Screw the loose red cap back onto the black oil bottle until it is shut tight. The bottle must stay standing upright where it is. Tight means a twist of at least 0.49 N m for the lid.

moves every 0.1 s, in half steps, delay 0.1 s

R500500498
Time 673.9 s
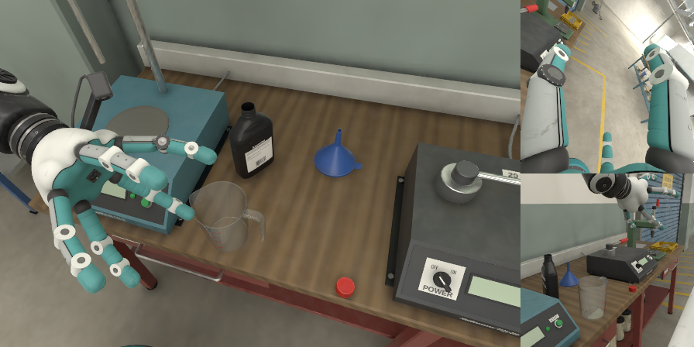C553 R465579295582529451445523420158t500410647i585472647m553573647r447573647l415472647e369494263

R510500499504504500500t500504500i496501500m498497500r502497500l504501500
R522502502510510501500t500507500i493502500m496494500r504494500l507502500
R540506505516516501500t500510500i491503500m494492500r506492500l509503500
R555508510520522502500t500510500i490503500m494491500r506491500l510503500
R561512511524526502500t500509500i490504500m494491500r506491500l510503500
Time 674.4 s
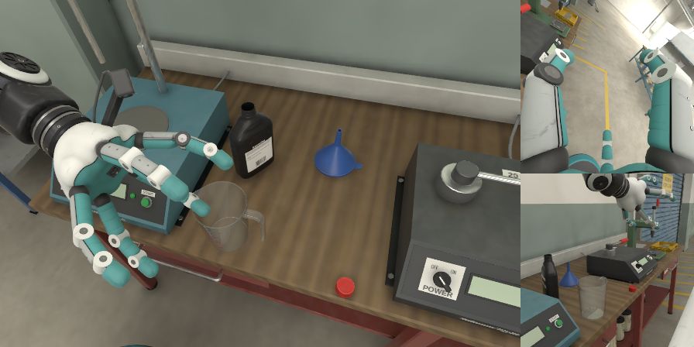C553 R472581296576535445435531430143t500420647i576475647m547564647r453564647l424475647e375496268

R562516509526526502500t500506500i490504500m494491500r506491500l510504500
R560518507526526502500t500505500i490504500m493491500r507491500l510504500
R560520509526526502500t500505500i490503500m493491500r507491500l510504500
R558524508526526502500t500507500i489503500m493491500r507491500l510503500
R556528506526524502500t500508500i489503500m493491500r507491500l511503500
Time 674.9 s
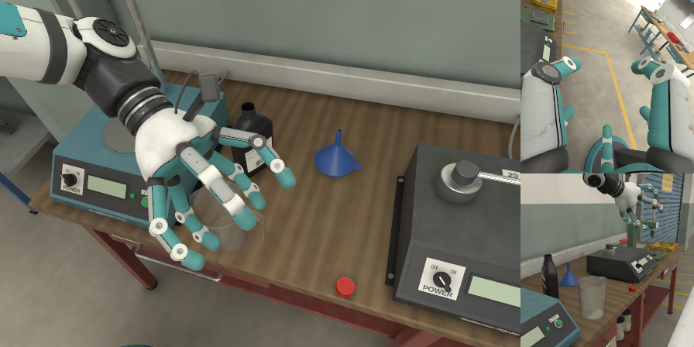C553 R489587298560551438420544459115t500430647i561480647m537551647r463551647l439480647e389502277

R554530506526524502500t500508500i489503500m493491500r507491500l511503500
R552532506526526500500t500508500i489503500m493491500r507491500l511503500
R550536506526526500500t500509500i489504500m493490500r507490500l511504500
R548538506526526502500t500509500i495502500m497496500r503496500l505502500
R546540506526526502500t500509500i495502500m497496500r503496500l505502500
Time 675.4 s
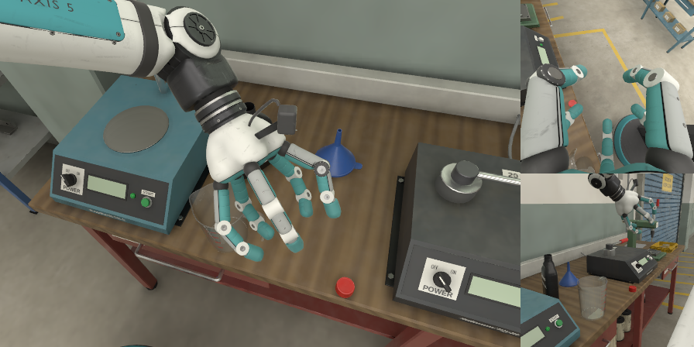C553 R503598300543567439413549492086t500443647i546485647m528539647r472539647l454485647e403512283

R542544505526526502500t500509500i497501500l504501500
R540546503526526502500t500505500
R538546503526526500500t500506500
R534548503526524500500t500503499i495502499m497496499r503496499l505502499
R530550502526524502500t500509498i487504497m492489497r508489497l512504497
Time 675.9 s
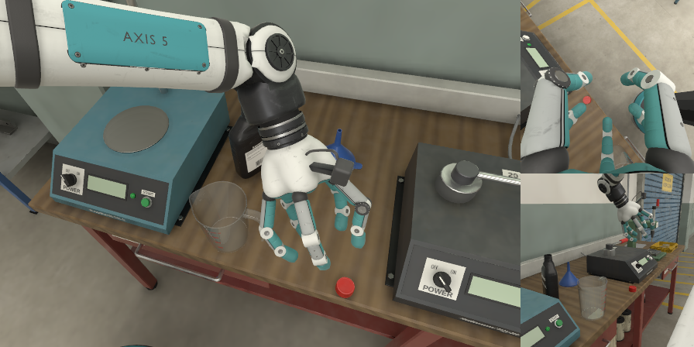C553 R514612302527581449415545526076t500453647i543486647m526537647r474537647l458486647e416523284

R528552502526526502500t500502499i498501499m499498499r501498499l501500499
R528554500526526502500i503499500m502502500r498502500l497499500
R526556500526526502500t500498501l493498501
R522556500526526500500m503504501r497504501
R520556500526526500500
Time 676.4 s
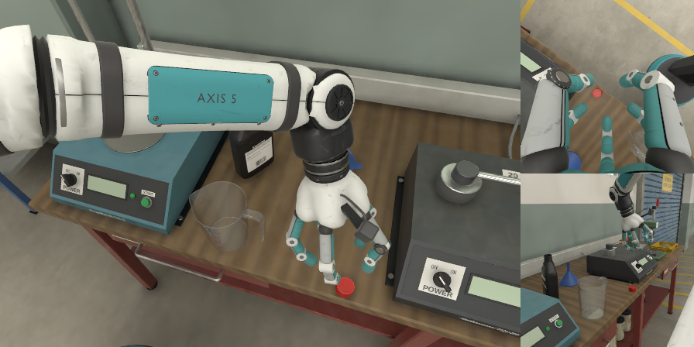C553 R522628303515592465425534557072t500455646i542487646m526535646r474535646l458486646e427534283

R518556501526526502500
R516556499526526502500
R514558499526526500500
R512558499528528500500
R510560499528526502500
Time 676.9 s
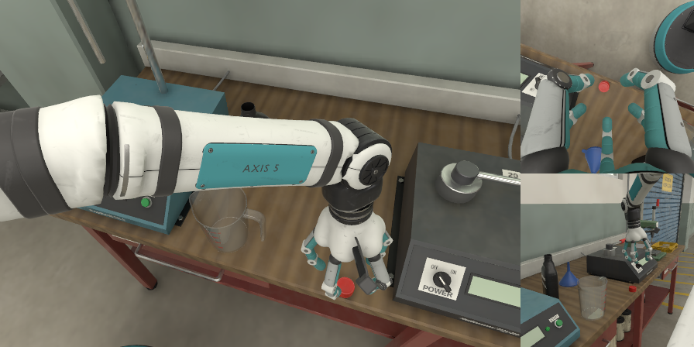C553 R527645304507599486443516580074t500455647i542486646m526536647r474536647l458486646e434544279

R510562497524524502500
R510566497522524502500
R508570501516516499500
R508570501508506499500
R506560500
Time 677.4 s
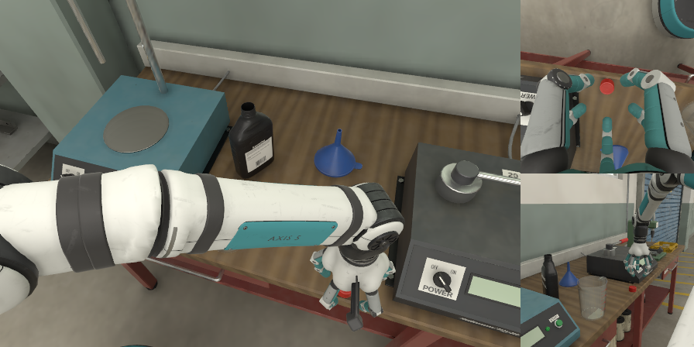C553 R530664305504600501457501590074t500455647i542486646m526536647r474536647l457486646e440556276

R502546498
R500526500
R498508500
hold
hold
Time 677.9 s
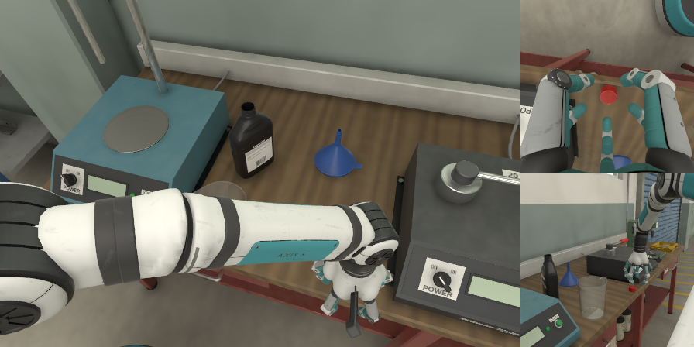C553 R531671305505600502457501590074t500455647i542486646m526536647r474536647l457486646e442561276

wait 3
R496494498
R494494498
R496496498
hold
hold
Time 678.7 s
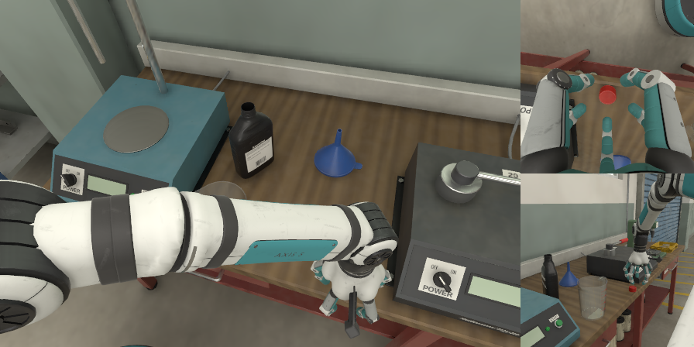C553 R530671305505600502457501590074t500455647i542486646m526536647r474536647l458486646e441560276

R499506512t500502500i499500500m499498500r501498500l501500500
R502518522500500498500t500505500i496501500m497496500r503496500l504501500
R502534524500500496500
R500542520502500496500t500505500i496501500m497496500r503496500l504501500
R499538512502500496500t500505500i496501500m497496500r503496500l504501500
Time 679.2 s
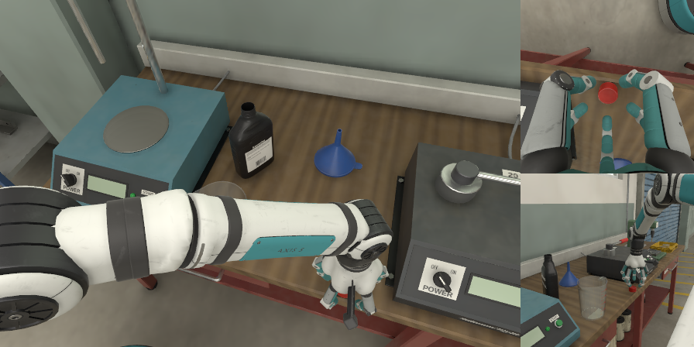C553 R531678310506600502457501590064t500460647i539487646m524532647r476533647l461487646e442567278

R500530506t500505500m497496500r503496500l504501500
R498520502t500505500i496501500m497496500r503496500l504501500
R498514500500500498500t500505500i496501500m497496500r503496500l504501500
Rt500505500i496501500m497496500r503496500l504501500
Rt500505500i496501500m497496500r503496500l504501500
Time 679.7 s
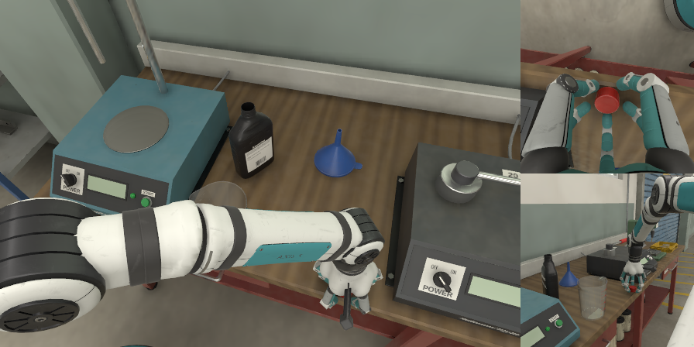C553 R532684311508600502457501590050t500468647i534489646m520527647r480527647l466489646e442572279

Rt500505500i496502500m497496500r503496500l504502500
Rt500505500m497496500r503496500l504502500
Rt500505500i496502500m497496500r503496500l504502500
Rt500505500i496501500m497496500r503496500l504501500
Rt500505500m497496500r503496500l504501500
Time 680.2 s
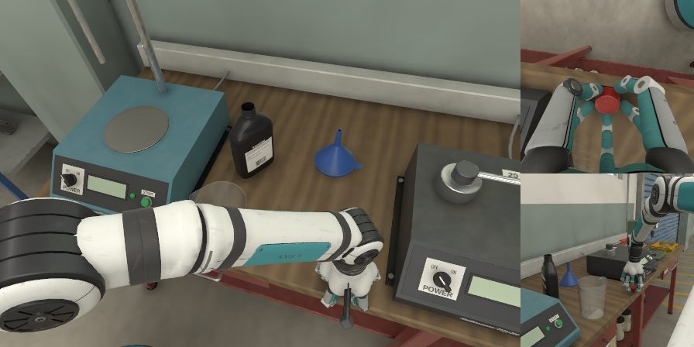C553 R532684311508600502457501590037t500475647i528491646m516522647r484522647l472491646e442572279

Rt500499500i496501501m500500499r500500499l504501501
Rt500499499i496501500m500500499r500500499l504501500
Ri496502500l504501500
Ri495502500l501500500
Rt500504499i496501498m497497498r503497498l504501498
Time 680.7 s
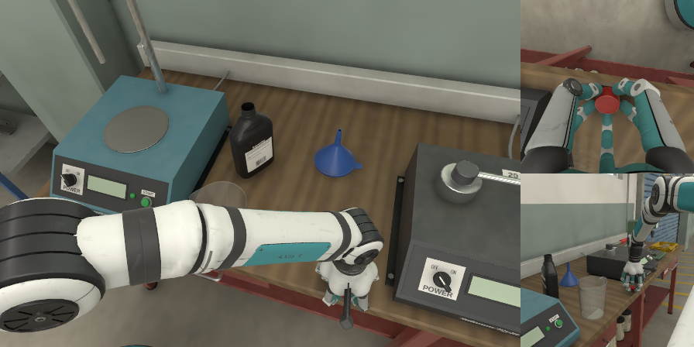C553 R532684311508600502457501590038t500474647i525492647m516522647r484522647l475492647e442572279

R496494500t500507498i492502496m494493497r506493497l509503496
R496476500t500508497i491503495m494491496r506491496l510503495
R498450500t500505498i493502497m496494497r505494497l508502497
R496420502r504494497
R492400505l507502497
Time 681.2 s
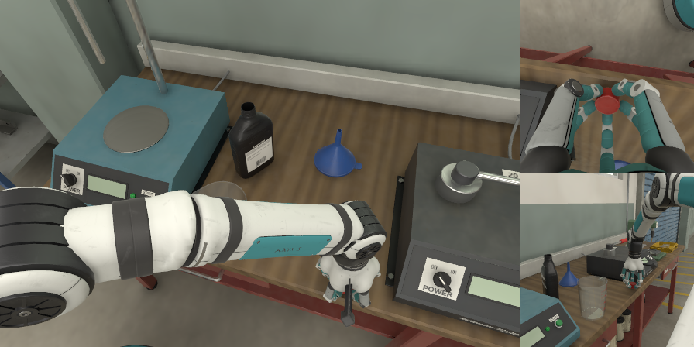C553 R531674311508600502457501590035t500476646i524492646m516521646r484521646l476492646e441563279

R489392511
R487394515
R482396523500494500500t500506497i492503496m495493497r505493496l509503496
R478400528500488500500r506492496
R473404538500486500500
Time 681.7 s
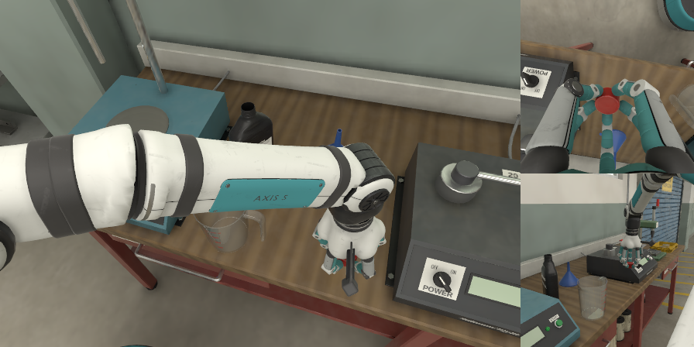C553 R528645317509600503453502588035t500476646i524493646m515521646r484521646l476492646e434544280

R468408546502486502500
R464414553500486502500
R459422559500486500500
R455430567500486500500
R450438570500486500500
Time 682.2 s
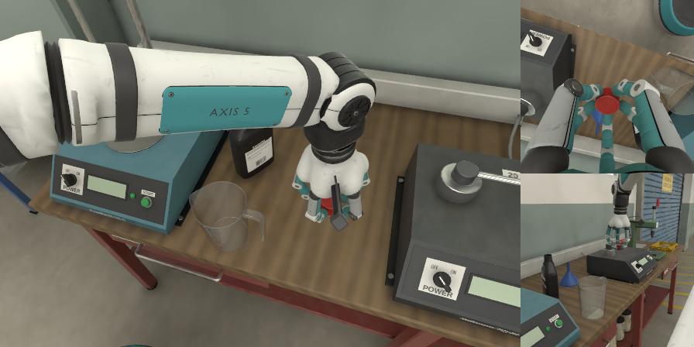C553 R518623333508600504441501581035t500476646i524493646m515521646r485521646l476492646e426534284

R448448576500486500500
R444456580502486502500
R443466584502486502500
R443472584500486500500
R441478584500486500500
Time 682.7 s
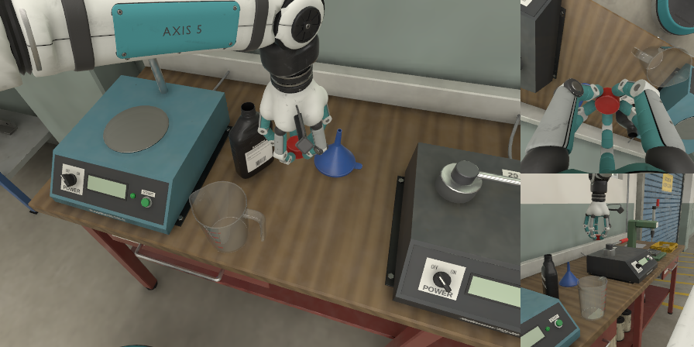C553 R504612356507600505431501572035t500476646i524493646m515521646r485521646l476492646e418531293

R441482586502486500500
R441488586502486500500
R439490588500484500500
R439494588500484500500
R441500584502486500500
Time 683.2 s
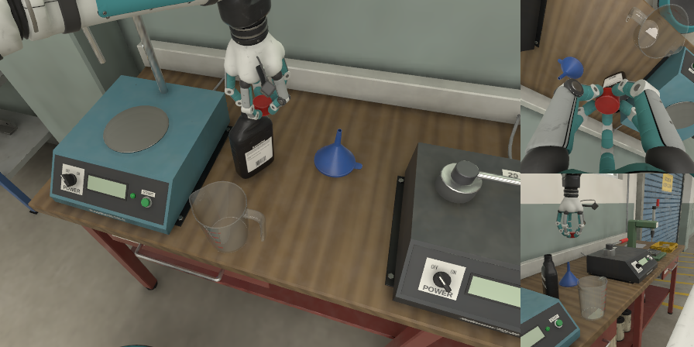C553 R488610381506600506421501562035t500476646i524493646m515521646r485521646l476492646e413536304

R448502574502488500500
R457500563500490500500i492502497m494493496r505492496
R468500546500492500500
R478502530502494500500
R487500515
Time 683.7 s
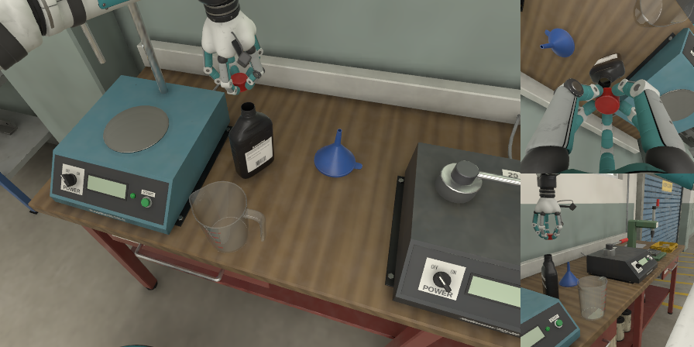C553 R478610396506600507416501555035t500476646i524492646m515521646r484521646l476492646e410544312

hold
hold
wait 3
R500500496
hold
hold
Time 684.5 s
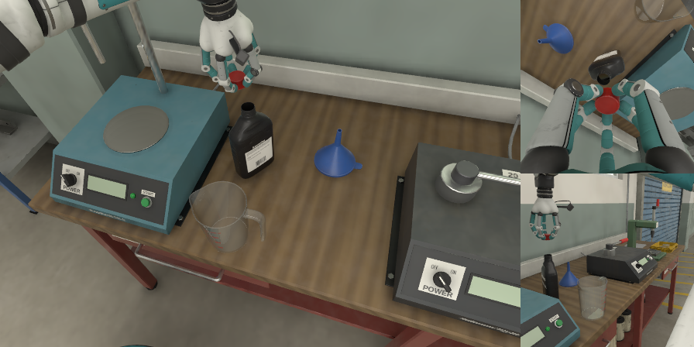C553 R477611398506600507416501554035t500476646i524492646m515521646r484521646l476492646e410546313

hold
R502512498
R506530500
R508546501
R510550503
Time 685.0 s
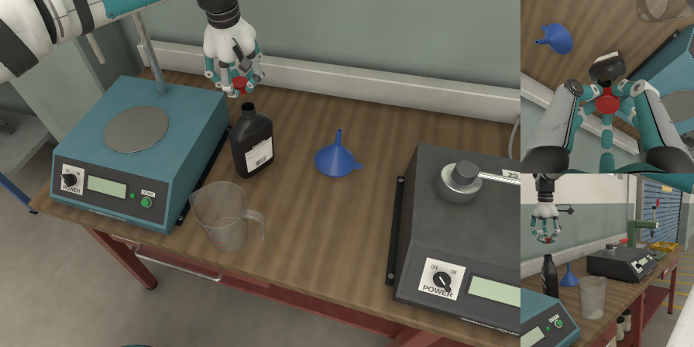C553 R479617398506600507416501554035t500476646i524492646m515521646r484521646l476492646e411549314

R510546503500500500500
R508536503
R504524500
R502514498
Ri493502497m495492496r506493496
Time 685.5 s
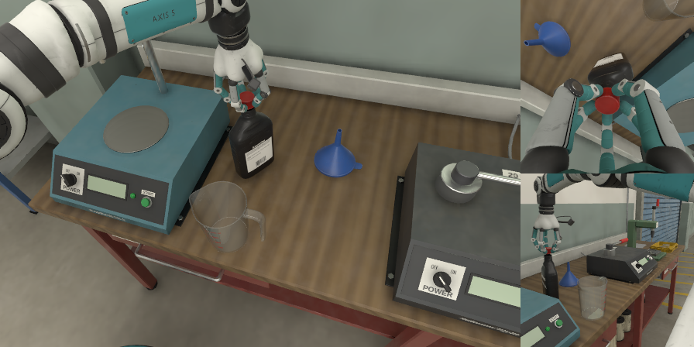C553 R481626399506600507416501554035t500476646i524492646m515521646r484521646l476492646e413556315

R498500498
hold
hold
R498500496
R498502496
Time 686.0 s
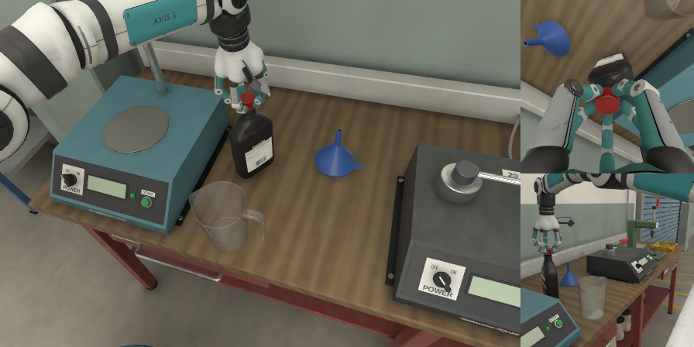C553 R481627399506600507416501554035t500476646i524492646m516521646r485521646l476492646e413556315

R498504498
R498508498498500500500
R498508498
R498508498
R498510496
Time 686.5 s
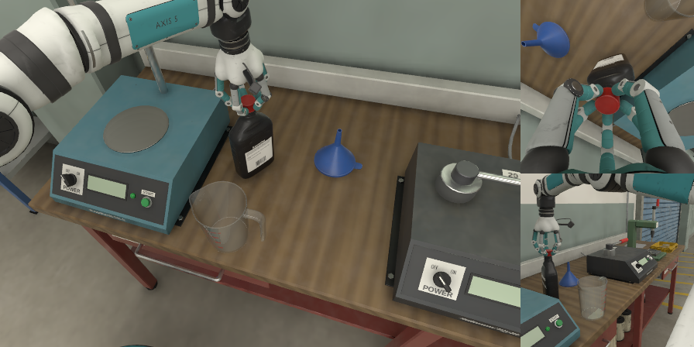C553 R481629399506600506416501554035t500476646i524492646m516520646r485521646l476492646e413558316

R498498498
Rt500508497m494494497r504493498l508502497
hold
hold
hold
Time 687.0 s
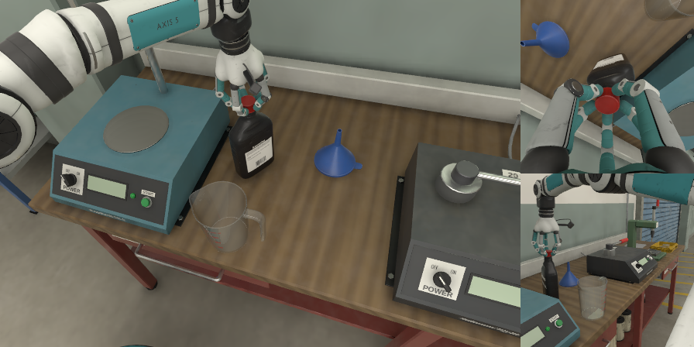C553 R481629399506600506416501554035t500476646i524492646m515521646r485521646l476492646e413559316

hold
R498498496
hold
R498500496m494492496r505492496
R498502496
R498504496
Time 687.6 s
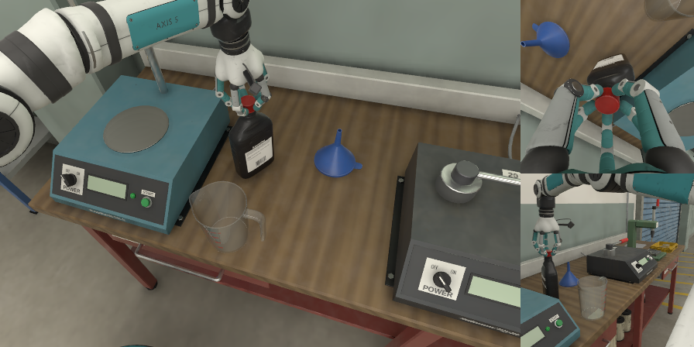C553 R481629399506600506416501554035t500476646i524492646m515521646r484521646l476492646e413558316

R498506498
R498506498
R498506498
R498506496
R498506496502500500500
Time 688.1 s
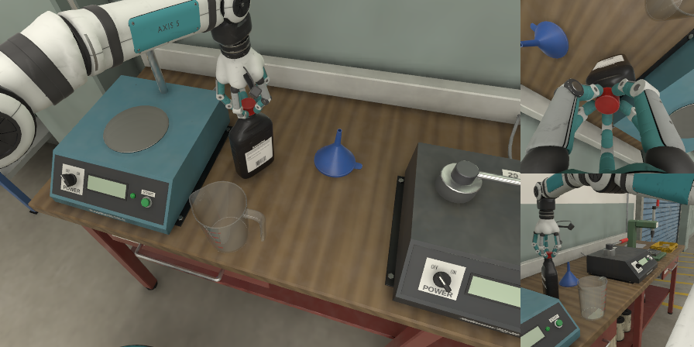C553 R481631399506600506416501554035t500476646i524492646m515521646r484521646l476492646e414559316

R498506498
R498504498
R498508498
R498510498
R498514498
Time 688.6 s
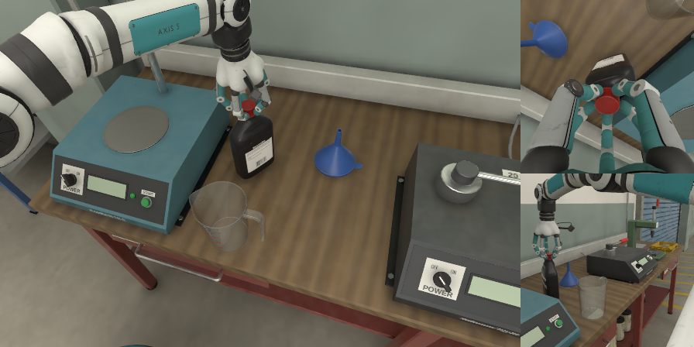C553 R481632399506600507416501554035t500476646i524492646m515521646r484521646l476492646e414559316

R500498498500500500500
R498498498
hold
hold
hold
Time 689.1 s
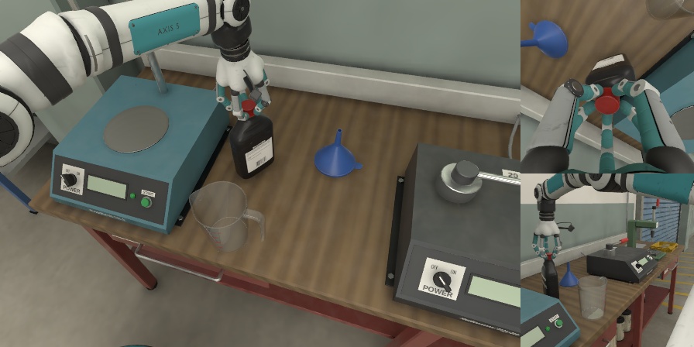C553 R481632399506600507416501554035t500476646i524492646m515521646r484521646l476492646e413558316

Rm495492496r506492495
hold
R498504498502514502500t500511494i488503495m492488493r509487492l514505493
R498508498502536504500t500513493i485505493m489485491r511485491l517506492
R498514496502554504500
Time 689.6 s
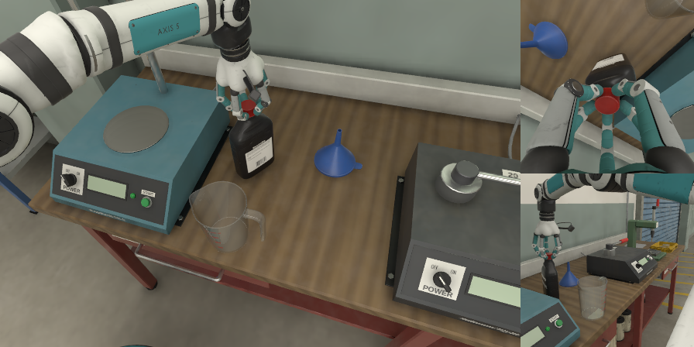C553 R481632399506600507421500561034t500476646i524492646m516520646r485521646l476493646e414559316

R498518498504564504500r510484491l517504492
R498520498504570506500
R498520498504572506500
R498522498504572506500t500511495i483505491r510485491l517505491
R498522498504572506500
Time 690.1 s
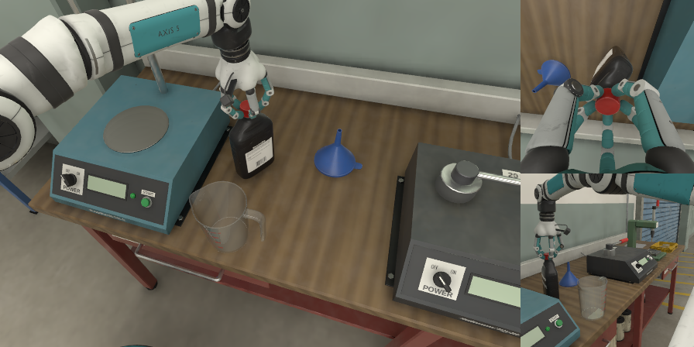C553 R481633399506600507472495596034t500477645i523493646m516520646r485521646l477493646e414560316

R498522498504560506500
R498522498504540504500
R502500500500490500500
hold
hold
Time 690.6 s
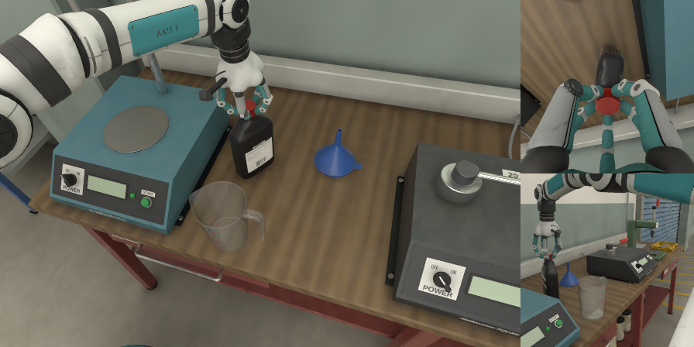C553 R481633399506600506498494600034t500477645i523493645m516521646r485522646l477493645e414560316

hold
hold
R500502498502504500500
R500508498502524500500
R500514500504546502500
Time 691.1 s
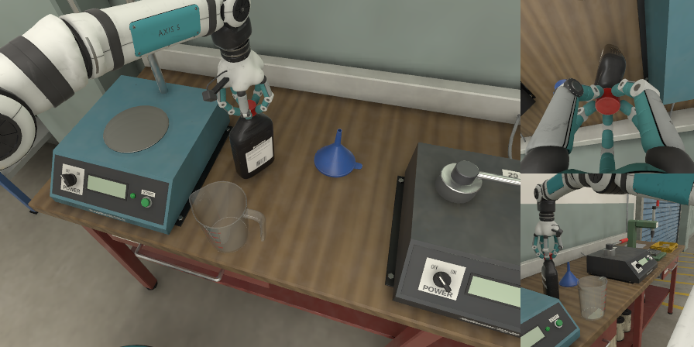C553 R481633399506600506501493600034t500477645i523492645m516521646r486522646l477493645e413559316

R498516498506560504500
R500518498506566506500
R500520498504570506500
R500522498504572506500
R500522498506570504500
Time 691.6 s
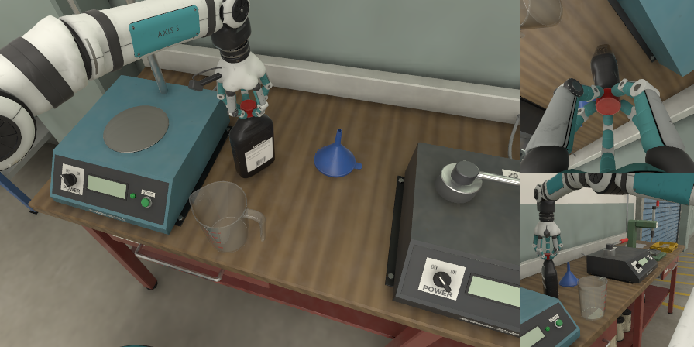C553 R481633399506600506551491586034t500478645i523492645m517521646r486522646l477494645e414560316

R500522496506570504500
R502522498506572506500
R502522498506572506500
R502522498506570506500
R502522498506570506500
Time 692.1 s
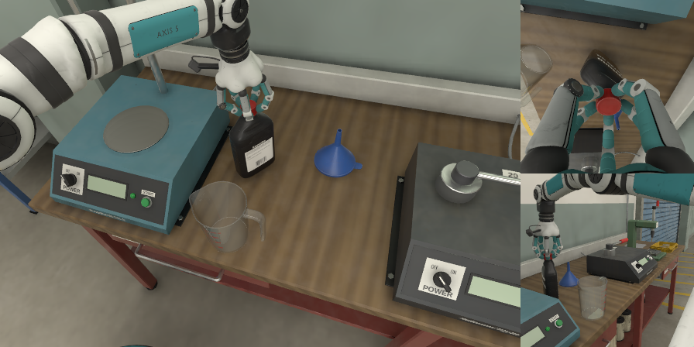C553 R481633399507600507593491535034t500478645i524492646m517520646r487522645l478495644e413560316

R502522496504572506500
R502522496504572504500
R502522498506570504500
R502522496506570504500
R502522496506572506500
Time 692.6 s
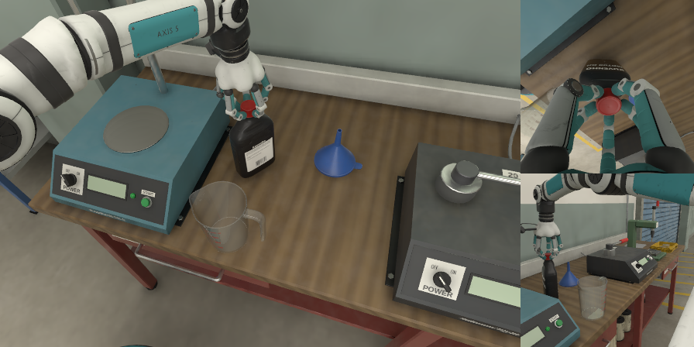C553 R481633399506600507593497463034t500477645i524491646m518520646r488522645l478495644e413560316

R500522496504572506500
R500520496504570504500
R500520496504570504500
R500520494504572506500
R500520494506572506500
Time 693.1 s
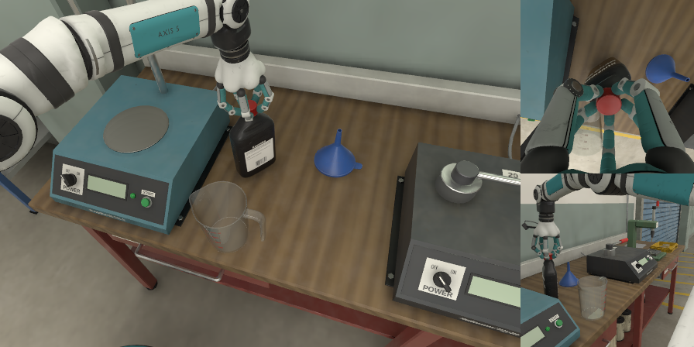C553 R481633400506600507550503413034t500477645i525491647m519519646r489521644l479494644e414561317

R500522494504570504500
R500520494504570504500
R498520496504570504500
R498520494504562504500
R498520494502548504500
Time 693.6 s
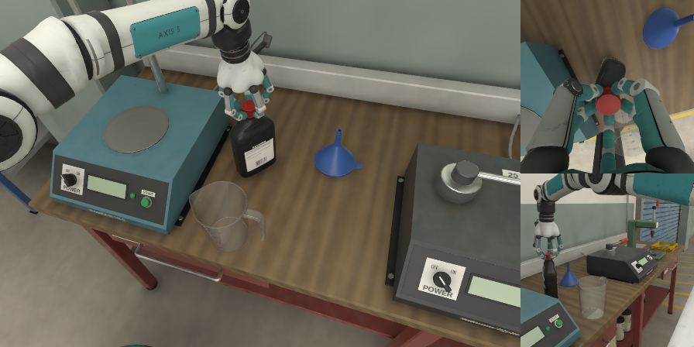C553 R481634400507600507486508401033t500475646i525490647m519518645r489520643l478493644e413560316

R498520494500528504500
hold
R498520494
hold
R500498498500500500500t500509497i488505495m491492496r504491497l510503496
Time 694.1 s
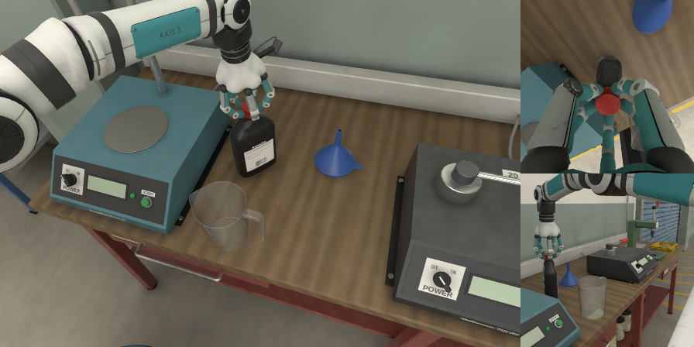C553 R481634400506600507470509405033t500475646i524490647m518518645r488520643l478493644e414561316

R500496498t500502499i497501499m498498499r501498499l503501499
R500498496498486498500t500499500i501500500m501500500r500500499l500500499
R498498496496448496500
R498498498496412494500t500499499i500500499m501500499r500501499l500500499
R498498498495400492500i500500499m501500499r500501500l499500500
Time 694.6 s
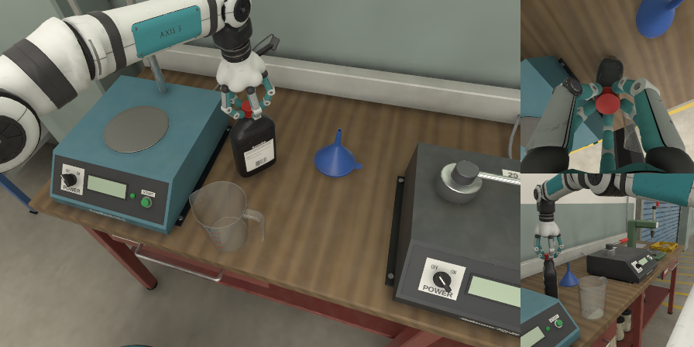C553 R481633400506600506496507400037t500473647i527490647m519519646r487521643l477492644e414560316

R498498496495398492500t500496499i503498499m502502499r499503500l496500500
R498498498494396494500t500496500i504498500m502503500r498503501l496500501
R500496498494396494500t500497500i503498500m502503500r499503500l497500500
R498498498494398494500t500498501i502500500m500503501r498502501l498499501
R498498496495398492500i501501500m499503501r497502502l497499501
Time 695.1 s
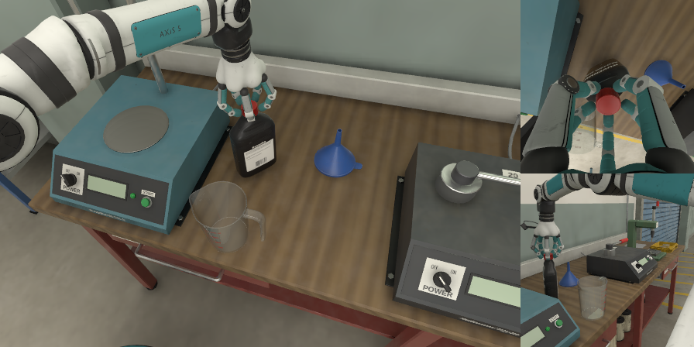C553 R481633400506600507581499442044t500469646i530488647m522522645r485525644l473492645e414560316

R498498496495398492500m498503501r497501502
R498498498494398494500t500499500i501501500r497501502l497499501
R498500498492396493500l498499501
R498500496493396491500
R498498496494398494500i500501500
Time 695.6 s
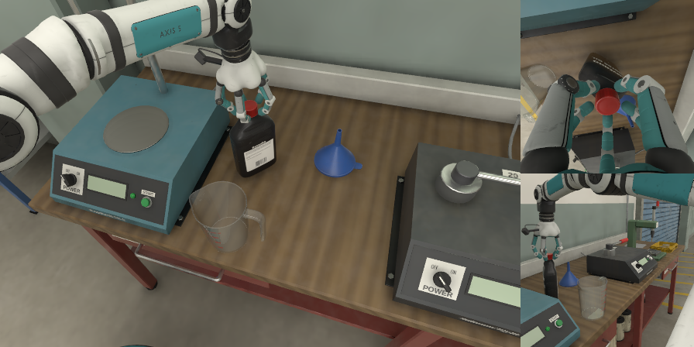C553 R482633400506600507593492536048t500468646i531489647m520526646r482526646l470490646e414560316

R498494498497408492500
R498492496505440490500
R494488494513466489500
R495490492517476487500
R497492492519478489500
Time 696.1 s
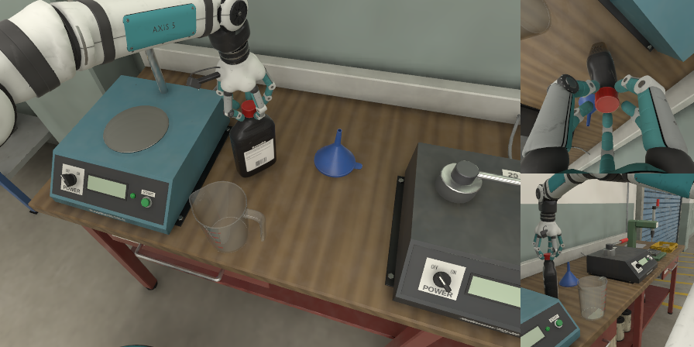C553 R481632399510598515554482583049t500468646i531490647m520526646r481526646l470490646e411546312

R498494494519480491500
R498496494519480491500
R499498492519478491500
R499498492519478491500
R498500494521478494500
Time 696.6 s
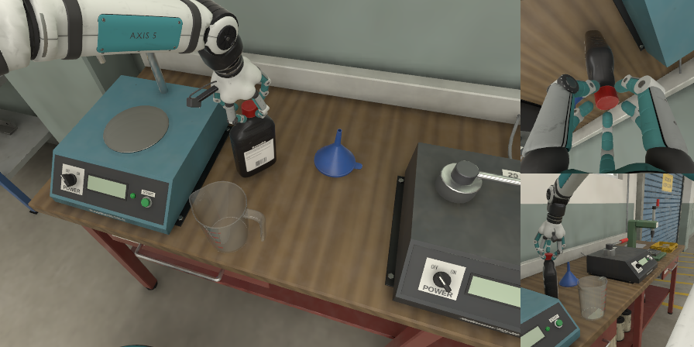C553 R481631399514594533535465587049t500468646i531490647m520526646r481526646l470490646e410536306

R498502494518480495500
R500502494510488497500
hold
hold
hold
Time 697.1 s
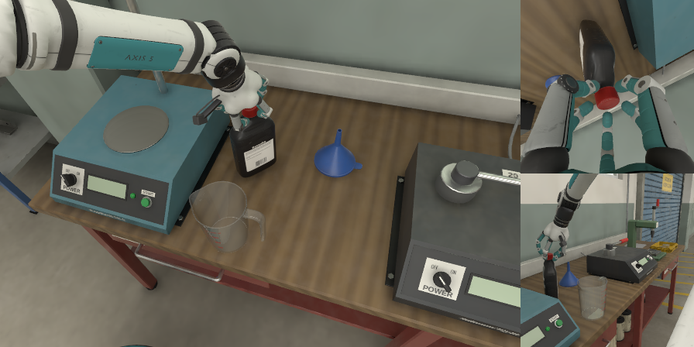C553 R481632398512588545522453586049t500468646i531490647m520526646r481526646l470490646e410532303

hold
R500498498t500502500i498500500m499499500r501499500l501501500
R500498500t500505500i495501500m497497500r502496500l504501500
R500498500
Rt500501500i499501500m499499500r501499500l501500500
R498504496t500507497i490504496m494492496r506492496l510503496
R498510496t500501500i499501500m499500500r501499500l501500500
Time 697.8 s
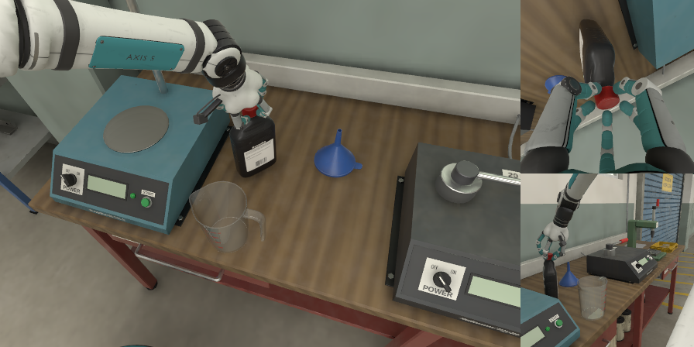C553 R481632398512588545522453586040t500472646i526492646m517523646r484523646l473491646e410532303

R498514496t500504499i495502498m497496498r503495498l505502498
R498516494t500503499i495501498m496494498r504494498l504501499
R498516494r504493497
Rm496493497
Rl503501499
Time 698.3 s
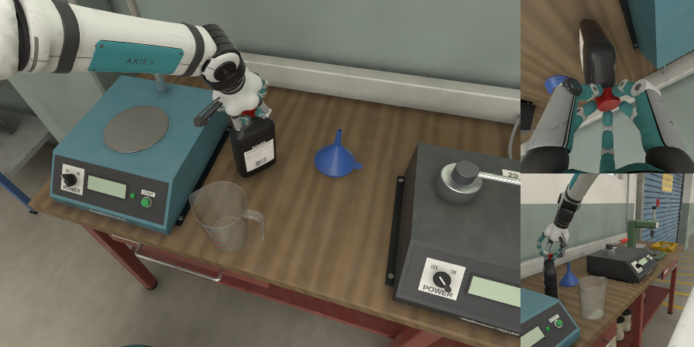C553 R481633398513588546521452585038t500475645i524493645m516523646r484523646l477493645e411532303

Rt500501500
R496518494
R496526494
R497534492i496501499
R497544490t500502499i495501498m496493498l504501498
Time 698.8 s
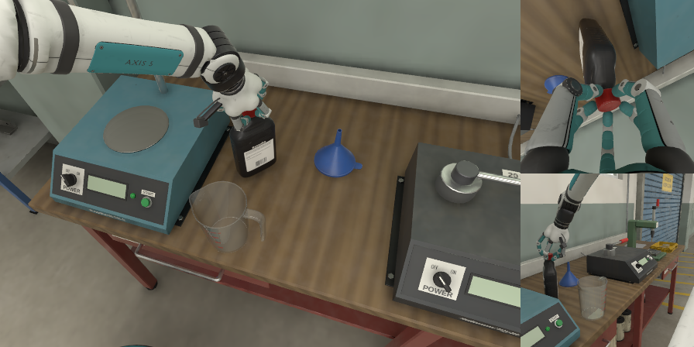C553 R481633398513587547521451585040t500476645i524494645m517524646r484525646l477494645e411532303

R495552488t500502499i494501498m494491497r505491497l505500498
R495556490t500502499i493500498m493489496r507488496l506500498
R495546490t500502500i493500498m492488495r509486495l507500498
Rt500502500i492501497m492486494r509485494l508500497
R496540494i493501496m491484493r511483492l508501496
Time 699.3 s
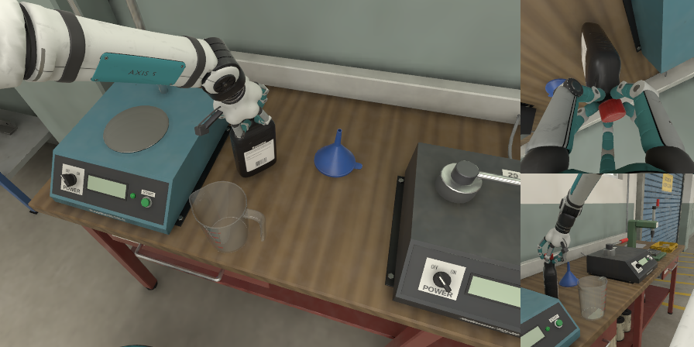C553 R481637397513587547521452585041t500482641i520495644m518528647r481529648l479494644e411534304

Rt500500501i492501496m490482492r512481491l507502496
Rt500500501i491501496m489481492r512480491l508502496
R496536496i491501496m489480491r513480490
R496528498t500497503i496499499m492485494r510484493l503500499
R496516500t500489505i506496502m498493498r504493497l494498502
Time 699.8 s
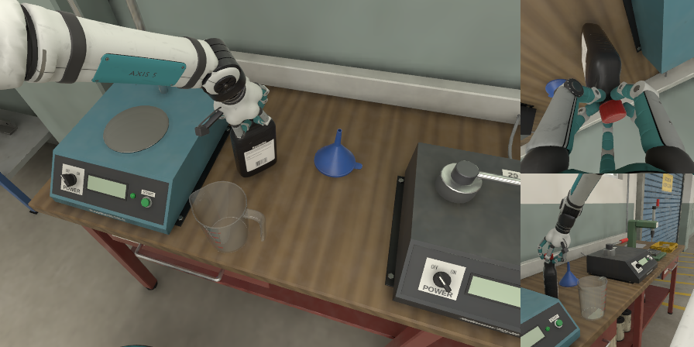C553 R481637397513588546521452585041t500482641i519495643m517528647r481528648l481494643e411534304

R498502502t500485505i512495503m502498499r500499498l488496503
R498490504t500484505i514495503m502499499r499500499l486496503
R498474502t500486504i510497502m502500499
R498456500t500494502i504499501m502501500l495499501
R498454500t500499500m501501500
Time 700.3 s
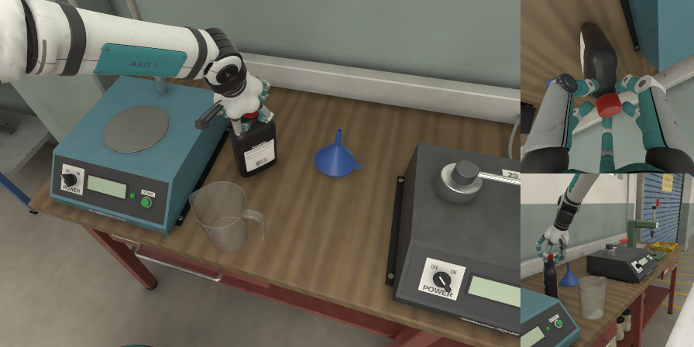C553 R481634398512588545522453586053t500465647i532490646m520527646r480528647l468489646e411533303

R500460500t500502499
R500472500
R500480500t500501500
hold
R498496498
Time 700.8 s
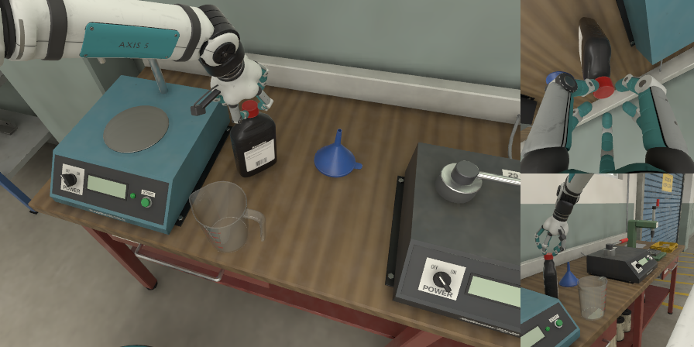C553 R481626399512588545522453586053t500466646i532490647m520528646r480528647l467490646e409530302

hold
hold
R498498500492500501500t500502500i498500500r501499500l501500500
R500498502480500502500t500505500i495501500m497497500r503496500l505501500
R500500506472500504500t500509500i492503500m495494500r505493500l508502500
R502504504467502506500t500505500i495502500m494491500r506492500l510503500
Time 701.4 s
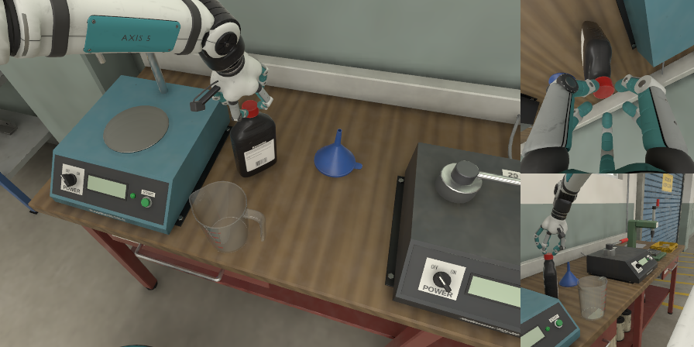C553 R481626399511593536522462590048t500469647i530490647m519527646r481526647l469490646e410535306

R502504504465502505500t500505500i495502500m498497500r503496500l504502500
R502504504468502504500t500504500i496501500m498496500r503496500l505502500
R500506502476502502500t500503499i496501499m498498499r502497499l503501499
R498508498484500503500t500510495i485505493m491488494r509487493l515505493
R498510496492500501500t500501500i499500500m499499500r501499500l501500500
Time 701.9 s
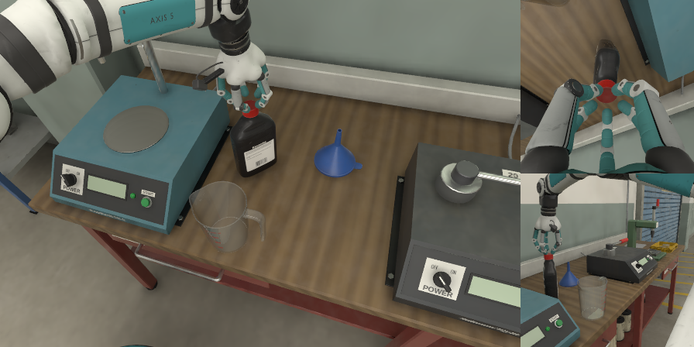C553 R482627400507599511525488596033t500476647i523492647m515520646r486519647l477493647e413553314

R498514496t500502500i497501499m499498499r502497499l503501499
R496518496500500500500t500506498i492503496m495493496r505493496l508502496
R496532496t500496503i507498504m502502502r497504502l496498502
R496542496t500493504i508496505l494497504
R498550500t500489506i513494507m505507505l489495506
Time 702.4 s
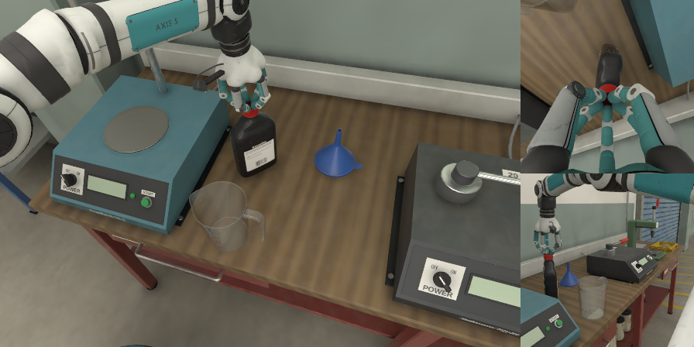C553 R482629399507600507525492596013t500485642i512497641m509512642r492511643l487496642e414558316

R496554500t500488506i515493507m505508505r496506503l487495506
Rt500486507i517493508m506509506r495507504l486495507
Rt500485507i519492509m507511506r495508504l484494507
Rt500483508i521491509m508512507r494509504l482494508
Rt500481508i523490509m510514507r494510504l480493508
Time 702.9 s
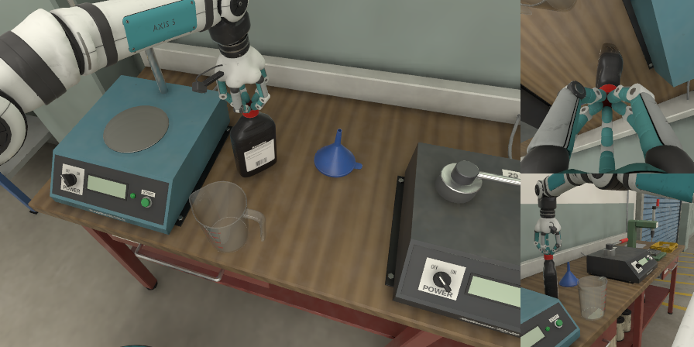C553 R482629398508599508525490596018t500484643i513496642m509513643r489515645l485495643e413558316

R498542500t500478508i527489509m512517507r493511504l477493508
R498528500t500476508i529490510m512518507r493510504l476493508
R500514502t500494501i530489509m513518506r494509503l475492507
R500502502t500508497i529489509m511517506r500499500l491497502
R498500500t500512496i527488507r503495498l508503497
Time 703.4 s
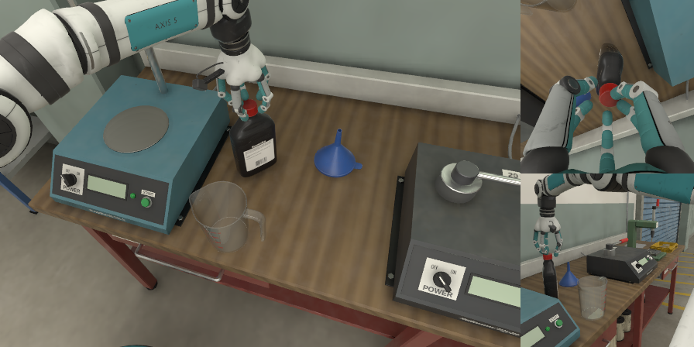C553 R482628399506600507525491596052t500463650i523493645m519526649r481527649l462488651e414559316

R498498498t500509497m497495498r504494498l513505496
R498502498i517494504m493489496l511504497
R498506498i510496502l506502498
Ri503498501
Ri498500501m498497499
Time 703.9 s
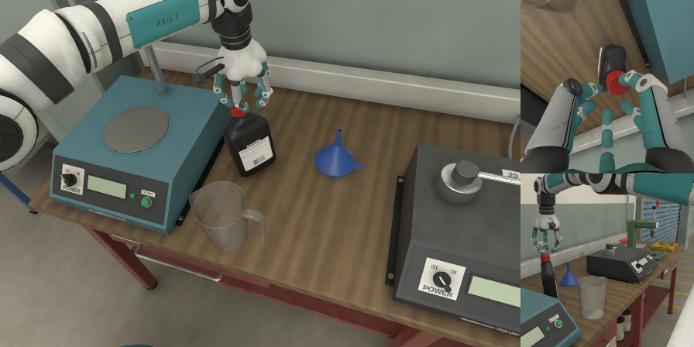C553 R482626399506600507525492596038t500474647i541486651m517523647r484521647l474492647e414560316

Ri495501501
Ri494501500
Ri495501500
Ri497501500
Ri499501500
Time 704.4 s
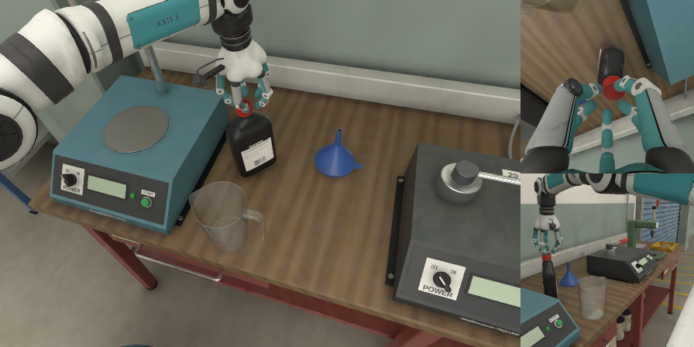C553 R482627399506600507525492596036t500474647i529490649m516521647r485521647l475492647e414559316

Ri500501500
Ri497502498
hold
Ri497501498
hold
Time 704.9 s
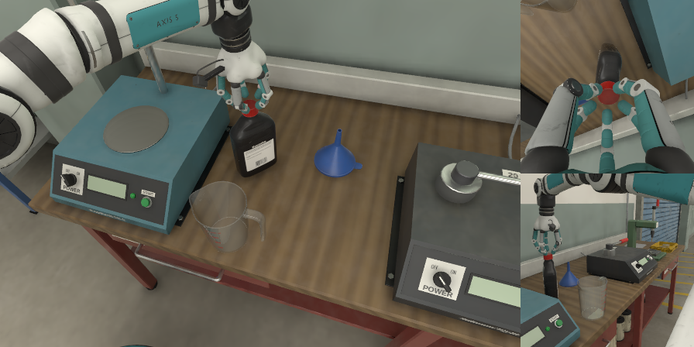C553 R482627399506600507525492596036t500474647i526492648m515521647r485521647l475492647e414559316

hold
hold
hold
hold
hold
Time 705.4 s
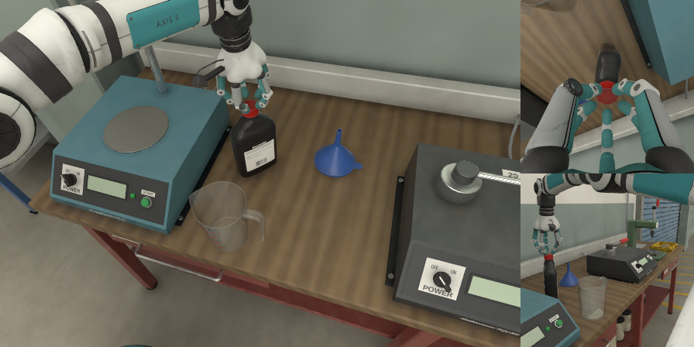C553 R482627399506600507525492596036t500474647i525492647m515521647r485521647l475492647e414559316

hold
hold
hold
hold
hold
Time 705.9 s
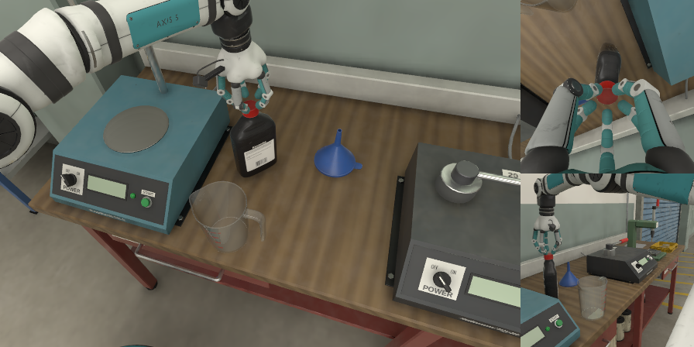C553 R482627399506600507525492596036t500474647i525492647m515521647r485521647l475492647e414559316

Rt500502500i498501500m499498500r502498500l502500500
R500500498t500503499i496501499m498497499r503496499l503501499
Rt500508496i489503495m493491495r507490494l511503495
Rt500501500i499500500m499500500r501499500l501500500
Rm500501501r499502501
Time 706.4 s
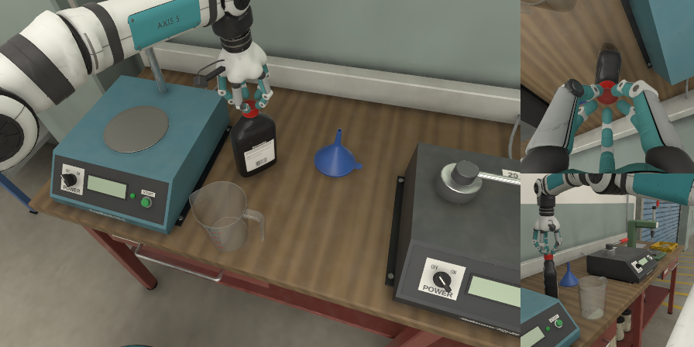C553 R482628399506600507525492596028t500477646i521493646m513518646r487517646l478493646e414560316

hold
Rl498500501
hold
hold
R496504498
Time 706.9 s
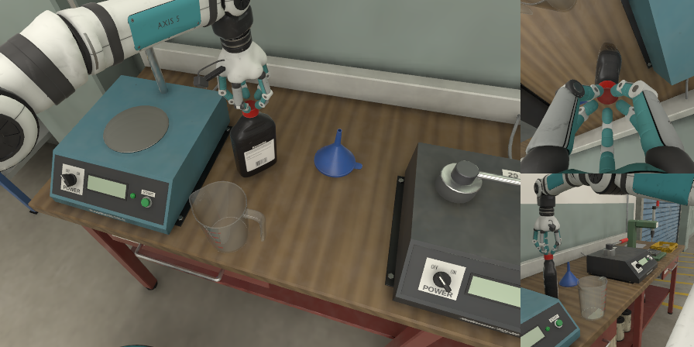C553 R482628400506600507525492596030t500477647i522493647m513519646r487519647l478493646e414560316

R496510496
R498514496
R500520496
R500528498
R500534498i502499502
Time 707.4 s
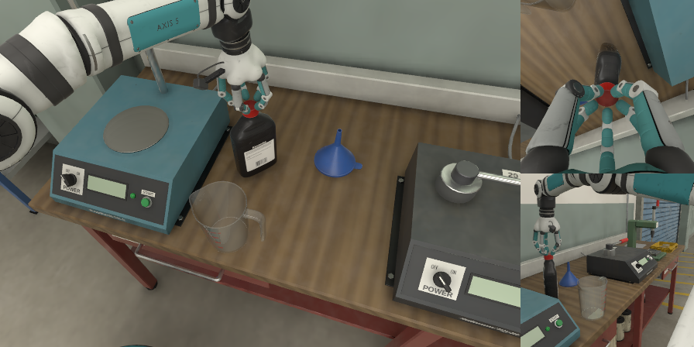C553 R482629399506600507525491596030t500477646i521493645m513519646r487519647l477493646e414560316

R500534498t500498501m501500500
Rm501500500
Ri503497504l501499501
R502534498t500497501
Rm502500501l501498501
R502542498i504496505
R502552500t500497502
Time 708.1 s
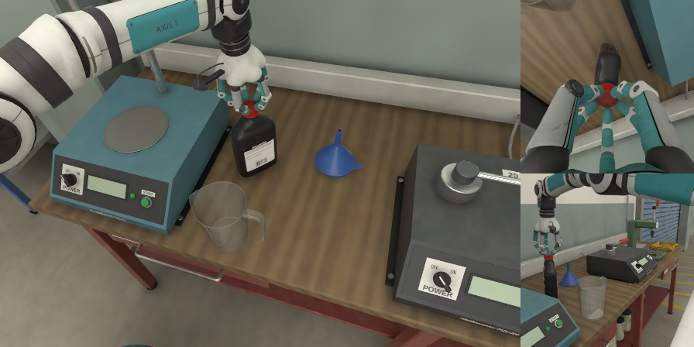C553 R482629399506599508525491596031t500477646i521494645m514519647r486519647l477493647e414561316

R504560500i505496505
R504568500498502502500i505495506
R504570500498518502500i506495506
R504568500498534504500i507495507
R504568500498540504500i507494507l502497501
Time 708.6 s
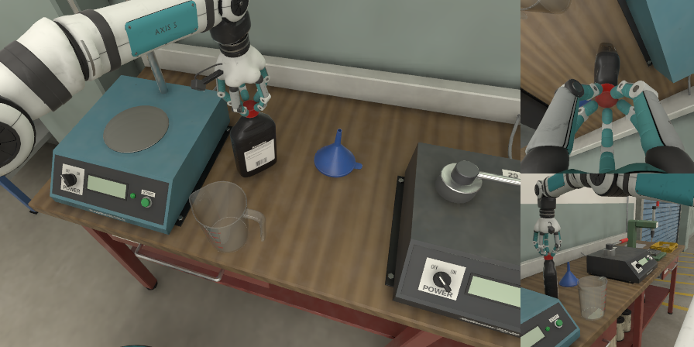C553 R481629399507599509533489594033t500474648i520494644m515519647r486519647l477494646e414562316

R504568498498540504500t500501499i508494507m500500499
R504568498500540506500i509494507m499500499
R504568498500542506500t500502499
R504568498498542506500i509494508
R504568498498538506500t500503499i507496505r500499500l501498501
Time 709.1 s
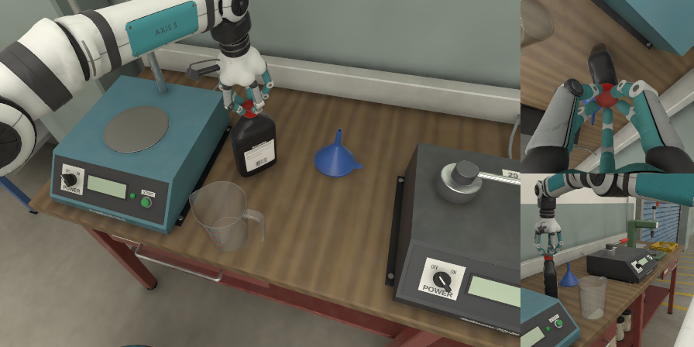C553 R482629400507599509569489572032t500474647i521492645m514519646r488519646l477494646e414563317

R502568498498524504500t500506498i499501501m497495498r502495498l505500499
R502568498496510502500t500507497i496503499m496494497r502493497l507500498
hold
R502566498
R502566498496504504500
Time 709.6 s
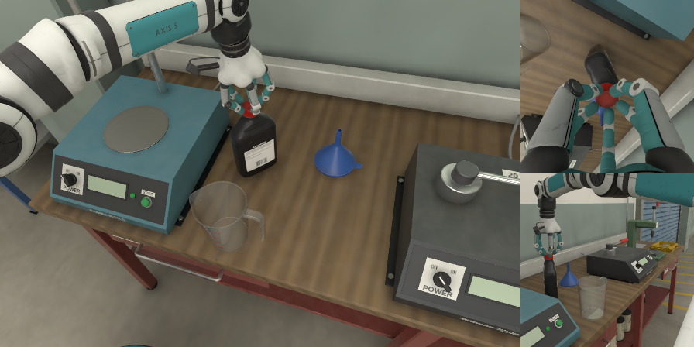C553 R482630400507599509576489564031t500475647i521491643m513518645r489520645l477495644e414562316

R502566498496516504500
R502566498498530506500i496504500
R502568498498536506500
R502568498498538506500
R500568498498540506500
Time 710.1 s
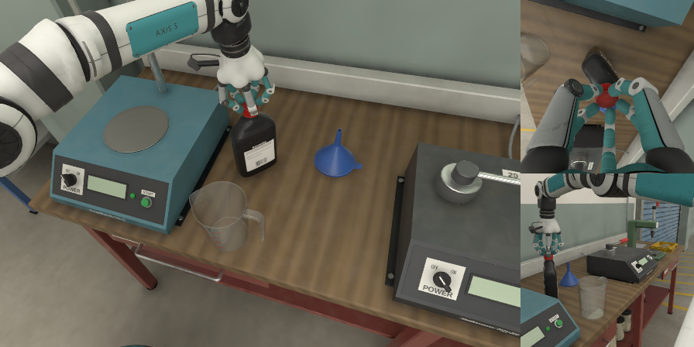C553 R482630400508599509589489543030t500475647i520488643m515516645r492521644l477498644e414562316

R500568498498536506500
R500568496496524506500
Rt500508497i496508500m493497498r498491499
Ri495508499m492496497r498490498l508496499
Rt500509496i494508499m491495497r499489498l509496499
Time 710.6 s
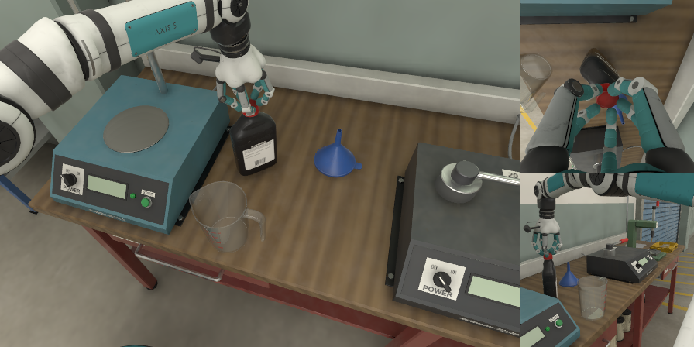C553 R482630400508599509595489528031t500475647i520487643m517515645r494521644l478499643e414562317

R500568494496506506500t500510496i492509498m490494496r500488497l510497498
R500568494496516506500t500511495i491509497m490493495r500487496l511497497
R500570494495528508500t500512495i490510497m489492495r501486496l512497497
R500570496495536508500t500512494i489511496m487492494r501485495l513497496
R500570494495538508500t500513493i488512495m486492493r501484494l515496495
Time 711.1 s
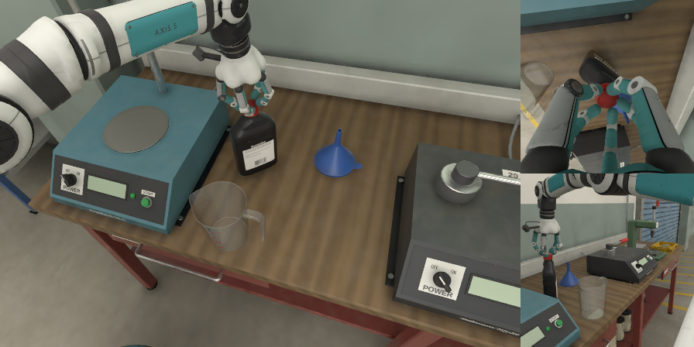C553 R482630400508599510599491512031t500475647i519484643m519513644r496522643l477501643e414561316

R500570494495536508500t500514493i488513495m485492493r501483494l516496494
R500570494495534508500t500515493i487514494m484491492r501482493l517496494
R500570494494524506500t500516492i487515493m483491492r501481493l518495493
Rt500517492i486516493m481490492r501480493l519495493
Rt500518491i485517493m480490491r501479492l520495492
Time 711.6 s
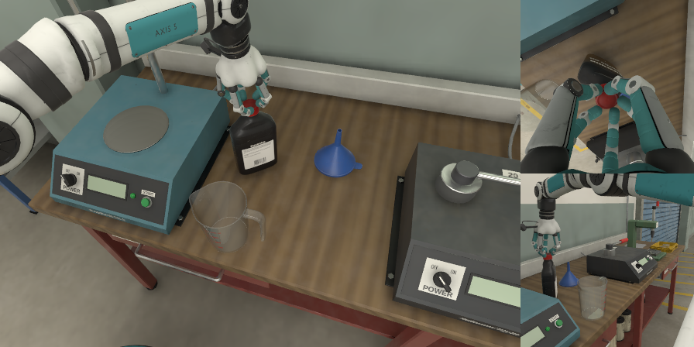C553 R482630400509599510599492491031t500475647i517482642m520511643r499522642l478504643e414561316

R501568492494504506500t500519491i484517492m480489490r501478491l521495491
Rt500519490i483518491m479488489r502477490l522495490
Rt500520490i482518490m478487488r502476489l523495490
Rt500521489i481518489m478487487r503476489l524495489
R501572492t500522488i480519488m477486486r503475488l525496488
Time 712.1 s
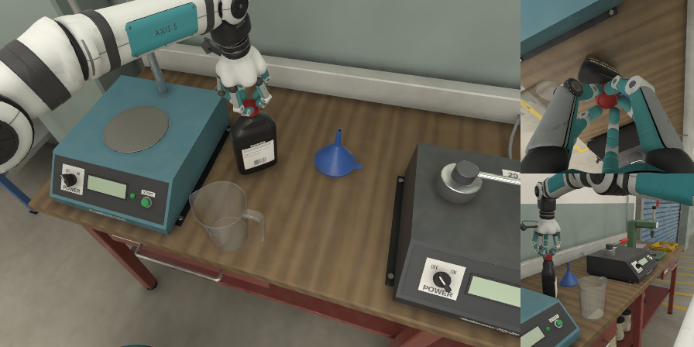C553 R482630400508599510599493490031t500475647i517482642m521511644r499522643l478504643e414561316

R501574492r504474487l526496487
R501578492
R501580492492504505500
R501582492492512505500
R501582492493522508500
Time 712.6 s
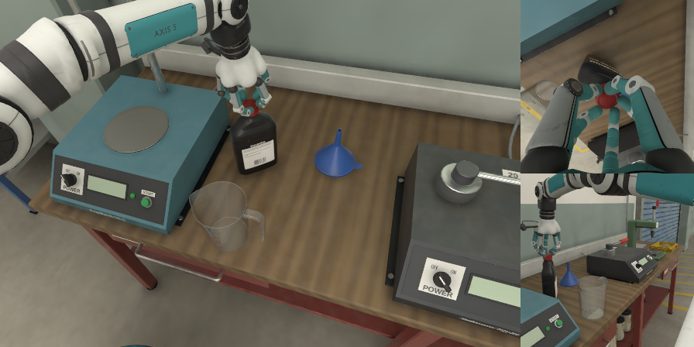C553 R482630400509599511599493487031t500475646i518482642m521511644r500522642l478504642e414561316

R499580492493526508500
R499580492491524507500
R499580492491516507500
hold
hold
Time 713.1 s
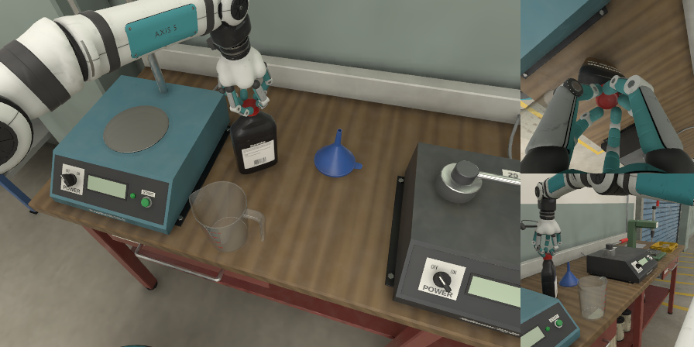C553 R482631400508599511596495473032t500475646i516480642m523509643r502522641l479507642e414561316

R499574492490488503500r500475489l524492489
R499570492488472503500
R499566492488464503500
R499560492488464501500
R499556490490464501500
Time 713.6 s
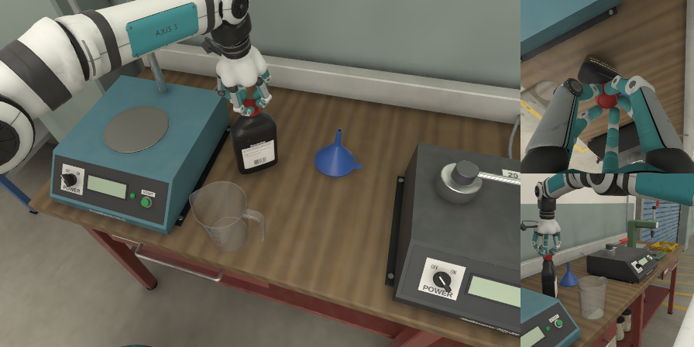C553 R482630400509599510600492496030t500475646i518483643m519512644r498521643l478502643e414561316

R499550490490464501500
R499544490490466503500m479483485r507475486l526498486
R499540492492472503500
R499538490494482504500
hold
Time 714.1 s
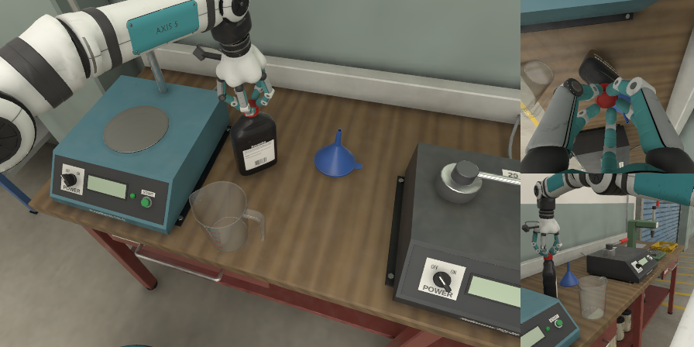C553 R482630400508599509597490522029t500475646i518486643m515514645r493521644l476500644e414560316

hold
R499548492496510504500t500521489m483482486r509476486l527500486
R499554492498522506500
R499562490497528508500
R501568492497534508500i481515488m482484486r508476487l526498487
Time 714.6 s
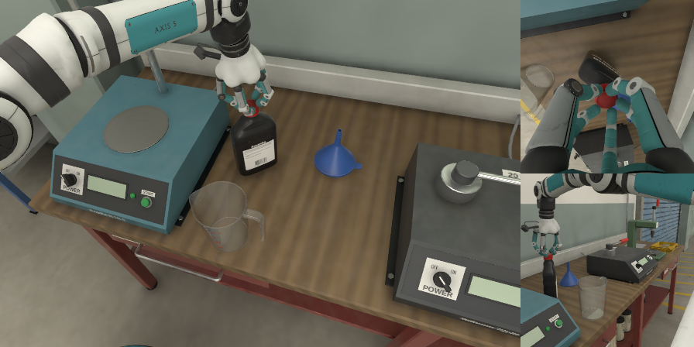C553 R482630400509599509599491509030t500475646i517484643m517513644r495522644l476502644e414560316

R501572492497538508500t500520490i482516489m481485487
R499576492495538510500r505476488l525496488
R499578492495540510500l524495489
R499580492495540510500t500520490i484518491m479488489r502476490
R499580492495540510500i486519492r500477491l522492491
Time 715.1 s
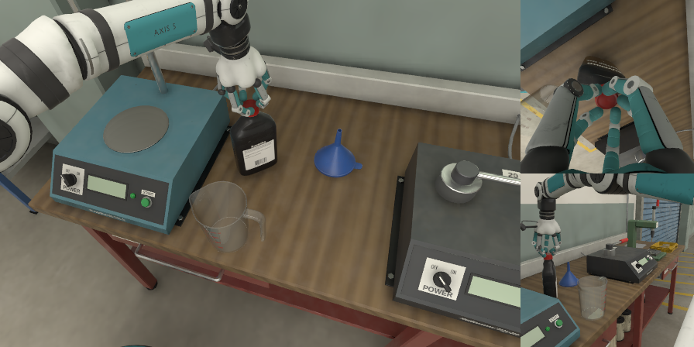C553 R482631400509599510596494474032t500475647i514480641m522508643r503522642l479508642e414560316

R500580494495540510500
R500580494495538510500t500519491m477493491l520489493
R501580492493532510500t500519491i490520495r495478494
R499578492493520508500t500518491m478496493r494479495l518486495
Ri493521497m478497494r492480496
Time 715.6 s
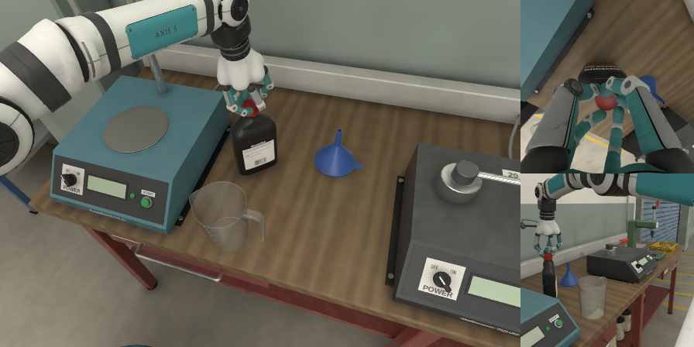C553 R482631400509599511586498449032t500475647i511478639m524504641r507522639l481512639e414561316

Rt500517492m478498495l516485497
Ri494520498m478499495r491481497l515485497
Rt500515493i497519499m480501497r489483499l512484499
Rt500512495i500518501m482504499r487486501l508484501
Rt500510496i503517503m484507501r485489503l506483503
Rt500508497i505517504m485508502r484490504l504482504
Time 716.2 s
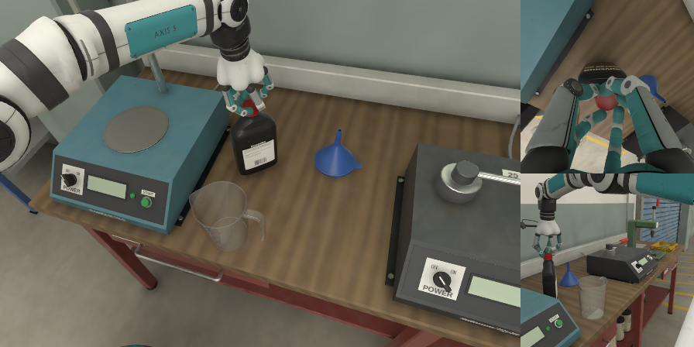C553 R482631400509599511586498449033t500474647i511478639m524504641r507522639l481512640e414560316

Rt500507497i507516505m486510503r483492504l502482504
Rt500506498i508516505m487510503r483492505l502482504
Rm488511503r482493505l502483503
Rt500506498i509515506m488511504r483494506l501483504
Rm488512504r482494506
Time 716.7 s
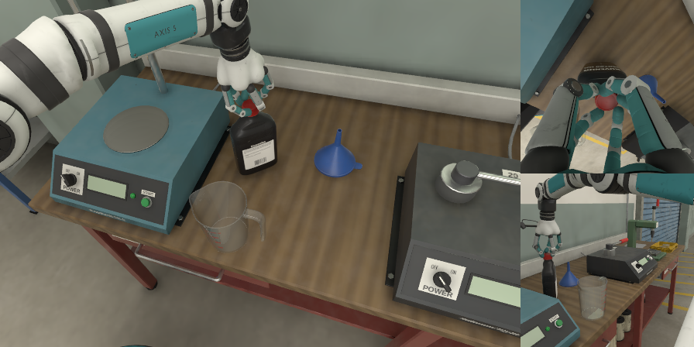C553 R482631400509599511586498449033t500474647i511478639m523505641r506522639l476504644e414560316

R501576492489502507500i509515506m488511504r483493506l505491500
R501574492490490505500t500507497i508516505m488510503r483492505l506491499
R499572490490476503500r484492505l507491499
R499570490488468503500m488509503
R499568490488464503500
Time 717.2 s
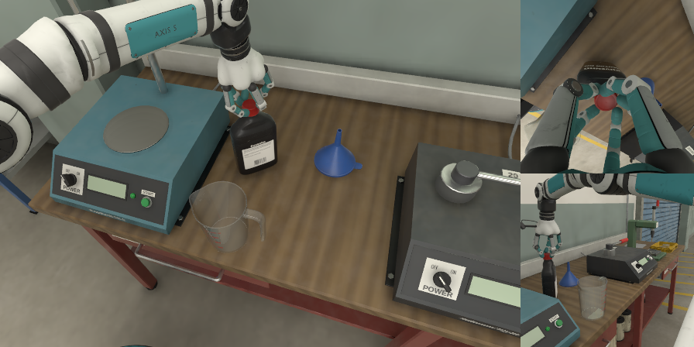C553 R482631401509599511592496461032t500473647i512479639m522507641r502523640l475500645e414561316

R497566488488464503500l508495498
R497564488488464503500
R497560488488462503500i504513504
R497556488490462503500
R497550488490462503500
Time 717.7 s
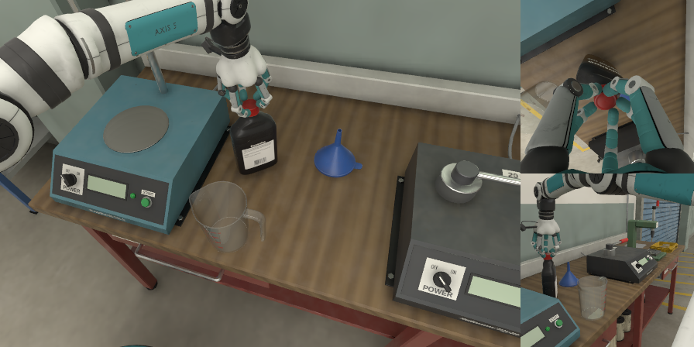C553 R482630401509599510600491496031t500473647i516484641m517513643r495522642l474494647e414560316

R499544488490462503500
R499536488490462503500
R499530488490464503500
R499524490492466501500
R499516490494468502500
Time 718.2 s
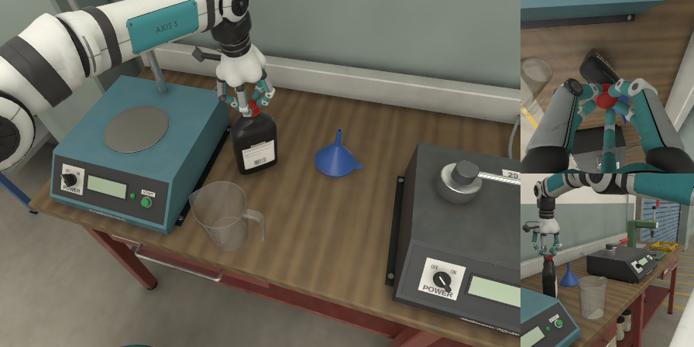C553 R482630400508599509595490530031t500475647i520490644m512518645r490521644l475491647e414560316

R499510490494474502500
R501506492496482502500
R500506494498490500500m499496499r501494499
R501506492498496500500
R498506494t500505498
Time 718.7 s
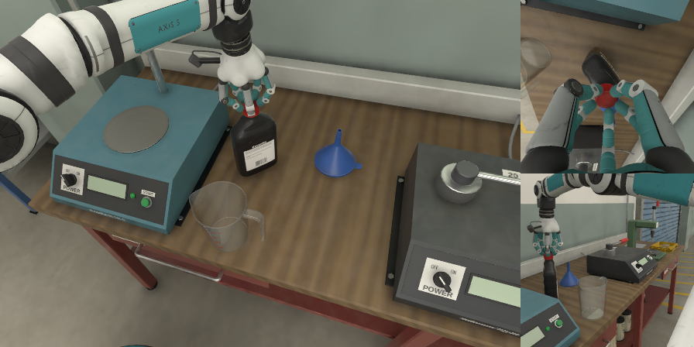C553 R482629400507599508588490546030t500475647i521492645m511518645r489520645l476491647e414560316

Rm499496498
Rt500504498i497501499m499497498r501496498l504503498
R500494494t500501500i499500500m500499500r500499500l501501500
R498480494t500499500i501500500m500501500r500501500l499500500
R497464492502500498500m500501500r500501500
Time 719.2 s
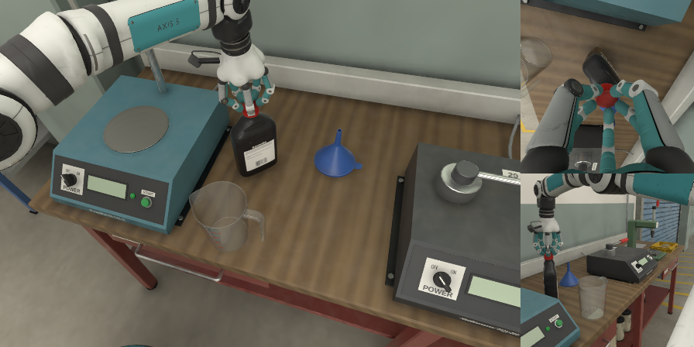C553 R482629400507600507588491546030t500475647i521492645m512518645r489519646l476491647e414560316

R491456487506500496500t500497500i504499500m503504500r497503500l496499500
R487452483511500493500t500494500i508498501m506507501r494506501l494498500
R483456481513500489500t500491500i511497501m508509501r492508501l491498500
R483458481515500487500t500489500i513497501m508510501r491509501l489497500
R480456476519500483500t500489500i513496501m508510500r491510500l488497500
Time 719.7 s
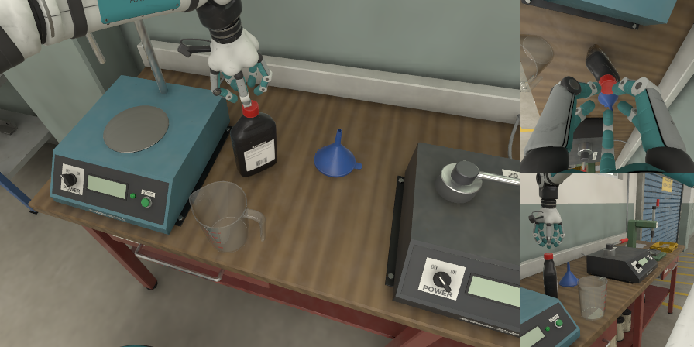C553 R480618397512598514587483545042t500470647i527490646m516523646r485524646l471490646e409539310

R474452468523500482500t500489500i513496501m508510500r492510500l489497500
R469450461523500482500i508498500r494507500
R467452457523500482500
R465456455523500482500
R465458453523500482500
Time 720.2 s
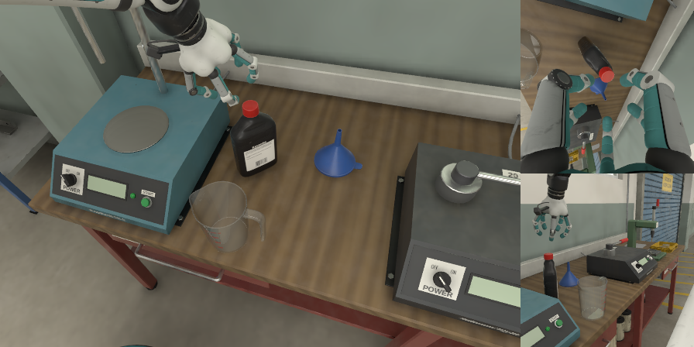C553 R473604388530588536582456538073t500455647i542487646m526536646r474536646l458486647e392509290

R467464457521498484500
R471472464519498485500
R478480472515500489500
R484486479509500493500
R491492487504500496500
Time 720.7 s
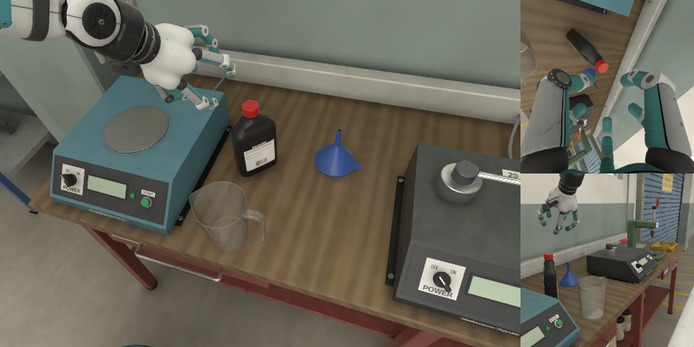C553 R466596380541576550574440530074t500455647i542487646m526536646r474536646l457486647e383501278

hold
hold
hold
hold
hold
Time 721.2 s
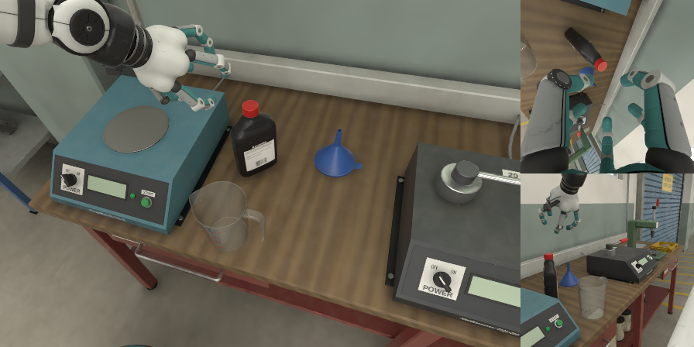C553 R464595378542574552573438529074t500455647i542487646m526536646r474536646l457486647e381500276

hold
hold
hold
hold
hold
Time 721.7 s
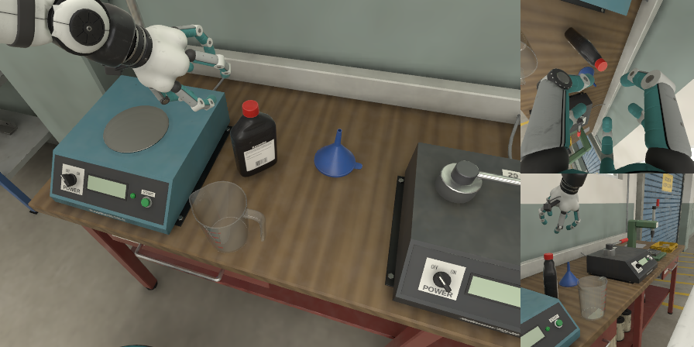C553 R464595378542574552573438529074t500455647i542487646m526536646r474536646l457486647e381500276

hold
hold
hold
hold
hold
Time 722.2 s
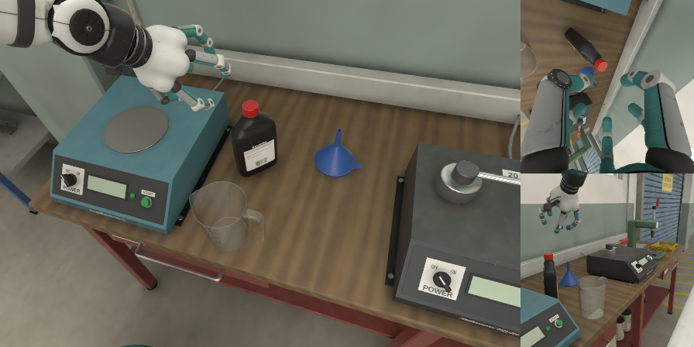C553 R464595378542574552573438529074t500455647i542487646m526536646r474536646l457486647e381500276

done
